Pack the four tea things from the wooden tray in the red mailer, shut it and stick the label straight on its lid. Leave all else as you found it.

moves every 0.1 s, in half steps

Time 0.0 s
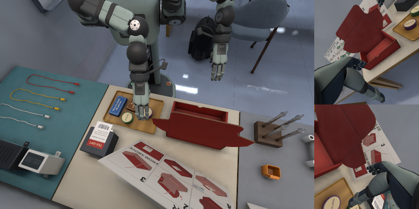C561 R483626317500600500496500400081t513490603i518589604m503590605r489590602e435565386 L555631363500600501504499600080t513510603i518411604m503410605r489410602e509547397

R497498503 L499498502
R487500505500494500500t500503501i500497501m500496500r500496500 L496498500
R469504510500486500500t500505501i500495501m500495500r500495500 L491496496500498504500
R448508519500476500500m500495500r500495500 L484492491501496507500
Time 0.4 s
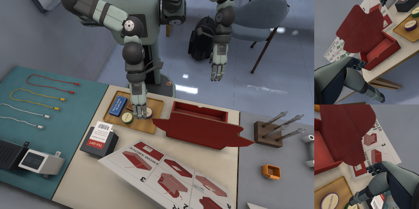C561 R479627318500600500503500400080t513493604i518585605m503586605r490586602e430564386 L554631362497600501503499600080t513510603i518411604m503410605r489410602e509547397

R430510524500468500500t500504500i500495500m500495500r500495500 L480490487502494510500
R423512527501464498500t500506501i500498500m500499500r500497500 L477488483501494512500
R421514526501462498500t500516502i500492501m500496500 L477488479501494513500
R423514527500462500500t500503500i500498500m500499500 L476488476502492514500
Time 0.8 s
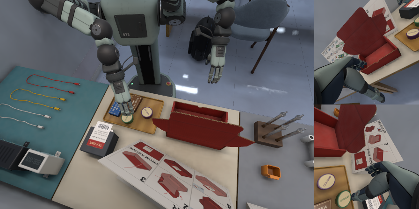C561 R463630323500600500529500404065t513503606i518579606m503582605r490582602e406560385 L549629358488599502498498600080t513510603i518411604m503410605r489410602e507547397

R423514527500462500500t500497499i500501500 L475488478504492515500e500492511
R423512527500462500500 L473488477502492516500e504490517
R423512527500462500500 L473486477502490516500
R423514527500462500500 L475488478502492516500
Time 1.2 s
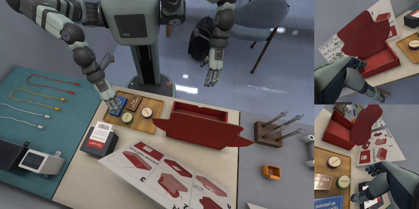C561 R447633328500600499555499416072t513497604i518582606m503582605r490582602e384562390 L543626353477597504492494600080t513510603i518411604m503410605r489410602e507546399

R421516526500462500500e411532529 L474488475502492516500
R422514524502462501500e419534530 L474488475502492516500
R423514525502462501500 L476488476504492515500
R423514527500462500500 L475488478504492515500
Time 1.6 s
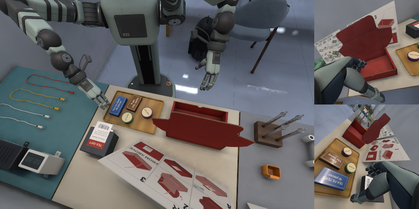C561 R430637333500600500576500435072t512497604i518582606m503582605r490582602e366568397 L538624347466594504487491599080t513510603i518411604m503410605r489410602e507546399

R424512528500462500500 L475488478502492516500
R423512527500462500500 L475488478502492516500
R423514525500462500500 L477490477502492516500
R425514526502462501500 L480490480501492513500
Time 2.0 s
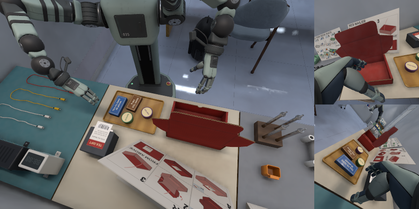C561 R413640339501600500591499459072t512497604i518582606m503582605r490582602e356574405 L532621342455589503482487598080t513510603i518411604m503410605r489410602e507546398

R426512524501462503500 L483492484501494512500
R436512522499468502500 L486492487500496509500
R452508516500476500500 L491496492501496507500
R471504511500486500500
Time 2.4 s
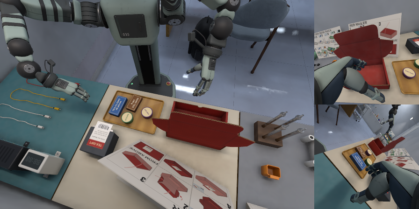C561 R400643343501600500598499479072t512497604i518582606m503582605r490582602e353575408 L529620339449586502479485597080t513510603i518411604m503410605r489410602e508546398

R489500506499494502500 L500498500
hold
R504498502
hold
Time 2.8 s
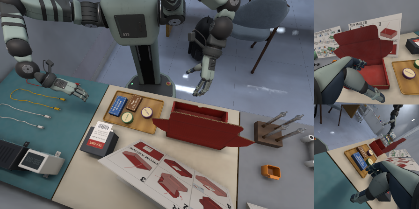C561 R400643343500600500598500481072t512497604i518582606m503582605r490582602e353575409 L529620339449586502479485597080t513510603i518411604m503410605r489410602e507546398

hold
hold
R503498503 L502498505
hold
L503500503
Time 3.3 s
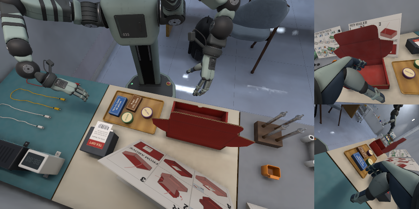C561 R400643343500600500598500481072t512497604i518582606m503582605r490582602e353575409 L529620339449586502479485597080t513510603i518411604m503410605r489410602e507546398

hold
hold
B500501500
B500506498
B499516494
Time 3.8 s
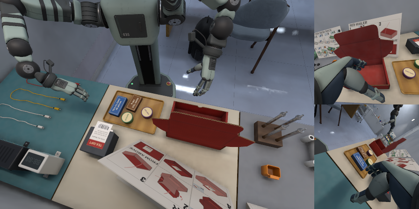C561 R400643343500600500598500480072t512497604i518582606m503582605r490582602e354575409 L529620339450586502480485597080t513510603i518411604m503410605r489410602e508546398

B499527489
B498538486
B498547483
B498555480
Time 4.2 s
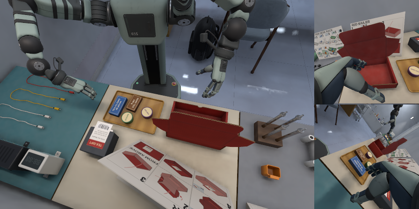C561 R411643346500600500597500476072t512497604i518582606m503582605r490582602e367575413 L540620336450586504483485598080t513510603i518411604m503410605r489410602e522546396

B499560477
B498564475
B498567474
B498568475
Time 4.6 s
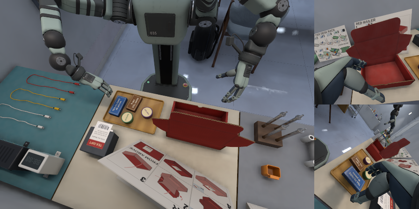C561 R430643349500600500595500470072t512497604i518582606m503582605r490582602e391575420 L558620330450586508491485598080t513510603i518411604m503410605r489410602e544546392

B498567475
B498564476
B498559478
B498553480
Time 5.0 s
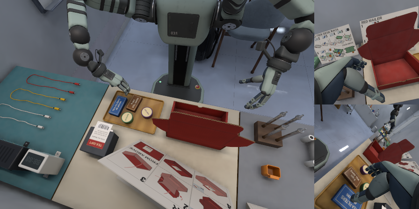C561 R451643351500600500593500463072t512497604i518582606m503582605r490582602e416575424 L577620323451586512498485599080t513510603i518411604m503410605r489410602e567546385

B499545483
B499537486
B499527490
B499516494
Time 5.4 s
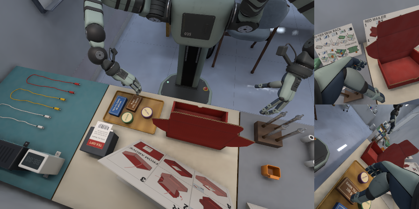C561 R463643351500600500591500459072t512497604i518582606m503582605r490582602e432575426 L588620318451586514502485599080t513510603i518411604m503410605r489410602e580546381

hold
hold
hold
hold
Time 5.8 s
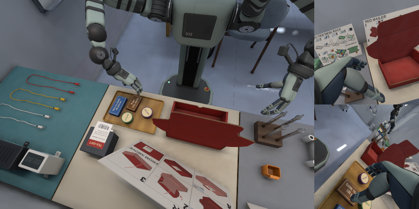C561 R463643352500600500591500458072t512497604i518582606m503582605r490582602e433575426 L588620318451586514502485599080t513510603i518411604m503410605r489410602e581546380

hold
hold
E488498
E461493
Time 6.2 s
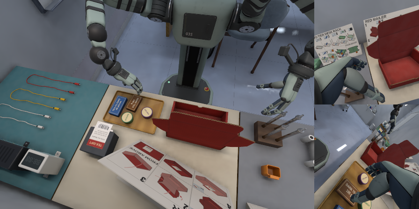C561 R464643352500600500591500458072t512497604i518582606m503582605r490582602e433575426 L588620318451586514502485599080t513510603i518411604m503410605r489410602e581546380

E428486
E403481
E396480
E411483
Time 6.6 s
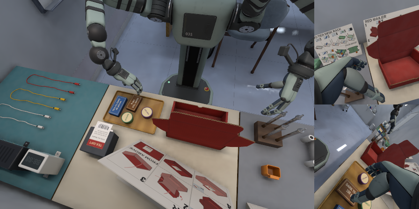C561 R464643352500600500591500458072t512497604i518582606m503582605r490582602e433575426 L588620318451586514502485599080t513510603i518411604m503410605r489410602e581546380

E442489
hold
hold
hold
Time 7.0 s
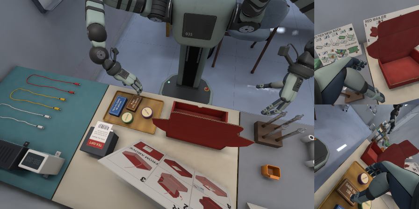C561 R464643352500600500591500458072t512497604i518582606m503582605r490582602e433575426 L588620318451586514502485599080t513510603i518411604m503410605r489410602e581546380

hold
hold
hold
R503520501
R502544499
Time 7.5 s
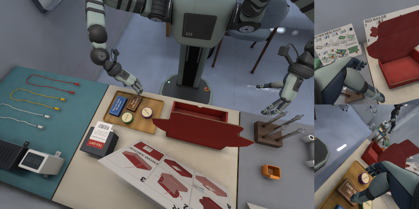C561 R464646352500600500591500458072t512497604i518582606m503582605r490582602e433575426 L588620318451586514502485599080t513510603i518411604m503410605r489410602e581546380

R504566499
R503578497500502500500
R504568499
R502548499
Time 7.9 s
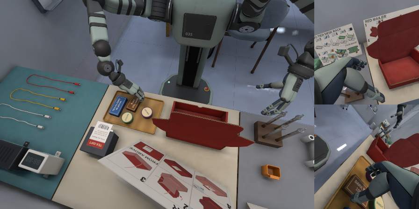C561 R464660351500600500591500458072t512497604i518582606m503582605r490582602e432581421 L588620318451586514502485599080t513510603i518411604m503410605r489410602e581546380

R503524501
hold
hold
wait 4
R501496502
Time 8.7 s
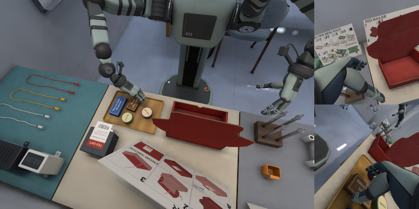C561 R464662351500600500591500458072t512497604i518582606m503582605r490582602e431582421 L588620318451586514502485599080t513510603i518411604m503410605r489410602e581546380

hold
R501498502
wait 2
R501516502500498500500t500505500i500497500m500497500r500497500
R501532502500496500500t500506500i500496500m500495500r500495500
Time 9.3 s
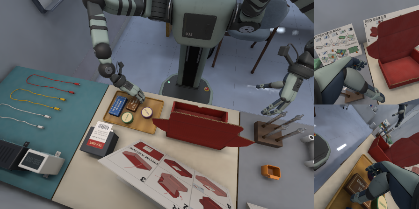C561 R464663351500600500591500458071t513498604i518581606m503582605r490582602e431582420 L588620318451586514502485599080t513510603i518411604m503410605r489410602e581546380

R501538502t500506500i500496500m500495500
R501534502t500506500i500496500m500495500r500495500
R501520502t500506500i500496500m500495500r500495500
Rt500506500i500496500m500495500r500495500
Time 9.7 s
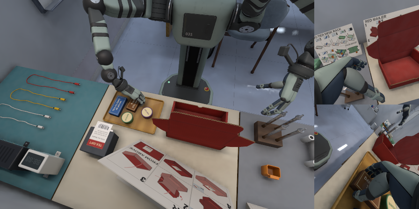C561 R464671351500600500591500459058t513505604i518576606m503575605r490576602e431585418 L588620318451586514502485599080t513510603i518411604m503410605r489410602e581546380

Rt500505500i500496500m500495500r500495500
Rt500499500i500496500m500495500r500495500
Rt500498500i500496500m500495500r500495500
Ri500496500m500499500r500495500
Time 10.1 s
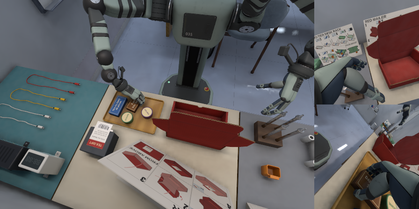C561 R464671351500600500591500459051t513507604i518571606m504570605r490570602e431585418 L588620318451586514502485599080t513510603i518411604m503410605r489410602e581546380

Ri500496500m500501500r500495500
R501498502i500496500r500495500
Ri500496500r500501500
Ri500498500r500501500
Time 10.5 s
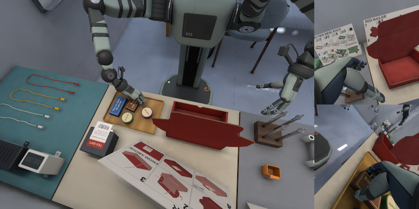C561 R464671351500600500591500459052t513505604i518568606m504571605r490566602e431585418 L588620318451586514502485599080t513510603i518411604m503410605r489410602e581546380

Rt500509500i500497500m500498500r500499500
Rt501517499i500494499m500495499
Rt501522498i500490499m500494499r500497500
Rt501520498i500489498
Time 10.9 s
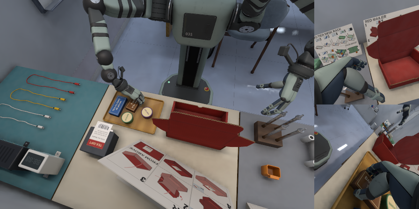C561 R464671351500600500591500459047t513508605i518568606m503568605r490567603e431585418 L588620318451586514502485599080t513510603i518411604m503410605r489410602e581546380

Rt500520497i500487498m500495499r500496499
hold
hold
R503472501
R507444495
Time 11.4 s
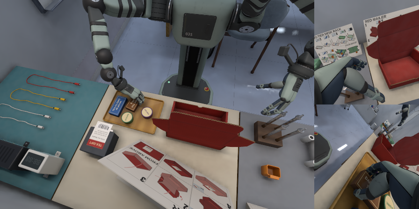C561 R464667350500600500591500459047t513508604i518567605m503568605r489567602e431584418 L588620318451586514502485599080t513510603i518411604m503410605r489410602e581546380

R527428476500498500500e515474490
R551428454501496502500e526474464
R566436437501496502500
R571446431500496500500
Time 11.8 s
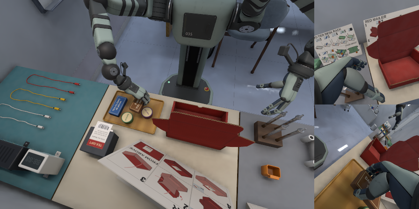C561 R474653340500600500592501462047t513508604i518567605m503568605r489567602e436578412 L588620318451586514502485599080t513510603i518411604m503410605r489410602e581546380

R581454433500496500500
R589462441500494500500
R596472453
R604484463497496499500
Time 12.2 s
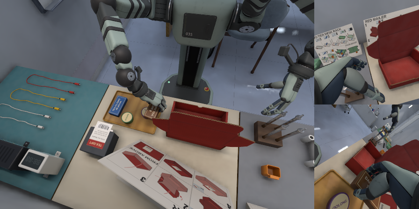C561 R494646328500600501594501465047t513508604i518567605m503568605r489567602e448575399 L588620318451586514502485599080t513510603i518411604m503410605r489410602e581546380

R609492470497494499500
R608498474
R609498476500496500500e562512450
R610498478500494500500
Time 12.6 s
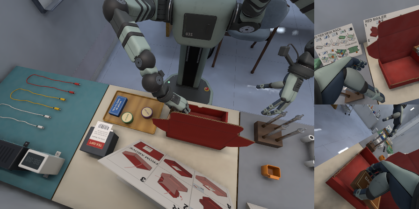C561 R517646322500600501595500468047t513508604i518567605m503568605r489567602e461576388 L588620318451586514502485599080t513510603i518411604m503410605r489410602e581546381

R610498478
R610500478498496501500
R610504478497496499500
R603512478497496499500
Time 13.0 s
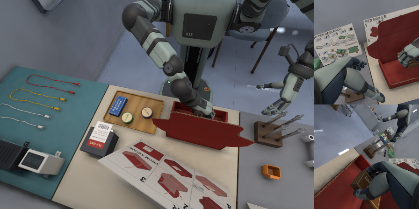C561 R541647316500600500596500472047t513508604i518567605m503568605r489567602e478578380 L589620318451586514502485599080t513510603i518411604m503410605r489410602e581546381

R573546484500496500500
R540582493500498500500
R513594499
R501586502
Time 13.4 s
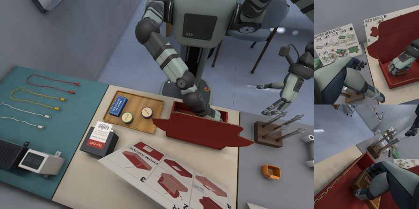C561 R549663314499600501596501473047t513508604i518567605m503568605r489567602e487588374 L589620317451586514502485599080t513510603i518411604m503410605r489410602e581546381

R497564503e499550487
R500542504e499536492
R497518503
R499504503
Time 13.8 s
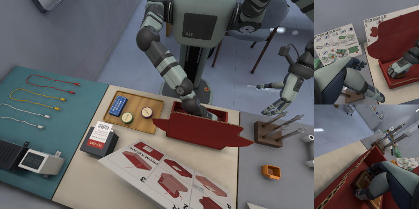C561 R549671314500600500596500473047t513508604i518567605m503567605r489566602e487595372 L589620318451586514502485599080t513510603i518411604m503410605r489410602e581546381

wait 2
Rt500515499i499491499m500497500r500498500
R499498503t500505500i500497500m500499500r500499500
R499496503t500499500i500501500m500501500r500501500
R497490503
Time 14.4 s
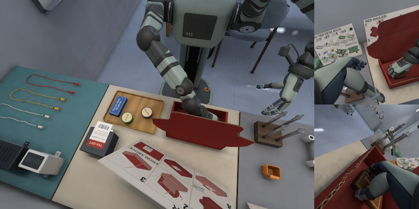C561 R549671314499600500596501473050t513506604i518568605m503568605r489567602e488595372 L589620318451586514502485599080t513510603i518411604m503410605r489410602e581546380

R497468503i500501500m500501500r500501500
R499442503t500499500i500501500m500501500r500501500
R497414503t500497500i500503500m500503500r500503500
R487400505t500494500i500508500m500507500r500509500
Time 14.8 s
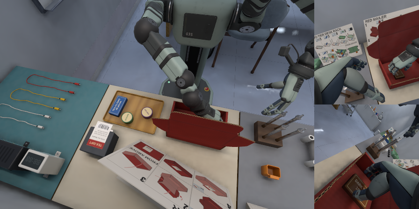C561 R549657314500600500596500473053t513504604i518571605m503570605r489569602e487588374 L589620318451586514502485599080t513510603i518411604m503410605r489410602e581546381

R453418512t500492500i500510500m500510500r500512500
R419446519t500491500i500511500m500512500r500512500
R397474524500502500500t500495500r500508500
R390492526e419490534
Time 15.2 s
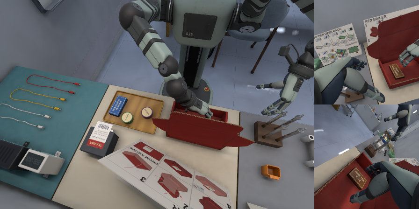C561 R531647318499600500596500472075t513495604i518583605m503582605r489582602e475578380 L588620318451586514502485599080t513510603i518411604m503410605r489410602e581546380

R390498526500502500500
R392498526
R390498526500502500500
R390500526
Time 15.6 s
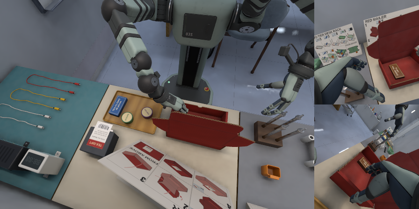C561 R508647323500600500596500470075t513496604i518583605m503583605r489583602e459576389 L588620318451586514502485599080t513510603i518411604m503410605r489410602e581546381

R391502528500502500500
R392508532
R396514535501502502500
R399520538501502502500e455512539
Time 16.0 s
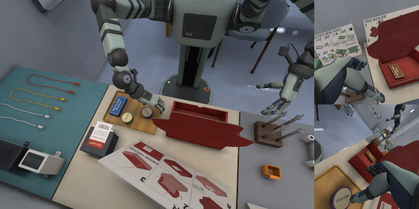C561 R485650330500600500595500469075t513496604i518583605m503583605r489583602e448576399 L588620318451586514502485599080t513510603i518411604m503410605r489410602e581546381

R400524542
R399528542500502500500
R400526542
R400526542500502500500
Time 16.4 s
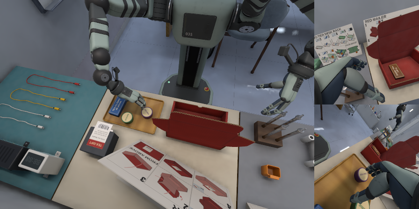C561 R463656339500600500595500468075t513496604i518583605m503583605r489583602e439579408 L588620318451586514502485599080t513510603i518411604m503410605r489410602e581546380

R403528543
R407526541501502502500
R425520534501502502500
R447514523
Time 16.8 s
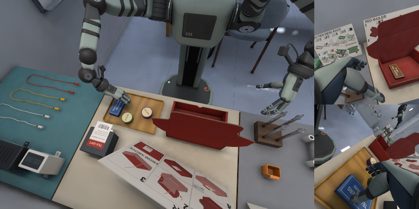C561 R444661347500600500594500467075t513496604i518583605m503583605r489583602e434581414 L588620318451586514502485599080t513510603i518411604m503410605r489410602e581546380

R473508513
hold
hold
hold
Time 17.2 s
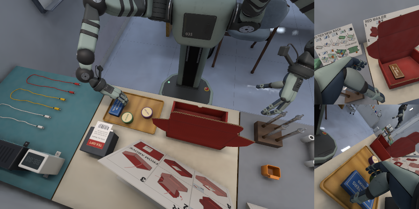C561 R442662348500600500594500467075t513496604i518583605m503583605r489583602e434582415 L588620318451586514502485599080t513510603i518411604m503410605r489410602e581546380

hold
R503516501500502500500t500502500i500499500m500497500r500499500
R501534502500504500500t500505500i500495500m500494500r500495500
R501540502t500505500
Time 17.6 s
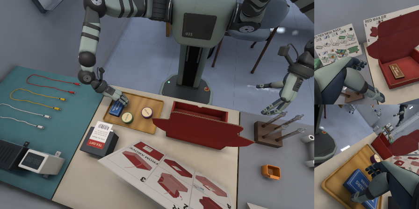C561 R442667348500600500594500465068t513499605i518580606m503579605r489580602e433584414 L588620318451586514502485599080t513510603i518411604m503410605r489410602e581546380

R503534501t500505500i500496500m500494501r500495500
R503518501t500505500i500496500m500495501r500495500
R503504501t500505500i500496500m500495500r500495500
Rt500505500i500496500m500495500r500495500
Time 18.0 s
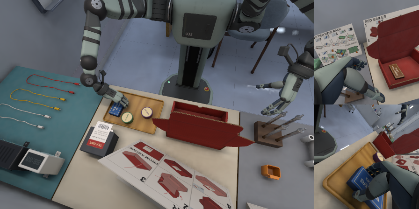C561 R442670347500600500594500465057t513504605i518575605m503573605r489574602e433586413 L588620318451586514502485599080t513510603i518411604m503410605r489410602e581546380

Rt500505500i500496500m500495500r500495500
Rt500505500i500496500m500495500r500495500
Rt499500500i500496500m500500499r500495500
Ri500496500m500501500r500495500
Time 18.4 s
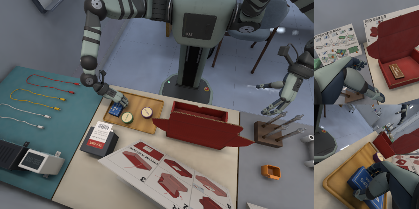C561 R442670347500600500594500465053t513505605i518571605m503571605r489570602e433586413 L588620318451586514502485599080t513510603i518411604m503410605r489410602e581546380

Ri500499500m500501500r500501500
Rt500508500i500499500m500498500r500499500
Rt501515500i500496500m500495500
Rt501519498i500493499m500494499
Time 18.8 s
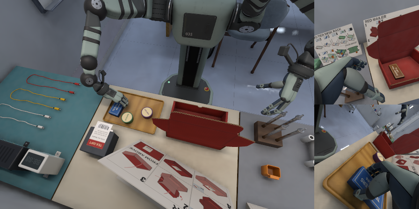C561 R442670347500600500594500465051t513507605i518571605m503570605r489570602e433586413 L588620318451586514502485599080t513510603i518411604m503410605r489410602e581546380

Rt501517498i500492499r500497500
R501494502i500491499m500494499
R503472501
R508450499e502482510
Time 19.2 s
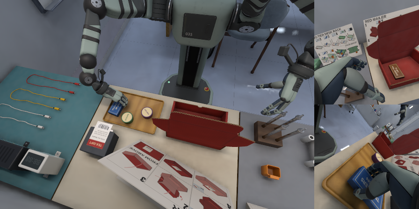C561 R442667347500600500594500465049t514508605i518570605m503570605r489569602e433585414 L588620318451586514502485599080t513510603i518411604m503410605r489410602e581546380

R533434487
R559430475500498500500
R580436464
R589448458500496500500
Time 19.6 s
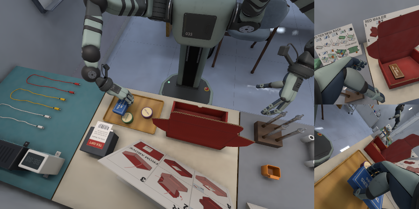C561 R455653341500600500594500466049t514508605i518570605m503570605r489569602e436579413 L588620318451586514502485599080t513510603i518411604m503410605r489410602e581546380

R593456459
R594460460500498500500
R600470465500498500500
R604480469500496500500
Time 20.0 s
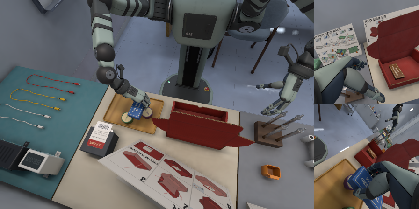C561 R476646333500600500595501469049t514508605i518570605m503570605r489569602e443575405 L588620318451586514502485599080t513510603i518411604m503410605r489410602e581546380

R606490475e532504457
R607496477
R607500477499498498500
R607498477497496499500t499516498r501497499
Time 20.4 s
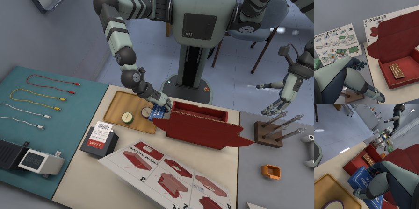C561 R499646327500600501596500470049t514508605i518570605m503570605r489569602e451575396 L588620318451586514502485599080t513510603i518411604m503410605r489410602e581546381

R608498479
R608500479500498500500
R606506479500498500500
R598518481
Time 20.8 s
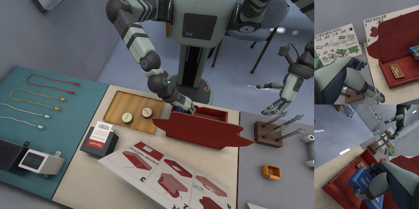C561 R522647322500600500596501472049t513508604i518570605m503570605r490569602e464576387 L588620318451586514502485599080t513510603i518411604m503410605r489410602e581546381

R568552486499498498500e541542458
R534582493e520558464
R509592501e509556473
R499582503498500501500e505548481
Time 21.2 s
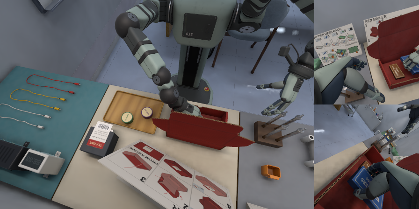C561 R529664320500600501596500473049t513508604i518570605m503570605r490569602e470585379 L588620317451586514502485599080t513510603i518411604m503410605r489410602e581546381

R499560503
R499540503
R499518503
hold
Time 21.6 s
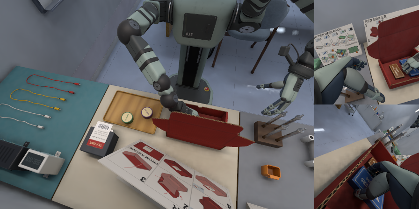C561 R529671320500600500596500473049t513508604i518570605m503570605r490569602e470590377 L588620318451586514502485599080t513510603i518411604m503410605r489410602e581546381

R499500503
hold
Rt499512499i500494500m500496499r500498500
Rt500504500i500498500m500499500r500499500
R499498503t500499500i500501500m500501500r500501500
R499496503
R499490503i500501500m500501500r500501500
R499468503t500499500i500501500m500501500r500501500
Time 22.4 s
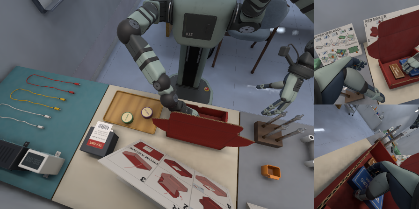C561 R529670320500600500596501473053t513506604i518572605m503571605r490571602e470590378 L588620318451586514502485599080t513510603i518411604m503410605r489410602e581546381

R499442503t500498500i500503500m500503500r500503500
R497414503t500494500i500506500m500506500r500507500
R489402504t500491500i500509500m500509500r500510500
R456418509500504500500t499490500i500510500m500511500r500512500
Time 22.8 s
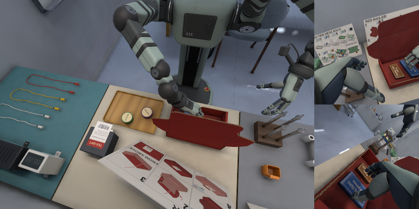C561 R527652321500600500596500473067t513499605i518579605m503578605r489579602e469580382 L589620318451586514502485599080t513510603i518411604m503410605r489410602e581546381

R422446516500508500500e449474540
R399474521500510500500e435490543
R390492522500510500500
R388502521500510500500
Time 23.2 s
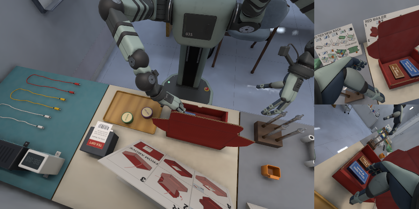C561 R505647324500600500594500465078t512494604i518584605m503585605r489585602e456576391 L588620318451586514502485599080t513510603i518411604m503410605r489410602e581546381

R390508516500512500500
R390514511500512500500
R391522507501510502500
R393530502501510502500
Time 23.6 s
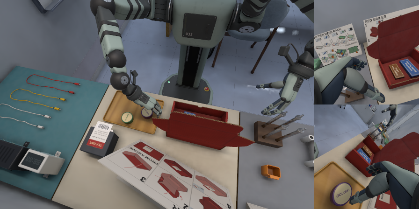C561 R481651326500600500591500458078t512494604i518584605m503585605r489585602e446578399 L588620318451586514502485599080t513510603i518411604m503410605r489410602e581546381

R395534496500510500500
R397536496500512500500
R402534496500512500500
R421528497500508500500
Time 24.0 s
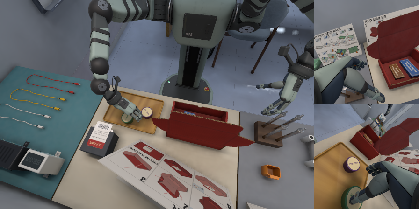C561 R460659325500600500587500451078t512494604i518584605m503585605r489585602e442583401 L588620318451586514502485599080t513510603i518411604m503410605r489410602e581546381

R443518497500506500500
R472510500
hold
R503498501
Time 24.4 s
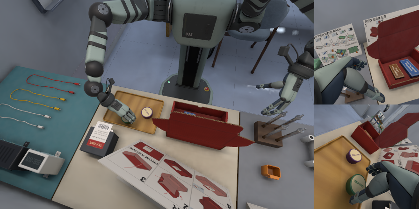C561 R454661325500600500586500449078t512494604i518584605m503585605r489585602e441586401 L588620318451586514502485599080t513510603i518411604m503410605r489410602e581546381

hold
hold
R504518500t500502500i500497500m500498500r500498500
R504538499t500505500i500494500m500495500r500494500
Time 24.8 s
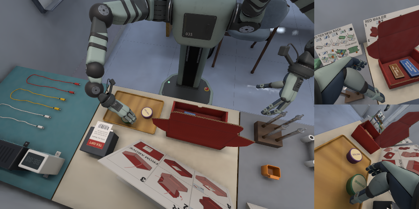C561 R454664325500600500586500449076t512495605i518583605m503584605r489584602e441587400 L588620318451586514502485599080t513510603i518411604m503410605r489410602e581546381

R504544499
R502538499t500504500i500495500m500495500r500494500
R501522502t500504500i500494500m500495500r500494500
R501506504t500505500i500494500m500495500r500494500
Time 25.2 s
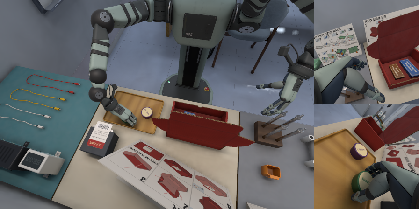C561 R454670324500600500586500449063t512500605i518575605m503577605r490576602e441591398 L588620318451586514502485599080t513510603i518411604m503410605r489410602e581546381

Ri500494500m500495500r500494500
Rt500504500i500494500m500495500r500495500
Rt500504500i500494500m500495500r500495500
Rt500504500i500495500m500495500r500495500
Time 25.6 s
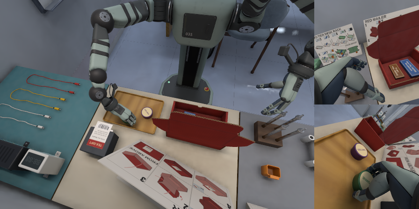C561 R454670324500600500586500449054t512504605i518569605m503572605r490570602e441591398 L588620318451586514502485599080t513510603i518411604m503410605r489410602e581546381

Rt500499500i500499500m500495500r500495500
Rt500499500m500495500r500495500
Rt500505500i500497500m500499500
Rt501515500i500493500m500499500
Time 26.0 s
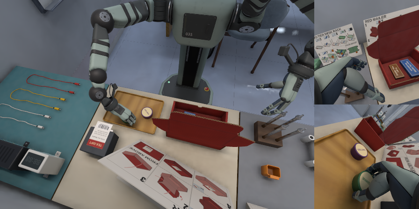C561 R454670324500600500586500449053t512503604i518568605m503569605r490565602e441591398 L588620318451586514502485599080t513510603i518411604m503410605r489410602e581546381

Rt501522498i500490499m500497499
Rt501521498i500490499
R503494501i499488498m500493499r500497500
R503472501
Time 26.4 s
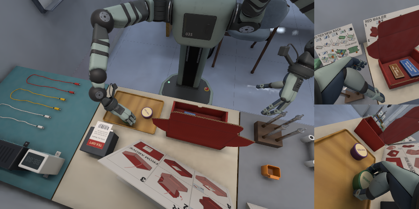C561 R454670324500600500586500449050t513507605i518568605m503570605r489565602e441591398 L588620318451586514502485599080t513510603i518411604m503410605r489410602e581546381

R508448503e500482506
R533434508
R563430514
R586436515501500502500
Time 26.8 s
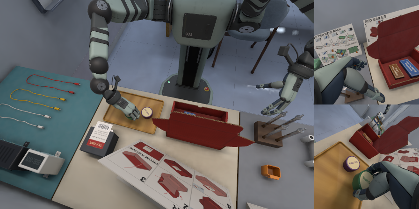C561 R463656326500600500586500449050t513506605i517567605m503569605r489564602e440584402 L588620318451586514502485599080t513510603i518411604m503410605r489410602e581546381

R597446517
R600456514
R602462507t499520498m501494499r500497499
R604472497
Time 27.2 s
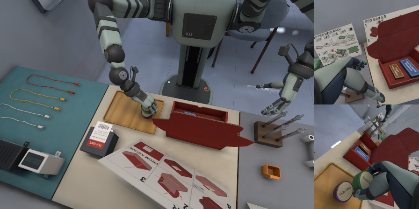C561 R485647328500600500586501449050t513506605i517567605m503569605r489564602e444577403 L588620318451586514502485599080t513510603i518411604m503410605r489410602e581546381

R607480488
R608490479
R607496472e552506447
R604500469
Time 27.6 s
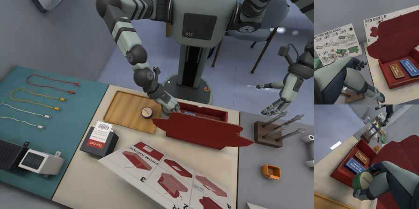C561 R508646322500600501586501449050t512506605i517567605m503569605r489564602e454575394 L588620318451586514502485599080t513510603i518411604m503410605r489410602e581546381

R604500469
R604498469
R604498469
R604498469
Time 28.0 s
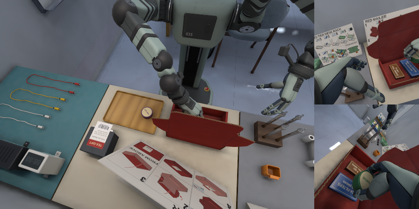C561 R530646315500600501586501449050t512506605i517567605m503569605r489564602e469576383 L588620318451586514502485599080t513510603i518411604m503410605r489410602e581546381

R600504471
R587528476
R566554482
R535572490e531554475
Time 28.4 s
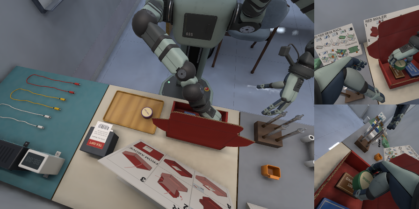C561 R548654310499600501586501449050t512506605i517567605m503569605r489564602e486582376 L589620318451586514502485599080t513510603i518411604m503410605r489410602e581546381

R510574498e508552482
R497560503e499542487
R497538503
R499518503
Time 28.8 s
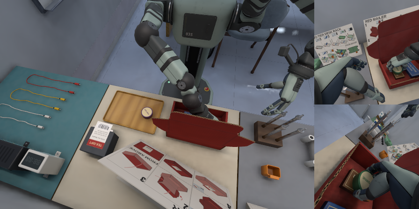C561 R548665310500600501586500449050t512506605i517567605m503569605r489564602e487590373 L588620318451586514502485599080t513510603i518411604m503410605r489410602e581546381

hold
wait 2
Rt499515499i500492499m500496499r501498500
R497498503t500505500i500497500m500498500r500499500
R497494503t500499500i500501500m500501500r500501500
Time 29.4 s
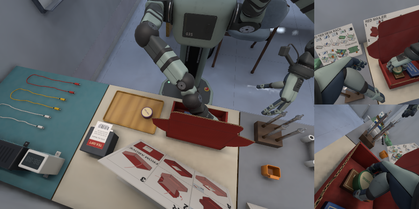C561 R548665310500600500586500449051t512505604i518568605m503570605r489564602e487591373 L589620318451586514502485599080t513510603i518411604m503410605r489410602e581546380

R499490503
R499470503i500501500m500501500r500501500
R497448503t500499500i500501500m500501500r500501500
R487426505500502500500t500498500i500503500m500503500r500503500
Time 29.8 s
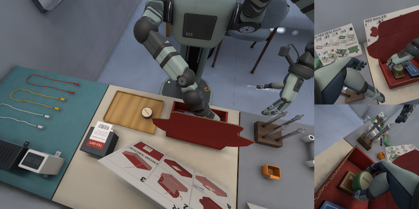C561 R547658310500600500586501449054t512503604i518569605m503571605r489565602e486587374 L589620318451586514502485599080t513510603i518411604m503410605r489410602e581546381

R472416511500506500500t500494500i500509500m500507500r500509500
R442438521500512500500t500491500i500512500m500510500r500515500
R412470528500518500500t500490500i500513500m500511500r500516500
R399490532500520500500t500495500i500508500r501512500e412486537
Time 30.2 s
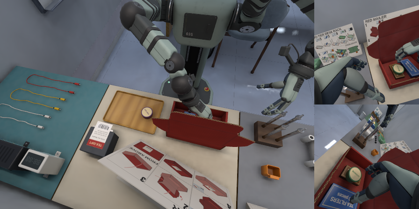C561 R534647314500600500580500440076t512493604i518583605m503582605r489581602e476577380 L589620318451586514502485599080t513510603i518411604m503410605r489410602e581546381

R397498532500520500500t500499500
R399498534500520500500
R401498533500520500500r500501500
R401498533500520500500
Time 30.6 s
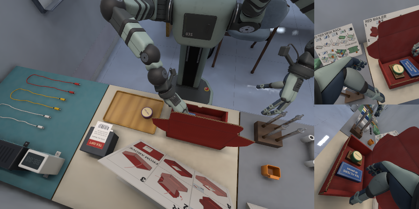C561 R512647321500600500570500429078t512494604i518585605m503584605r490585602e458575390 L588620318451586514502485599080t513510603i518411604m503410605r489410602e581546380

R401502533500520500500
R401510533500522500500
R405524531501522502500e444520548
R414542528501520502500
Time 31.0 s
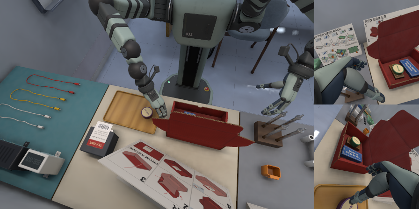C561 R491651327500600500558500419078t512494604i518585605m503584605r490585602e445576402 L588620318451586514502485599080t513510603i518411604m503410605r489410602e581546381

R424554526500520500500
R444548520500516500500
R465536514500510500500
R484520509501506502500
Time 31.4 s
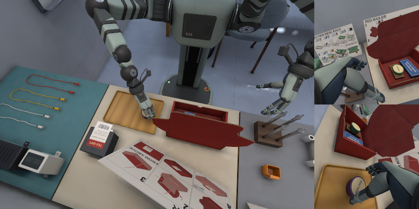C561 R480661331500600500549500413078t512494604i518585605m503584605r490585602e438582408 L588620318451586514502485599080t513510603i518411604m503410605r489410602e581546381

hold
hold
hold
R499518498t500502500i500498500m500499500r500498500
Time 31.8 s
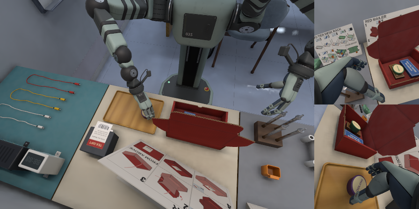C561 R480661331499600500549500413078t512494604i518585605m503584605r490585602e438582408 L588620318451586514502485599080t513510603i518411604m503410605r489410602e581546381

R500538496t500505500i500495500m500495500r500495500
R501546497r500495500
R500538500t500504500i500496500m500495500r500495500
R501522502t500504500i500496500m500495500r500495500
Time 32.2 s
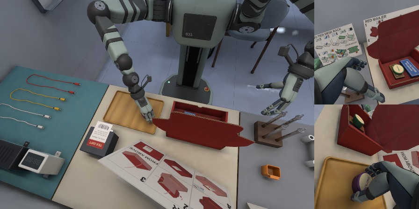C561 R480670330499600501549501413068t512499605i518579605m503579605r490579602e438587405 L588620318451586514502485599080t513510603i518411604m503410605r489410602e581546381

Rt500504500i500496500m500495500r500495500
Rt500504500i500496500m500495500r500495500
Rt500504500i500496500m500495500r500495500
Rt500504500i500496500m500495500r500495500
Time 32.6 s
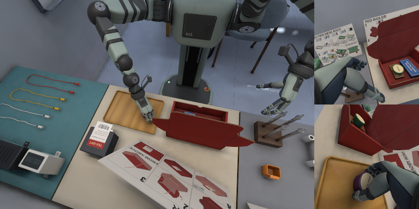C561 R480670330499600500549501413058t513503605i518574605m503573605r490573602e438587404 L588620318451586514502485599080t513510603i518411604m503410605r489410602e581546381

Rt500504500i500496500m500495500r500495500
Rt500504500i500496500m500495500r500495500
Rt500499500i500496500m500499500r500495500
Rt500499500i500496500r500495500
Ri500495500r500495500
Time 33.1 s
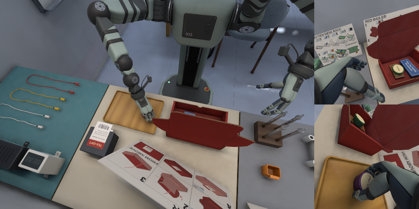C561 R480670330499600500549501413053t513504605i518568605m503570606r490566602e438587404 L588620318451586514502485599080t513510603i518411604m503410605r489410602e581546381

Ri500495500r499500500
Ri500495500r500501500
Ri500499500r500499500
Rt500509500i500497499m500497499r500499500
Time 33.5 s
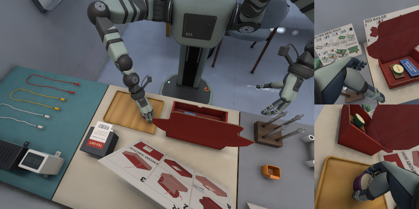C561 R480670330499600500549501413052t513503604i518565606m503570605r489566602e438587404 L588620318451586514502485599080t513510603i518411604m503410605r489410602e581546381

Rt501517499i500494499m500495499r500498500
Rt501521498i500491498m500494499r500497500
Ri500491499
Rt500519498i499488498m501492499r501496499
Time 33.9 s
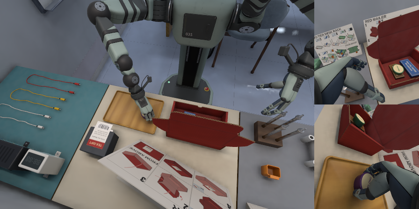C561 R480670330499600500549501413047t514507604i518564605m503569605r489566602e438587404 L588620318451586514502485599080t513510603i518411604m503410605r489410602e581546381

hold
R501494502
R501476502t499520498
R503450501
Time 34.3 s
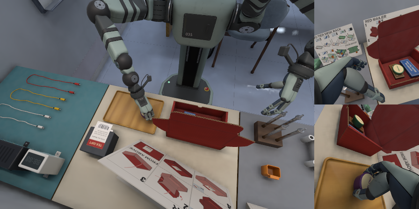C561 R480667330499600500549501413046t514506605i518563605m503568605r489566602e438586405 L588620318451586514502485599080t513510603i518411604m503410605r489410602e581546381

R511424500
R523410499e511460511
R546412492
R567430484
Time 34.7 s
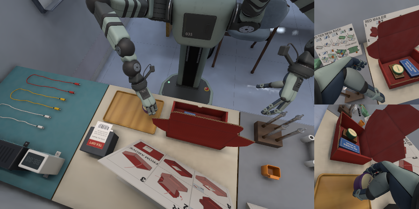C561 R487650329500600500549500413046t513506605i518563605m503568605r489566602e440578407 L588620318451586514502485599080t513510603i518411604m503410605r489410602e581546381

R585456475
R596480471
R600494469
R600498469
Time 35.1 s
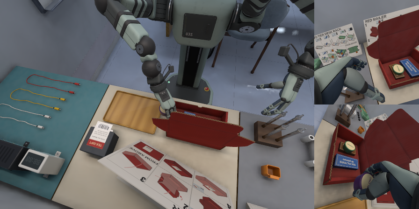C561 R507646322499600501549501413046t513506605i518563605m503568605r489566602e453572396 L588620318451586514502485599080t513510603i518411604m503410605r489410602e581546381

R600500469e568506443
R596504471
R579530477
R560558483
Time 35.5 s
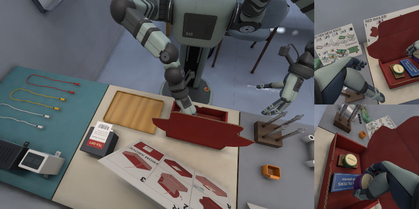C561 R526650316499600501549501413046t513506605i518563605m503568605r489566602e468574385 L589620318451586514502485599080t513510603i518411604m503410605r489410602e581546380

R529572491
R508570499
R499554503
R497536503
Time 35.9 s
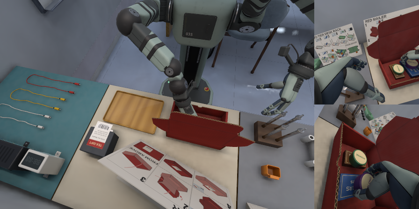C561 R528664315499600501549501413046t513506605i518563605m503568605r489566602e472582380 L588620318451586514502485599080t513510603i518411604m503410605r489410602e581546380

R499516503
R499504503
hold
hold
Rt500510500i500495500m500497500r500498500 L497500499501498504500
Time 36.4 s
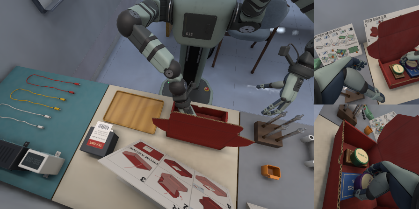C561 R528665315499600500549501413046t513506605i518563605m503568605r489566602e472583379 L588620318451586514502485599080t513510603i518411604m503410605r489410602e581546380

R499496503t500499500i500499500m500499500r500499500 L493500494504494509500
Ri500501500m500501500r500501500 L492500490507490517500
R501490502 L489502489508488520500
R501468504t500501500i500501500m500502500r500502500 L489502487509488522500
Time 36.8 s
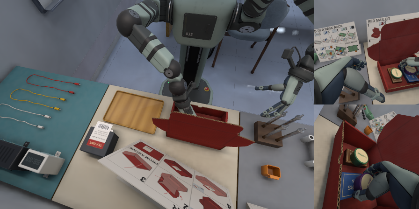C561 R528664315499600500549501413050t513504604i518564605m503569605r489566602e472583379 L586620315441580514498481598080t513510603i518411604m503410605r489410602e585546378

R500444506t500499500i500501500r500502500 L488502485511488523500
R500418511497502499500t500496500i500505500m500505500r500506500e492462523 L488502485511486523500
R503402518495506498500t500493500i500512500m500508500r500511500 L488502485509486522500
R507396534490514496500t500491500i500516500m500511500r500513500 L486502486509486522500
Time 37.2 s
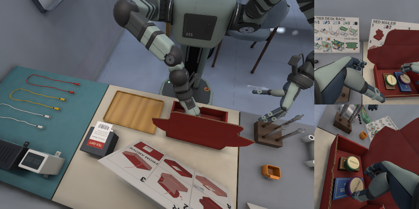C561 R529649317500600499547499412058t513501605i518569605m503573605r489572602e470574384 L584621311427567514492472596080t513510603i518411604m503410605r489410602e591547375

R510398546484520493500t500490499i500516500m500512500r500513500 L487502488510486524500
R512402551482524492500t500494499i500509500r500509500 L487502488510486524500
R512402547482526492500i500505500 L488502485509486522500
R510398535479526491500t500501501e507450545 L488502485509486522500e537504490
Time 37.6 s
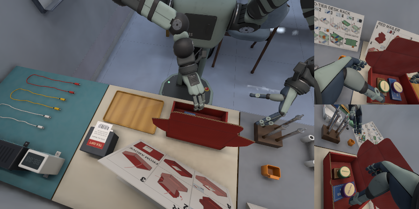C561 R531627326505599485531485406080t513492604i518585606m503585605r489586602e469560395 L580621308416553510488464593080t513510603i518411604m503410605r489410602e596549372

R507400523481524490500e512456541 L489504487508488520500e538504492
R505418513484520493500e517466532 L491502493507492517500
R502442506490516496500t500501500e517476521 L492500497504494511500
R501468502495508498500e510488509 L495498498
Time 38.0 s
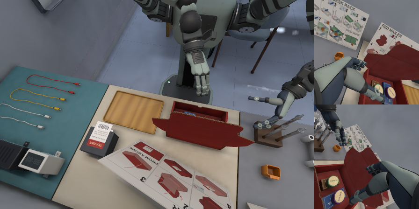C561 R533609329507596473515472405080t513493604i518585605m503585605r489586602e472553403 L578622306409541506487458590080t513510603i518411604m503410605r489410602e602550370

hold
hold
hold
hold
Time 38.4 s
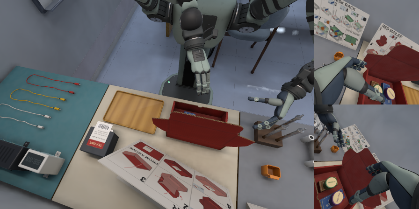C561 R533608328507596472515472405079t513493604i518585605m503585605r489586602e472552403 L578622305409541506487457589080t513510603i518411604m503410605r489410602e602550370

hold
R497500503 L497498503
L495498504
hold
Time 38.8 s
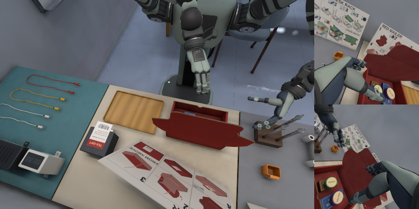C561 R533608329507596472515472405079t513493604i518585605m503585605r489586602e472552403 L578622305409541506487457589080t513510603i518411604m503410605r489410602e601550370

hold
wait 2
Lt515493502i501494498m500497500
Lt540468497i502483491m500486497r499494498
Lt550441483i503476485m500477493r498483492
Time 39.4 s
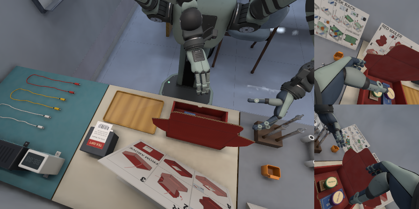C561 R533608329507596472515472405080t513493604i518585605m503585605r489586602e472552403 L578622305409541506487457589080t538496605i519402600m503403604r489407601e601550370

Lt534424466i504474479m500471487r497478488
Lt502429461m500477487r497476484
Lt486454473i502490490r498486489
Lt483477487m500492492r499492493
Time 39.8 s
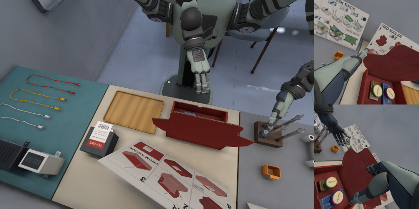C561 R533608329507596472515472405080t513493604i518585605m503585605r489586602e472552403 L578622305409541506487457589027t556419565i522382585m503376591r486382586e601550370

Lt490492497i500497496m500495494r499496495
Ri500501500 Lt493496499i500498497
Rt512505501i500504499m500503500 Lt496498499
Rt538530497i502518491m500512498r500507498
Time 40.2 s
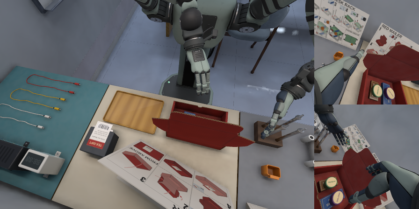C561 R533608329507596472515472405079t519495605i518587605m503587605r489586602e472552403 L578622305409541506487457589024t547413563i522382584m503372586r485379582e601550370

Rt550555483i503528484m500528492r499514496 Lt499499499
Rt536573467i504530478m500536484r497528486
Rt502570461i503519484r497525485
Rm501517487
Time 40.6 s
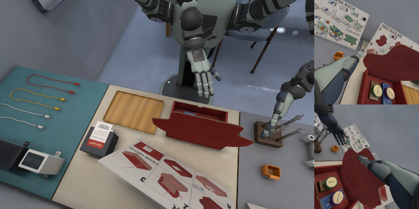C561 R533608329507596472515472405035t562572572i522617586m503623591r486613589e472552403 L578622305409541506487457589023t547413562i522382584m503372585r485379582e601550370

Ri501504495m501508493r499509493
Rt492508494i500504495r499505496
R497498499t494504498i500503497r499504496 L498500501501498502500
R499498477497504499500 L491504488502496506500
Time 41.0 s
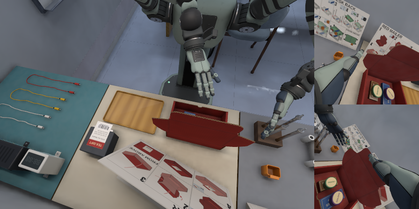C561 R532608328507596472514471405025t549586563i522619584m504629586r485620583e472552403 L577622305408540505486457589023t547413562i522382584m503372585r485379582e601550370

R502498450495506498500i500502497r500502498 L484512470506496509500
R502498419494508496500t499501500i500502497 L477522449507492512500
R502500402492510497500 L470528435507490517500
R499514412492510497500i500500499 L463526433506492515500
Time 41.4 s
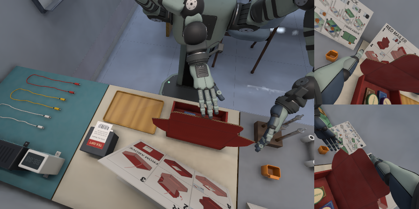C561 R533608310507594468508467406025t547587563i522621580m504629586r485622582e478555396 L572627293405531502486451586023t547413562i522382584m503372585r485379582e603556363

R500528435493506498500 L459520439504494511500
R500532472t498501500 L463510455
R500528500497502499500t501500500 L469504471499498503500
R499514509 L483500490
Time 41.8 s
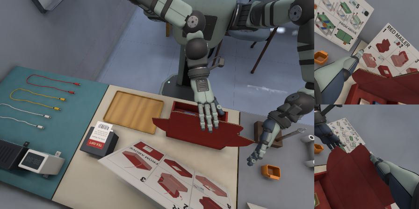C561 R533614304507593465505464407025t547587563i522621580m504629586r485622581e482560391 L565629283404527501487449585023t547413562i522382584m503372585r485379582e602563357

Ri500501500r500499501 L494498500500498500500
Rt500500499i500499502r500499501
Rt499500500
Ri500497504r499500499
Ri500497504
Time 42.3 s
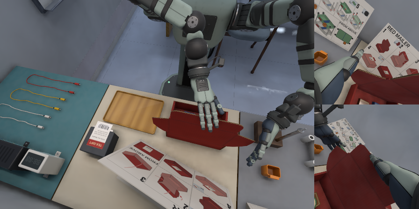C561 R533614304507593464505464407026t546587563i523622579m504629586r485622582e481560390 L565629283404527500486449585023t547413562i522382584m503372585r485379582e602564357

R500504511
R504506526500500500500r500501500e494502500
R508510536498500501500i500495505
R508516538497498503500i499495506
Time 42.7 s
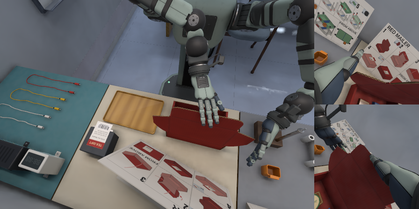C561 R535615307507592463505462408026t546587563i523622579m504629586r485623581e480559391 L565629283404527500486449585023t547413562i522382584m503372585r485379582e602564357

R507522534495500504500r501499501
R505530530493500503500r501497503
R504542526491500506500i500495506r500498502
R503554525490500506500r500499501
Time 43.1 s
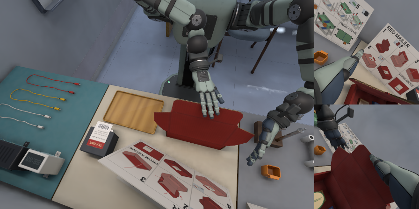C561 R536618313505589454506454412027t546587563i523624577m504629585r485622581e482558392 L565629284404527500486449585023t547413562i522382584m503372585r485379582e602564357

R502566521490500506500i499492509
R499578513490500508500m499499502r500498502
R497582503490500508500i499492509
R497566499487500505500i499493508m499498502e526540464
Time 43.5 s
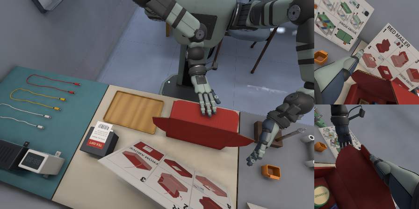C561 R537630315501582443508443418025t546587563i522620582m503630585r485621582e488563387 L565629283404527500486449585023t547413562i522382584m503372585r485379582e602564357

R496552500485500506500i500494506m500497503
R496548500487500505500m500499501r500501500
R492526501m500499501r500499501
R485488506504500500500r500499502
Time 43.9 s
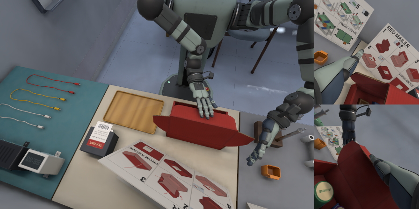C561 R536637314499575434510435425025t546587563i523619583m504630584r486623580e492569382 L565629283404527500486449585023t547413562i522382584m503372585r485379582e601564357

R474446510514502499500m500498502
R464416517521502494500i498496505r499499501 L497498503
R457410517522504485500i498498503r499500499
R453424506520506475500i499498502r500500499
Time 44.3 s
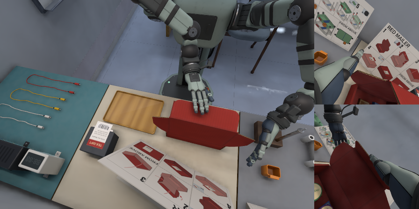C561 R530623317502583444506444418022t546587563i522615587m504628586r485621583e480558393 L565629283404527500486449585023t547413562i522382584m503372585r485379582e601563357

R452446493518510469500i500502497
R451462485513512467500i501505494
R452472482510512466500e438522516
R452476482510512466500e442526512
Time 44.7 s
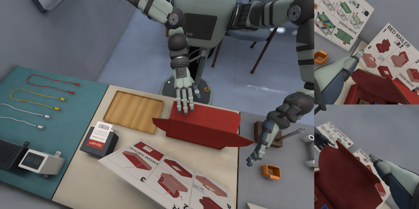C561 R520614314519586452487454412024t546587563i522619583m504628586r485622582e465559399 L565629283404527500486449585023t547413562i522382584m503372585r485379582e602564357

R452476482510514466500e451524513
R453476484510514466500
R453478484510514466500
R455478484510512466500
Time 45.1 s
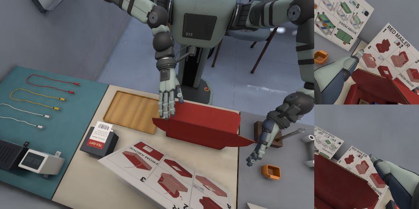C561 R510609310536582456468467411025t546587563i523620582m504628586r485622582e455563403 L565629283404527500486449585023t547413562i522382584m503372585r485379582e602564357

R455480484510512466500
R455484485510514466500
R463490487510514466500
R468496489510512466500
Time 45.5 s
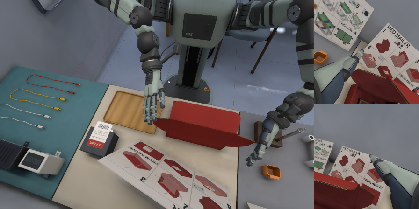C561 R502606307552574458453484413025t546587563i523620582m504628586r485622582e449567405 L565629283404527500486449585023t547413562i522382584m503372585r485379582e602564357

R472502490510512466500
R475510491510512466500
R480518493510512466500
R485524495510514466500
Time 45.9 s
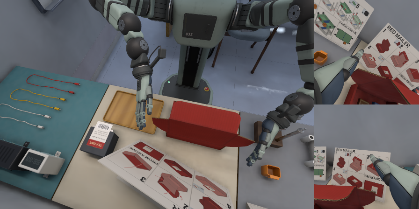C561 R497608304566562458444504417025t546587563i523620582m504628586r485622582e445573405 L565629283404527500486449585023t547413562i522382584m503372585r485379582e602564357

R492532497510514466500
R497538497510512466500
R500544500510512466500
R503548501510512466500
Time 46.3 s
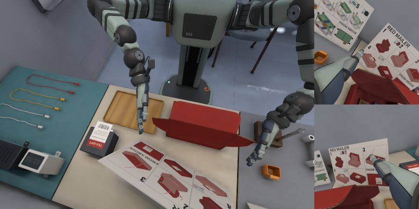C561 R496615303576548456440526424025t546587563i523620582m504628586r485622582e441580404 L565629283404527500486449585023t547413562i522382584m503372585r485379582e602564357

R505552502510512466500
R505552502510514466500
R505546502510512470500e488546492
R505536502506508478500e493538492
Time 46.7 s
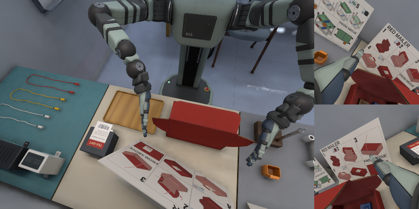C561 R497626303582532452442546432025t546587563i523620582m504628586r485622582e438589403 L565629283404527500486449585023t547413562i522382584m503372585r485379582e602564357

R503522501503506486500
hold
hold
hold
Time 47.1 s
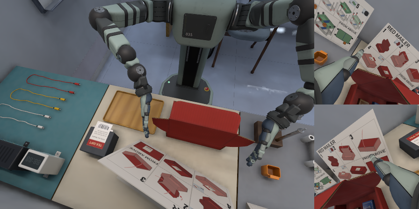C561 R498629303582527450443550435025t546587563i523620582m504628586r485622582e438591402 L565629283404527500486449585023t547413562i522382584m503372585r485379582e602564357

hold
hold
hold
R503498501 L503500501
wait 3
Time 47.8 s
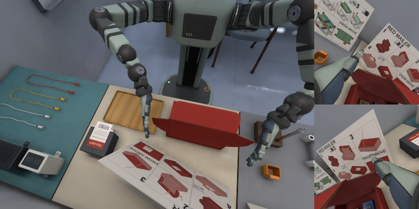C561 R498629302582527450443550435025t546587563i523620582m504628586r485622582e438591402 L565629283404527500486449585023t547413562i522382584m503372585r485379582e602564357

R514498503 L487496511
R530498505500502500500 L476494520500498500500
R533498517500504500500 L479494534500496500500e469480514
R530498531500506500500 L490496545500494500500
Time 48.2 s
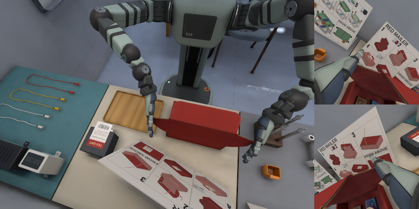C561 R503629304581528449442550436025t546587563i523620582m504628586r485622582e439590401 L562629287404527498484449585023t547413562i522382584m503372585r485379582e598561359

R531498535500506500500 L491498549500494500500
R537498533500506500500r500499501 L484498547500494500500
R547498526499506498500r500499501 L472498543500494500500i501498497
R558498520499508498500r500499502 L461498542500494500500i501498496r500500501
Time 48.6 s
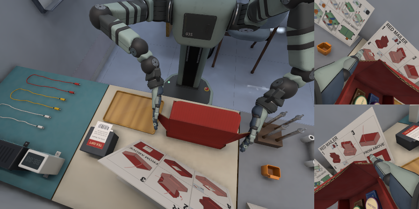C561 R509628310578527444439550439025t546587563i523621581m504629585r485622581e441588400 L560628296404527493479449584023t547413562i522382584m503371585r485378581e593555364

R554500511500510500500r500499502 L458500536500492500500i501497496
R551502503500508500500t501500500 L458500530501490502500i501497495r501501502
R549502498500508500500t501500500 L458500523501490502500i500497496
R539500495500508500500t499500501r499500500 L465502516500492500500i500498497r500501500
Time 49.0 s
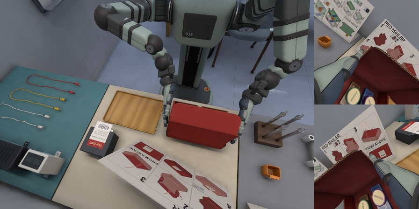C561 R519629311574527438434550443025t549587562i523620581m504629586r485621583e449584393 L551629301405527485473449582024t547412562i523380583m503371585r485378582e585552370

R506500498499500503500r500501499 L494500502497500499500t500501501i500499499r500501501
R472498505498492505500e469516521 L524498490494510496500i500500499m501500500r499501500
R447498506494482511500 L546498475489518494500t500501501m501500501
R435498504491476516500 L558496466484524491500t500501501i500498497m500500501
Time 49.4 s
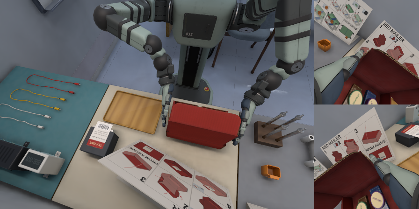C561 R514629311575530441435546440024t546587563i523620581m504629586r485622582e445586396 L555629299405529489476454585024t547413562i523381583m504371585r485379582e589553368

R438498497490474519500 L552496464481526490500t500500501i500499498
R450496492490472519500 L541496469480526488500i500498497r500499500
R457496489490472517500 L533496470480526488500t500499500
R461496488488472518500 L527496470481526490500
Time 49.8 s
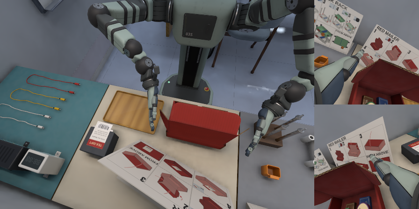C561 R503628310581536454443532424025t546587563i523620581m504629586r485622582e437589405 L565628292407537503490468594024t547413563i522381584m503371586r485378581e599559361

R463496487488472520500 L524496469481528490500t501500499
R465496488490474519500 L522496470481528490500t498499500r500500499
R465494488490474519500 L523496471481526490500t500500499r500499499
R465496488490474519500 L523496471481526490500r501500500e541544477
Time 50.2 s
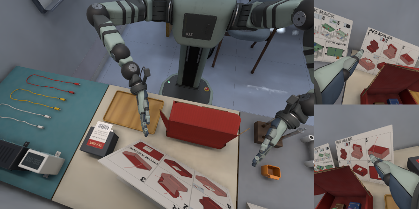C561 R495628307583545468456519412025t546587563i523620581m504628586r485622582e435590407 L570628286412545516508481598024t546413563i522381584m503371586r485378581e607567355

R465494488490474519500 L523494471481526490500e549550478
R469496487490474519500 L522494474483524490500t501500500r500501501e546552480
R477496490491480514500 L518496480486518491500e533544485
R483496494495486509500 L512496487490512496500
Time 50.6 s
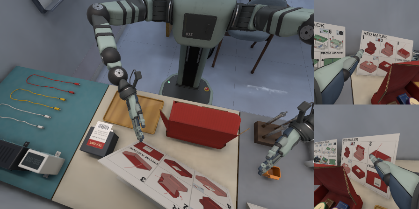C561 R488628304582554479471507405025t546587563i523620581m504628586r485622582e435590406 L575628280419554525525492597024t547413562i522381583m503371586r485378582e616577351

R489498500498492505500 L507496495493506498500
R496498501 L503498501497502499500
hold
hold
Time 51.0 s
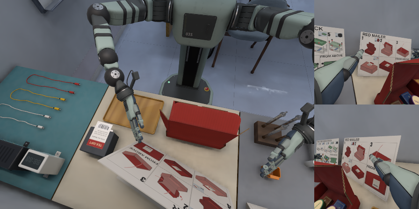C561 R487628304581556482474506404025t546587563i523620581m504628586r485622582e436590406 L576628279421555526527494596024t547413562i522381583m503371586r485378582e617579350

hold
hold
hold
L497498503
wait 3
Lt502502501i500499499
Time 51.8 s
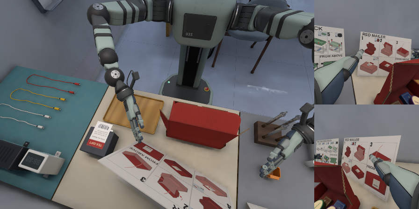C561 R487628304581556482474506404025t546587563i523620581m504628586r485622582e436590406 L575628279421555526527494596024t547413562i522381583m503371586r485378582e617579350

Lt515516510i499506506m500505505r501502502
Lt518540525i497514512m500516512r502508508
Lt501564537i496522517m500528516r503515513
Lt465578535i496523515m500528513r503524516
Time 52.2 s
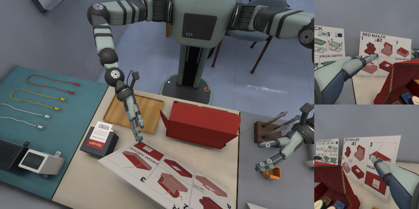C561 R487628304581556482474506404025t546587563i523620581m504628586r485622582e436590406 L575628279421555526527494596050t562457591i519396597m503391600r487388592e617579350

Lt451565520m500522508r503518511
Lt462539506i499511505m500514503r502513507
Lt482520498m500508502r501510504
Lt493508498
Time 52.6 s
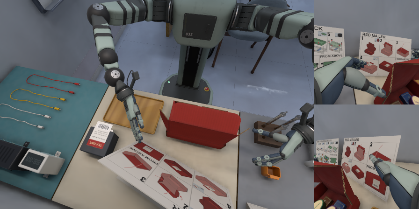C561 R487628304581556482474506404025t546587563i523620581m504628586r485622582e436590406 L575628279421555526527494596080t518508604i518411604m504410605r489407602e617579350

Rt503499500i499499501 Lt494504498
Rt516484509i498492508m500495505r500498502 Lt495501499
Rt518460525i497482516m500483513r501492508
Rt501435537i496475519m500469517r503484514
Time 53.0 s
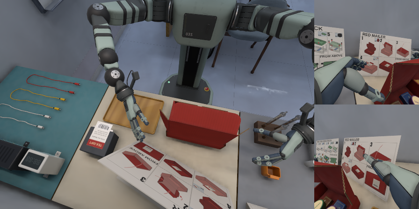C561 R487628304581556482474506404035t563566576i520609592m504619594r486618586e436590406 L575628279421555526527494596080t513510603i518411604m504410606r490410602e617579350

Rt465422535i497476516m500470514r503478516
Rt451436521m500479508r503481511
Rt462462506m500488503r502485507
Rt482480497r501489504
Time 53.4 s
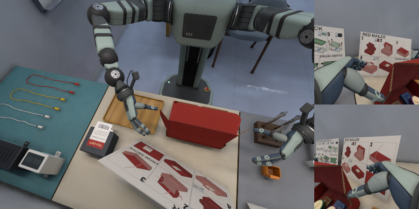C561 R487628304581556482474506404081t520496605i518590604m504591605r489595600e436590406 L575628279421555526527494596080t513510603i518411604m504410606r490410602e617579350

Rt491491498
hold
Rr500499500
R501498502499496503500t498508501i500493501m500497500r500496500 L498498505497504499500t500491502i500507501m500503500r500503500
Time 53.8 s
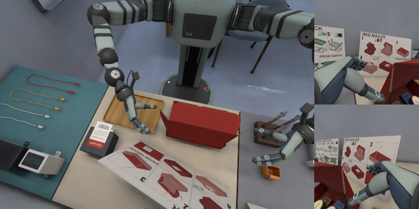C561 R487628304581556482474506404081t513489603i518589604m504589605r489590602e436590406 L575628279421555526528494596080t513510603i518411604m504411606r490410602e617579350

R504496499496490506500t499512501i500490501m500493499r500493500 L495496504492510497500t500489502i500510501m500507500r500507500
R509494494492482512500t499513501i500488501m500490500r500490500 L490494502486518493500i500512501m500510500r500510500e510524492
R512492493490474517500i500489500m500489500r500489500 L487492501483524490500t500494500i500505500m500511500r500511500e513532490
R514492492489470522500i500495500m500489500r500489500 L486492501480528488500t500496500i500505500m500510500r500510500e510542487
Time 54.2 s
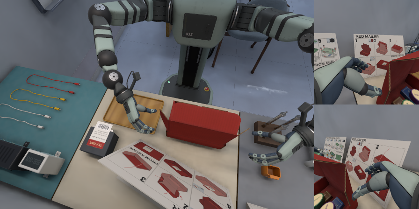C561 R489627303577563490489498401061t512503607i518575605m504578605r490578602e438588403 L573627279429563531541502591064t513499605i518423605m504422606r490422603e619582349

R512492491489470522500i500495500m500495500r500495500 L484492502480530487500t500497500i500504500m500504500r500504500e505548485
R512492491489470522500t500502498m500495500r500495500 L484492502478530487500t500499500i500501500m500500499r500503500e499550487
R512492493488470520500t500497500i500496500m500498500 L484492504478528489500t500490500i500505500m500502499e497550486
R513492495490474517500t500506501i500494500m500495500 L487492505481524490500t500499500i500501500m500502500r500501500e494544485
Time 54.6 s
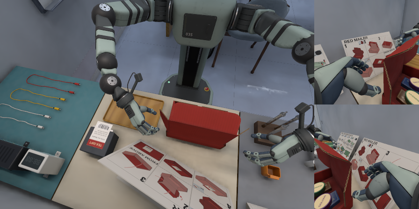C561 R491626301568574501512490401056t512504605i518571605m504573605r490572602e444586397 L570626279442574535561510579055t513494605i517427605m504425605r490426603e619591346

R509492496493480514500t500503500i499500500m500499500 L491492504486518493500t500498500i500502500m500501500r500501500
R514498499495486509500t500505500i500499500 L483498511491512495500i500499500m500501501
R530510501497494503500t501510499i500496500m500498500 L468508523497506497500m500501500e483474500
R542514509t500498500i500502500m499500500 L458510534e478438509
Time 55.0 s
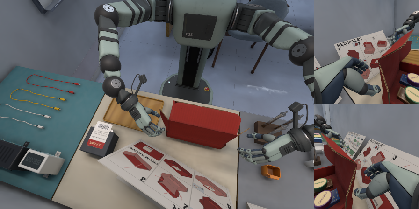C561 R496627300563578504521488403045t513511605i518567605m504570605r490572602e448584393 L566627281448577535567512573054t513494605i517427605m504427605r490426603e617592346

R547508516t500498500 L461506542e474424517
R548500518t500495500i500504500m500501500 L466502544e475432519
R547498516 L466500539
R542502518497500503500 L470502538498502501500t501500500
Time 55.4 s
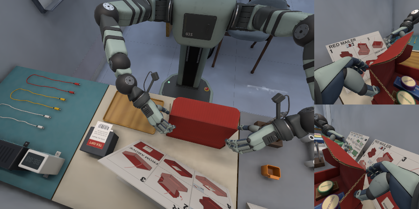C561 R506628303563578504521488403053t510506605i518571605m504571605r490572602e449583393 L559628288448578535567512573055t511495604i517427605m504427605r490426603e611577350

R534510527493498505500 L479508540494502500500t502500500
R529516540487498505500t504501500 L491516549487502501500t503499500
R522522549481496507500t504502500 L502522553481502501500t504498500
R516526552476496510500t505502500 L507526555475504503500
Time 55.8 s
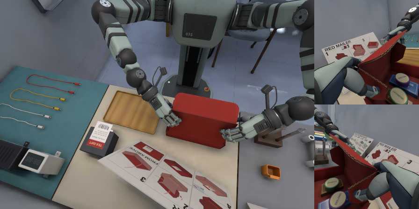C561 R511632311559581497524479405053t512506604i518572605m504571605r490572602e446582397 L558632298447581527568521570056t511495604i517427605m504427605r490426603e607567355

R515530548472496511500t504502500e469518525 L510530552469504504500t504498500
R513534544469496514500t503502500 L510534546465502505500
R513536538467498515500t502503500 L508534538463502504500
R513536532470498516500i500497500 L508536531464502501500e513504499
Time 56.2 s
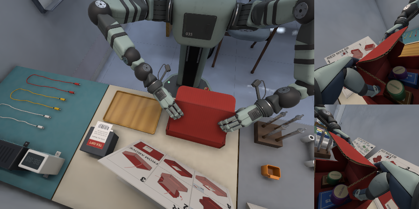C561 R513638319550584478529460413053t514506604i518574605m504571605r490572602e440585402 L560639306446584507569540561055t514495604i517427605m504427605r490426603e606563357

R511538528471498518500 L505536528465500499500e518508497
R509534522474500517500i500496500 L503532525470500499500t501498501
R505528517481500512500t500503500i500495500 L502526516476500499500
R502518510490500508500 L502516510484500498500i500501500
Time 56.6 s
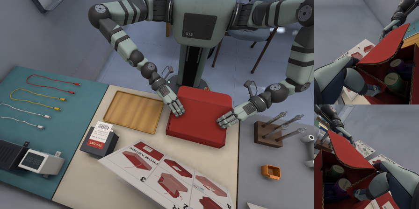C561 R515644322542584464534449421053t514506604i518573605m504571605r490572602e438589403 L560645310446584490569551551056t514495605i517426605m504427605r490426603e609565356

Ri500495500
R501504502499500503500i500494500 L501502502t500498500
Rt500504500 Lt499494500i500504500m500502500r500504500
Ri500494500 Lt500488499i500507500m500504500r500506500
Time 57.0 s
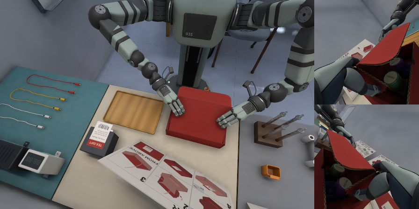C561 R515645323541584463535449422053t513507604i518573605m504571605r490572602e438590403 L560646310446584489569551551055t513495605i518427605m504428605r490428603e609566356

R496500501t500502500i500496500m500502500r500502500 Lt500489500m500503500r500504500
R482492509504504499500 L500498500498506494500t501498500i500501500m500499500r500499500
R469478521506510500500 L500496500497512486500t501506500i500498500m500497500r500495500
R476450537509516501500t501501500 L502492499494516479500
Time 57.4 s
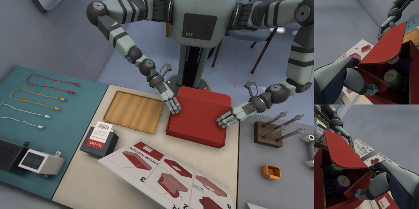C561 R510642325539585464531451418051t513508604i518570605m504573605r490573602e436588407 L561645309452587490575547546054t512494605i518426605m504428605r490428603e607565356

R492428550512522502500t501500500i499500500 L502492499493518477500m500498500
R510416556512526502500t500498500i500503500 L504492499494518479500
R525420552513528501500 L504496499496514484500
R555446525512524502500i500503500 L502498499496506491500t501499500
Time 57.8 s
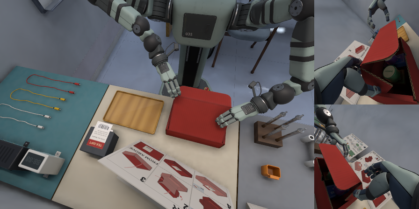C561 R513625336532588465515459410053t513506604i518572605m504573605r490574602e439572415 L562644309463592491586538535058t513496605i517424605m504427605r490426603e602562358

R585474496510520503500e610416441 L500500500499502496500
R601494477509516501500e627438424 Li500502500
R605502471508514499500e631458429 Lt500499500i500503500
R604504469506514500500e632474437 L501500504
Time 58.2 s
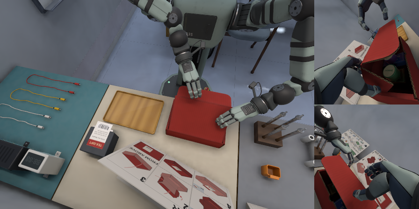C561 R535624331527590467505464407054t513506604i517573605m504573605r490574602e465557402 L562644308463593491586537534058t514496605i517424605m504427605r490426603e601562358

R599506474506512500500
R586514479504510500500 Li501504501
R569524485503508501500
R545528493502504499500 Li501505501
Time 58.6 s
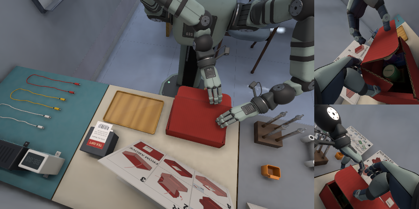C561 R552628326524592468498468405054t513506604i517573605m504573605r490574602e488556393 L562644308463593491586537534058t514495605i518423605m504427605r490426603e602562358

R523528499 L499500498
R507520502497500499500 L500500478504504494500i500506500
R501512502 L504502455507506486500
R498510501 L501512437511508478500i500501500
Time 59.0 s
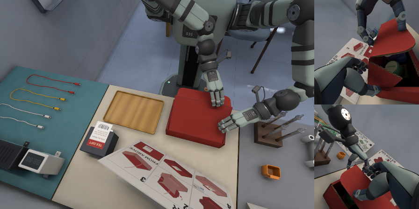C561 R554632326525591467498467406054t513506604i517573605m504573605r490574602e493558390 L563645302469595496589530533055t514495605i518429605m504427605r490426603e601564356

R497510499498500501500t500499500 L493520428515512473500i500497500m500499500r500499500
R497510499 L482528428517514472500t499501500
R498510501497500499500 L479534435516512470500
R499510503 L480546456513510473500m500499500e500594461
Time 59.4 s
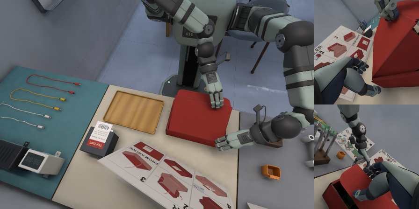C561 R554634325525591466498466406056t513505604i517574605m504573605r490574602e493559389 L561653287491599511596506527057t513496605i518426606m504426605r490425603e599580347

R499508503498500501500t499500500 L484552476510510477500i500499500
R498506501498500501500 L495542498507506484500
R497508499497500499500 L501526513
R493514494496500500500 L500512515
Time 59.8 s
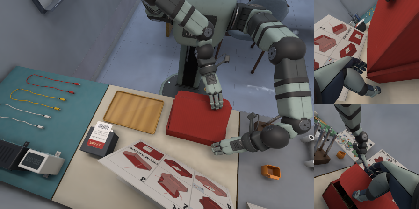C561 R554636325525590465498464407057t513504604i517574605m504573605r490574602e494560388 L560661287500599516597496523058t513496605i518425606m504425605r490425603e598590344

R493520488494500500500t499502501i500499501
R492524480 L499498503
R491524478500500500500t498504501
R490522476506500500500t499506500i500497500r500497500
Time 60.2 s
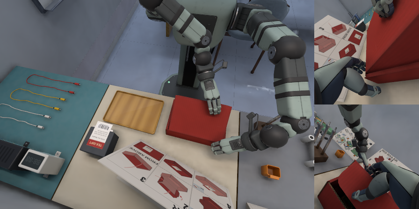C561 R552641321525590464498463407059t513502605i518574606m504574605r490574602e494563386 L560661287500599515597496523058t513496605i518425606m504425605r490425603e598590344

R490520476508500499500t500510500i500495500m500498500r500495500
R490520480504500500500i500496500
R494524490498500501500r500499500
R496528501489500500500m500498500r500499500
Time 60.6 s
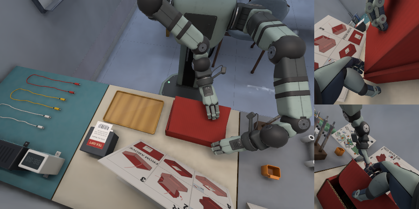C561 R551644317525590464498464407056t514504605i518572606m504573605r490571602e493567383 L560661287500599515597496524058t513496605i518425605m504425605r490425603e598590344

R499532513481500501500
R500530517481502501500
R500526517486500501500 Li500501500
R501516513492500501500
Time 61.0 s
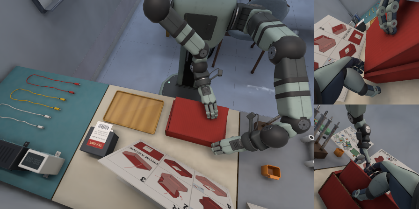C561 R552650320524585453498452412056t514505605i518573606m504574605r490572602e497570381 L560661287500599516597496524058t513496605i518425605m504425605r490425603e598590344

Rt499506500m500496500r500498500
Ri500497500r500498500
hold
R500500504502500499500t499504500i500498500m500497500r500499500
R498500507508500499500t500501500i500499500m500499500
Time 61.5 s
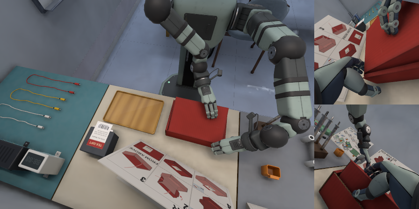C561 R552650320524585453498452412056t514505605i518573606m504575605r490573602e498571381 L560661287500599515597496523058t513496605i517425605m504425605r490425603e598590344

R498500507517500500500t500499500i500501500m500501500r500501500
R498498507525500499500
R499496509532500498500t500499500i500501500
R500498511534502499500t500498500i500501500m499500500r500501500
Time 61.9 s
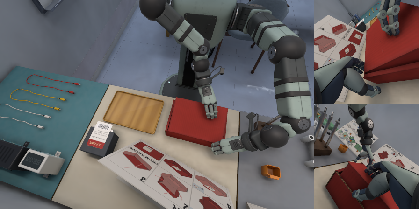C561 R552650322525592470497470405060t514504605i518574606m504578605r490576602e494569382 L560661287500599515597496523058t513496605i518425605m504425605r490425603e598590344

R501500513532502500500t500496500i500503500m500501500r500502500
R501504513528500500500t500493500i500507500m500505500r500507500
R501510513521500498500t499493500i500508500m500506500r500509500
R500520511514500499500r500508500e491518488
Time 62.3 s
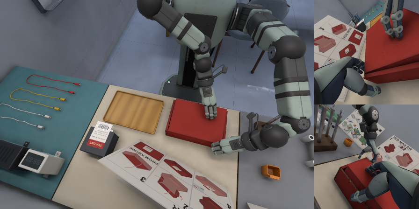C561 R552651325525596487497487401074t513497605i518582606m504585605r490584602e492568383 L560661287500599515597496523058t513496605i518425605m504425605r490425603e598590344

R500524506t499497500r500506499
R499526503r500501500
R499524503502500499500r500498500
hold
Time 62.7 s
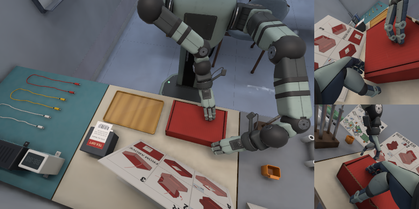C561 R552655325525596488497489401077t512495605i518583606m504586605r490587602e492571381 L560661287500599515597496523058t513496605i518425605m504425605r490425603e598590344

R499510503m499499501r500497500
hold
Rm499498501r500497501
R499506503i500499500m499497501r500496501 L499496503t500498500i500501500m500502500r500501500
R495486504t500504500i500496500m499494501r500493501 L500474500t500495500i500505500m500505500r500505500
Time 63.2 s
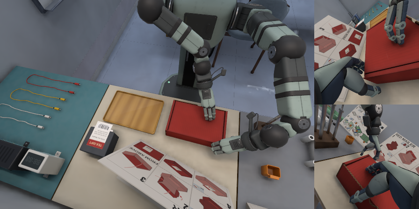C561 R552655325525596488497489401076t512495605i518583606m504585605r490585602e492571381 L560660287500599516597496523057t513496605i517426605m504426605r490426603e598590344

R487466505500500500500t500507500i500492500m499490501r500490500 L500446496500502500500t500492500i500508500m500509500r500508500
R453458506491502499500t500510500i500490500m500488500r500489500 L498422494497506499500t500489500i500511500m500511500r500510500
R416468512484504502500t500509500i500490500m500489500r500489500 L494416496494510500500t500489500i500511500m500511500r500511500
R396482513481506501500t500509500i500490500m500489500r500489500 L481430497487520501500t500489500i500511500m500511500r500511500
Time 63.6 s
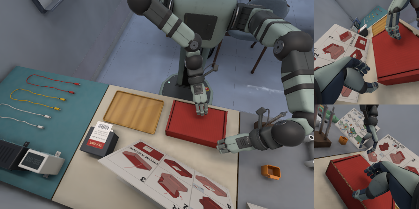C561 R540648326524595481495481402053t513505605i518571606m503571605r490571602e484566385 L559645285501599512598497518034t513484605i517438606m504438605r490437603e600586345

R393490512481506501500t500509500i500490500m500489500r500489500 L474452500485528500500t500490500i500506500r500506500
R395494512480506504500t500508500i500490500m500488500r500489500e411506531 L470472499483534500500t500495500i500506500m500505500r500506500
R396494514480506504500t500508500i500494500m500494500r500495500e406514535 L470480501481534501500t500497500i500504500m500504500r500504500
R396496514479506502500t500509500i500494500m500495500r500495500 L471486503481534501500t500497499i500503499m500501500
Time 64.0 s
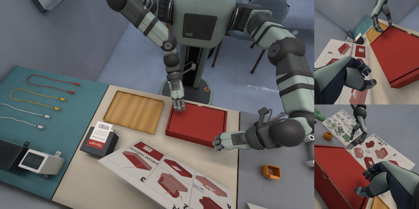C561 R517647328521592466491467406033t513515605i518561606m503560606r490560602e466566392 L553639283502600499600498494020t513478605i517445606m504445605r490445603e598591344

R396494514479506502500t500502499i500496499m500498499 L471484503481532501500t501487496i500508498m500504499
R394494514480506504500t501508498i500492498m500495499 L475490503485526500500t500498500i500501500m500501500
R396492513480504504500t500503500i500499500m500499500 L483492505489520500500t500495498i500503499m500502499
R396494513479504502500t500506499i500498500m500499500 Lt499505502i500497501m500499501
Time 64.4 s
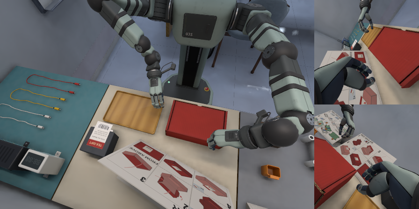C561 R494646330518586452488453412022t513521604i518556605m503557605r490558602e443573406 L548637283501599489597497476011t513471603i517449604m504447605r490446603e595594343

R395496512479506502500t500510498i500496499m500498499 L498498505
R396494509479506502500t500499500i500501500m500501500
R397496506480504504500t500497501
R396500503478506504500e463574575
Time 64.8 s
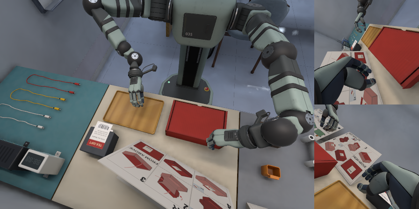C561 R472645331514578439486441421022t513522604i518556605m503557605r490558602e427589426 L548637283501599489597497476016t512475605i517446605m504446606r490446603e595594343

R396506498477506503500
R398512491477506503500i500501500
R401514483478506504500
R405522477480506504500
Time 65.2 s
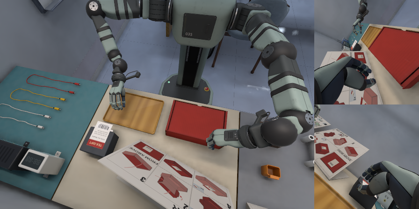C561 R449648328510567427484428432024t513521605i518557605m503558605r490558602e423600436 L548637283501599489597497476016t512475605i517446605m504446606r490446603e595594343

R412526475479506502500
R432524475483504500500
R456516481487502501500
R478506489
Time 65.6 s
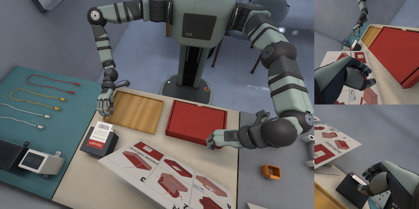C561 R435653323507559420483421440024t513521605i518558605m503558605r490558602e424605429 L548637283501599489597497476016t512475605i517446605m504446606r490446603e595594343

R495500498498502501500 L504498505
hold
hold
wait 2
L504500505
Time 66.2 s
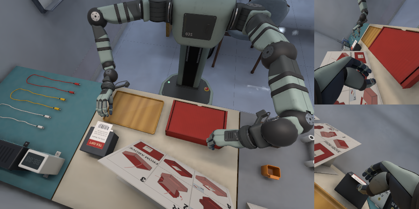C561 R435653323507559420483421441024t513521605i518558605m503558605r490558602e424605428 L548637283501599489597497476016t512475605i517446605m504446606r490446603e595594343

hold
R503498501
hold
R503498501
hold
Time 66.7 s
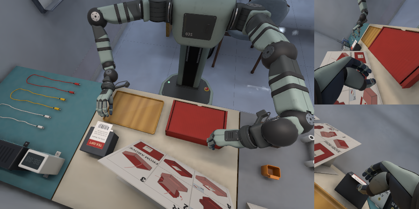C561 R435653323507559420483421441024t513521605i518558605m503558605r490558602e424605428 L548637283501599489597497476016t512475605i517446605m504446606r490446603e595594343

R502502493
R498506479
R493508466 L503500503
R492506462
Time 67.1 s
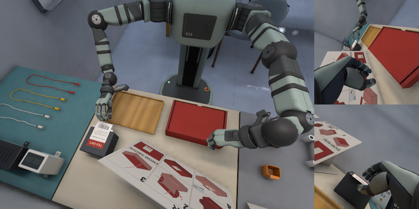C561 R434654317507559420483421441024t513521605i518558605m503558605r490558602e425606423 L548637283501599489597497476016t512475605i517446605m504446606r490446603e595594343

R492502464
R493500471
R496496480
hold
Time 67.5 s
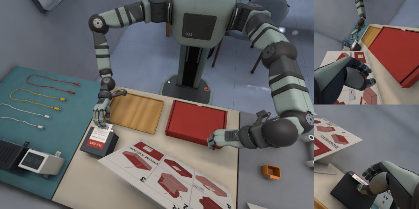C561 R433655311507559420483421441024t513521605i518558605m503558605r490558602e427607418 L548637283501599489597497476016t512475605i517446605m504446606r490446603e595594343

R500498500
hold
hold
Rt500504500i500497500m500497500r500496500
Rt500506500i500496500m500495500r500495500
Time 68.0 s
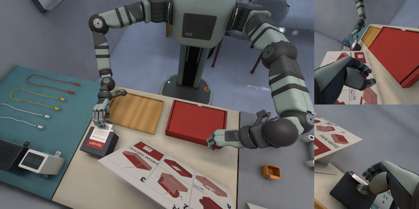C561 R432655311507559420483421441023t513521605i518557605m503557605r490557602e427607417 L548637283501599489597497476016t512475605i517446605m504446606r490446603e595594343

Ri500496500r500495500
Rt500505500i500496500m500495500r500495500
Rt500505500i500496500m500495500r500495500
Rt500505500i500496500m500495500r500495500
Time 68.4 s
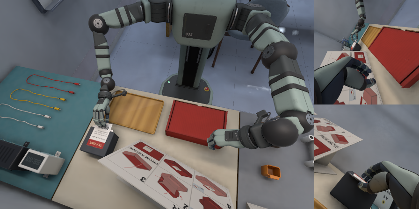C561 R432655311507559420483421441011t513528605i518552605m503551605r490551602e427607417 L548637283501599489597497476016t512475605i517446605m504446606r490446603e595594343

Rt500505500i500495500m500495500r500495500
Rt500505500i500495500m500495500r500495500
Rt500505500i500495500m500495500r500495500
Rt500506500i500495500m500499500r500500499
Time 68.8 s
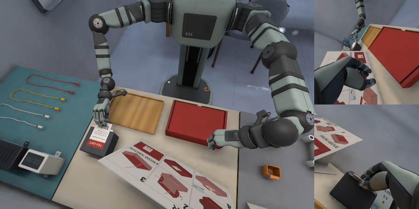C561 R432654312507559419483421441002t513531605i518547605m503546606r490547603e427607417 L548637283501599489597497476016t512475605i517446605m504446606r490446603e595594343

Rt500503499i500496500m500498499r500498499
Rt501509496i499497498m500497498r500497499
Rt501515494i499495497m501494497r500497499
Rt502519492i499493496m501493497r500496499
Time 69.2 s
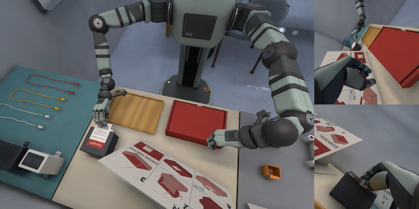C561 R432654311507559419483421441000t513534605i517544605m503546606r489546603e427607417 L549637283501599489597497476016t512475605i517446605m504446606r490446603e595594343

R502492499r501496498
R499474492t501516493
R497460486r501496498
R496450484i500492497
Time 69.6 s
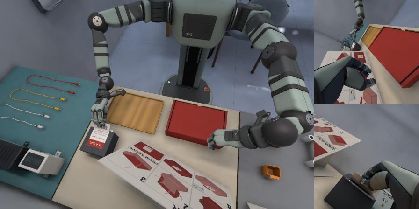C561 R432650309507559420483421441000t513537604i517545605m504545605r490544602e427604418 L548637283501599489597497476016t512475605i517446605m504446606r490446603e595594343

R499446486t500509497i500494498m500496498r500499500
R498446484i500493497
R498446484
R497444486e501482504
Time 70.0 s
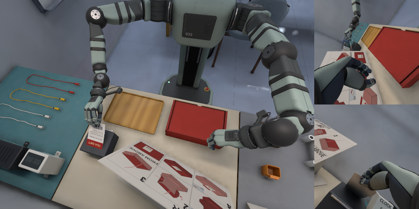C561 R431639306507559420483421441000t513536604i518545605m503545605r490544602e427598419 L548637283501599489597497476016t512475605i517446605m504446606r490446603e595594343

R502442495
R511442511
R533452534
R558476559501502497500
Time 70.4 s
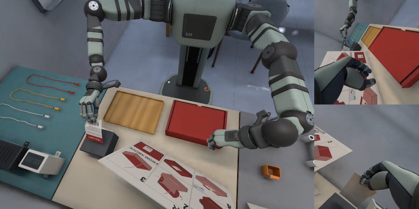C561 R433628308507559419482421441000t513536604i518545605m503545605r490544602e426594425 L548637283501599489597497476016t512475605i517446605m504446606r490446603e595594343

R579496568
R591502561501502497500
R599504544t500511496
R604502530501500497500t500510496
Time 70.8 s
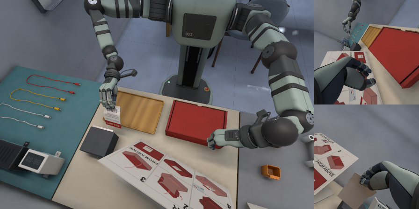C561 R452628320507559420480422441000t513536604i518545605m503545605r490544602e425594432 L548637283501599489597497476016t512475605i517446605m504446606r490446603e595594343

R608502517501500497500t500509497e512494450
R611502508t500510496i499492497e521494427
R612504501t500509497i499493498e530492408
R610504495i499493497e542494399
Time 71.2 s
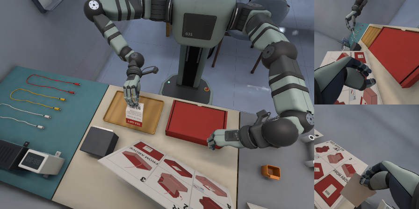C561 R475629322507560420479423440000t513536604i518545605m503545605r490544602e429592418 L548637283501599489597497476016t512475605i517446605m504446606r490446603e595594343

R610502491e552498393
R609502487t500509496
R610502489501502497500
R608504491
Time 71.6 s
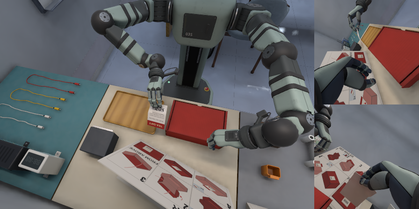C561 R498629319507560421478423440000t513536604i518545605m503544605r490544602e443591395 L549637283501599489597497476016t512475605i517446605m504446606r490446603e595594343

R608504491
R610502491
R609502493e586526444
R605504493e578542452
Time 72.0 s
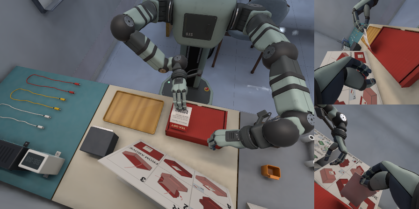C561 R521630316507560420477423440000t513536604i518545605m503544605r490544602e467588380 L549637283500599489597497476016t512475605i517446605m504446606r490446603e595594343

R592502494e563544464
R571500495e546538475
R542500498e526528485
R516500502
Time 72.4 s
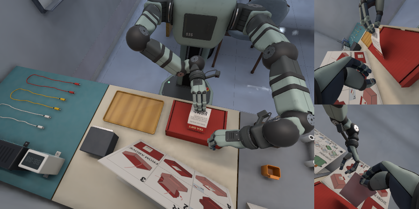C561 R537631314507560421477423440000t513536604i518545605m503544605r490544602e478594374 L549637283500599489597497476016t512475605i517446605m504446606r490446603e595594343

hold
hold
hold
hold
hold
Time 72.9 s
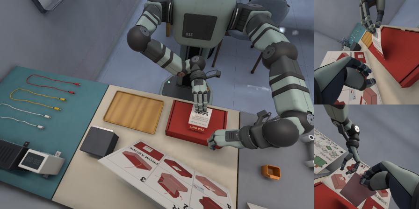C561 R538631314507560421477423440000t513536604i518545605m503544605r490544602e479594374 L549637283500599489597497476016t512475605i517446605m504446606r490446603e595594343

R495500504
hold
hold
hold
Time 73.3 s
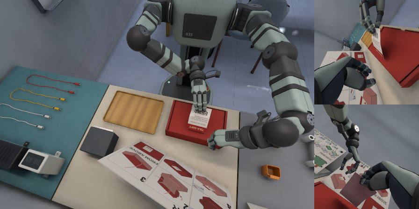C561 R537631314507560420477423440000t513536604i518545605m503544605r490544602e478594374 L549637283500599489597497476016t512475605i517446605m504446606r490446603e595594343

R500512500502496506500
R504524499504494509500 L498500507
R506532509503496507500 L488506518
R506534521 L477514533499502498500
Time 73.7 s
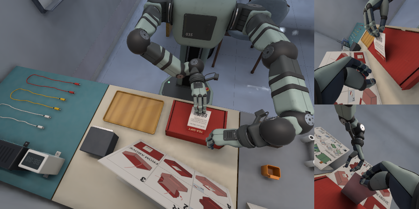C561 R538636315506562422483424438000t513536604i518545605m503544605r490544602e478597373 L547638284501599489597497476016t512475605i517446605m504446606r490446603e594593343

R508532531 L465522548e467460513
R506530532 L457530560500502500500e449436524
R506532530 L456530563e440430534
R504536526 L459530559
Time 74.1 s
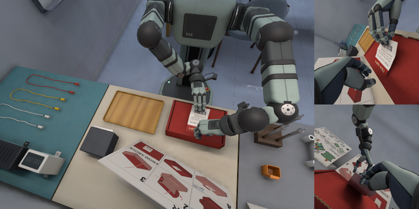C561 R540644321507562422483423438000t513536604i518545605m503544605r490544602e489590373 L539644296501599489597496475016t512475605i517446605m504446606r490446603e584580349

R504536522 L467526547
R503534518 L479520534
R502522510 L488510520
L495504509
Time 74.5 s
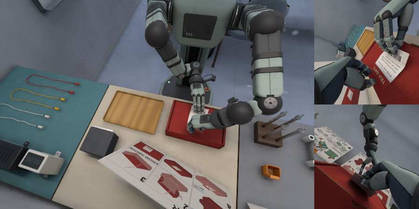C561 R540649323507562422483424438000t513536604i518545605m503544605r490544602e496590373 L535648301501599489597496475016t512475605i517446605m504446606r490446603e577575353

R500500504 L499506503
L499514503
L501520504
L500522504
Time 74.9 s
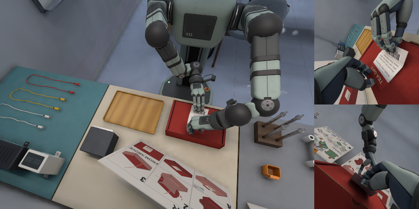C561 R540650323507562422483424438000t513536604i518545605m503544605r490544602e497590373 L535651301501599489597496475016t512475605i517446605m504446606r490446603e576576353

L500518504
L499516503
hold
L501504502
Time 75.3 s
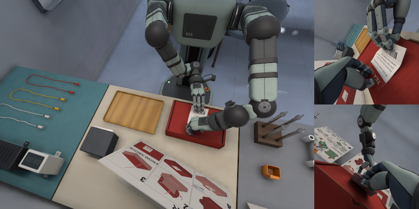C561 R540649323507562422483424438000t513536604i518544605m503544605r490544602e497590373 L534654301501599489597497475016t512475605i517447605m504446606r490446603e576578352

hold
Rt500508497m500495497
Rt500507498i499495498m500496498r499500500
Rt500503499i500498499m500499499r499500500
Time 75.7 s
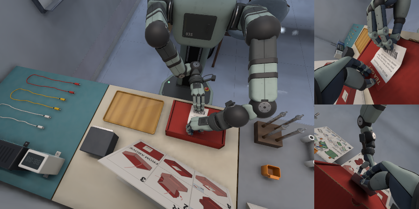C561 R540649323507562422483424438000t513535604i517544605m503544605r489544602e496590373 L534654301501599489597497475016t512475605i517447605m504446606r490446603e576578352

Rt500500499i500501500m500501500r500501500 Li501498501
Rt500499500
Ri500501500m500501500r501501500
Rt500499500i500501500m500501500r500502500
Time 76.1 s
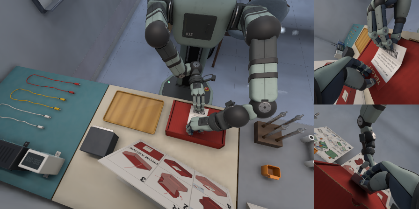C561 R540649323507562422483424438000t513534604i518546605m503545605r490545602e496590373 L534654301500599489597497475016t512475605i518447605m504446606r490446603e576578352

Rt500497500i500503500m500503500r500503500
Rt500492500i500507500m500507500r500508500
Rt499487500i500509500m500509500r500509500
Rt499487500i500507501r500508500 Li500497501
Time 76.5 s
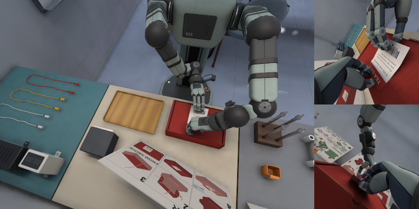C561 R540649323507562422483424438014t513526604i518553605m503553605r490553602e496590373 L534654301500599489597497475016t512475605i518447605m504446606r490446603e576578352

Rt499489500
hold
Li499497500
R498498518e501492502
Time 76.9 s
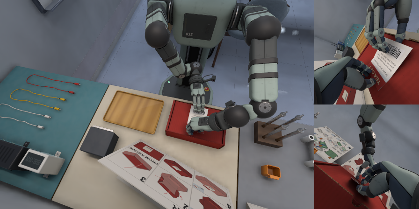C561 R540650323506562422483424438025t513518604i518555606m503555605r490556602e496590373 L534654301500599489597497475016t512475605i518447605m504446606r490446603e576578352

R495496532t500499500e502480506 L501502504
R482490537t500504500e493470509 L501494502
R463488536t500505500e479464513 L500484506
R437484525e464454518 L508484536i500500501
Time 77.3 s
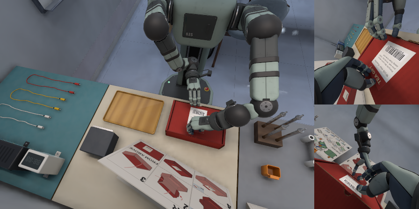C561 R535648330507562422483424438022t513521604i518555606m503555605r490556602e496584375 L535652302501599489597497475017t512475605i517444605m504446606r490446603e576577353

R417478514t500503500e463444526 L517494569i501502500
R411476497e464446527 L514508557
R417478481e461456526 L506518526
R434484475e465470520 L501518502
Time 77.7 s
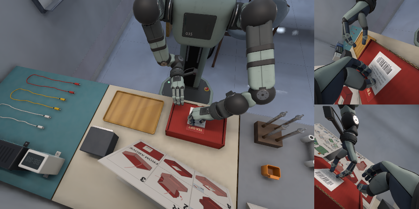C561 R517643328507562422483424438020t513523604i518555606m503555605r490556602e489572380 L537654311501599489597497475016t512475605i518447605m504446606r490446603e571570359

R453488480e474482515 L501508497
R477492490e484492509 L504496499
R493496498e493500503 L504486505
Re496502500 L511486532i499500500
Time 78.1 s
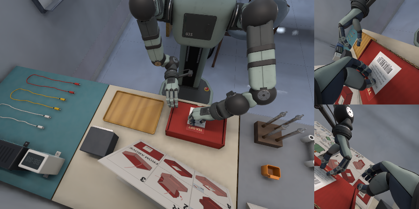C561 R512642326507562422483424438020t513523604i518555606m503555605r490556602e486569383 L537653312501599489597496475016t512475605i518446605m504446606r490446603e571570359

L518494562e501456534
R500498504 L515506554e511466522
L508516525500500500500e513494499
L503516503
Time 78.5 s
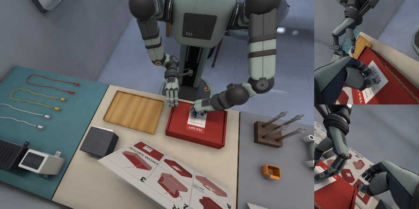C561 R512642326507562422483424438020t513523604i518555606m503555605r490556602e486569383 L540654320500599489597497475016t512475605i517447605m504446606r490446603e572563364

L499508498
hold
hold
Li501498501
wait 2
R502500499
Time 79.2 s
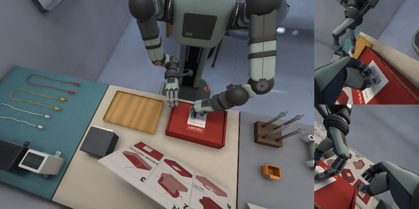C561 R512642326507562422483424438020t513523604i518555606m503555605r490556602e485569383 L540654320500599489597497475016t512475605i518448605m504446606r490446603e572563363

hold
Li500497501
R501498502
hold
R496494500t500496500i500504500m500504500r500504500 L503494501t500502500i500494501m500498500r500498500
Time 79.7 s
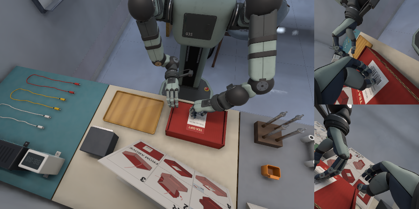C561 R513642326507562422483424438020t513523604i518555606m503555605r490556602e485570382 L540654320500599489597497475016t512475605i518447605m504446606r490446603e572563363

R485488495t500493500i500507500m500508500r500507500 L506468500t500506500i499489501m500494500r500494500
R471478492t500490500i500510500m500510500r500510500 L517440495t500509500i499489500m500491500r500491500
R460466490t500489500i500511500m500511500r500511500 L543422489t500511500i500491499m500489500r500490500
R452458487t500491500i500509500m500509500r500509500 L566418482t500512500i500492499m500489500r500489500
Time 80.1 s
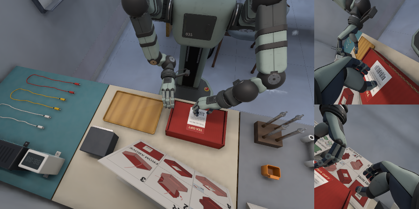C561 R507637324507562422483424438038t513514604i518565606m503565605r490565602e478567386 L544644319501599489597497475034t512483605i517436606m504438606r490437603e576558366

R451460485 L579422477i500494500m500492500r500491499
R455466485 L574432479i500496500
R466474490 L559448485
R479482495 L539466491
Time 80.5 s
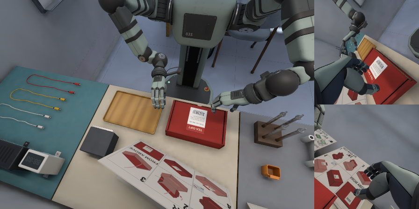C561 R498630320506562422483424438049t513509604i518570606m503571605r490571602e456569396 L559630314501599489597497475049t512491605i517430606m504430606r490429602e589554367

Re493498509
Re512492497 L504496500
Re507498495
R499500503e499506498
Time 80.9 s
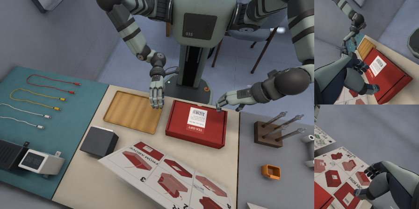C561 R497629320507562422483424438049t513508604i518570606m503571605r490571602e455569397 L562628314501599489597497475049t512492605i517430605m504430606r490429602e591553367

Re500504500
Re500504500
Re500504500
Re499504498
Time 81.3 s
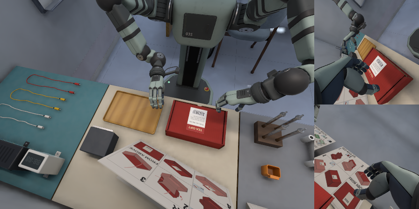C561 R497629320507562422483424438049t513508604i518570606m503571605r490571602e455569397 L561628314501599489597497475049t512492605i517430605m504430606r490429602e591553367

Re499506498
hold
hold
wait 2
L500498500
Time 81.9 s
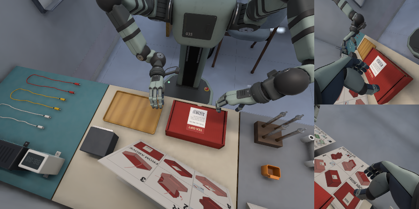C561 R497629320506562422483424438049t513508604i518570606m503571605r490571602e455569397 L561628314501599489597497475049t512492605i517430605m504430606r490429602e591553367

R500498504
L499498503
hold
hold
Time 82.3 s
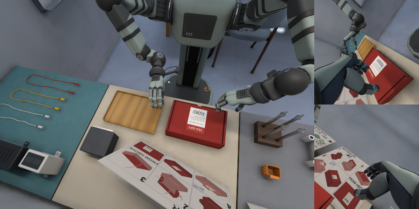C561 R496629320507562422483424438049t513508604i518570606m503571605r490571602e455569398 L561628314501599489597497475049t512492605i517430605m504430606r490429602e591553367

hold
R501500502
hold
hold
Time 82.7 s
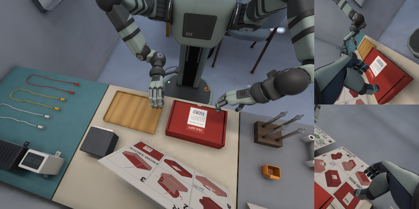C561 R497629320507562422483424438049t513508604i518570606m503571605r490571602e455569398 L561628314501599489597497475049t512492605i517430605m504430606r490429602e591553367

done
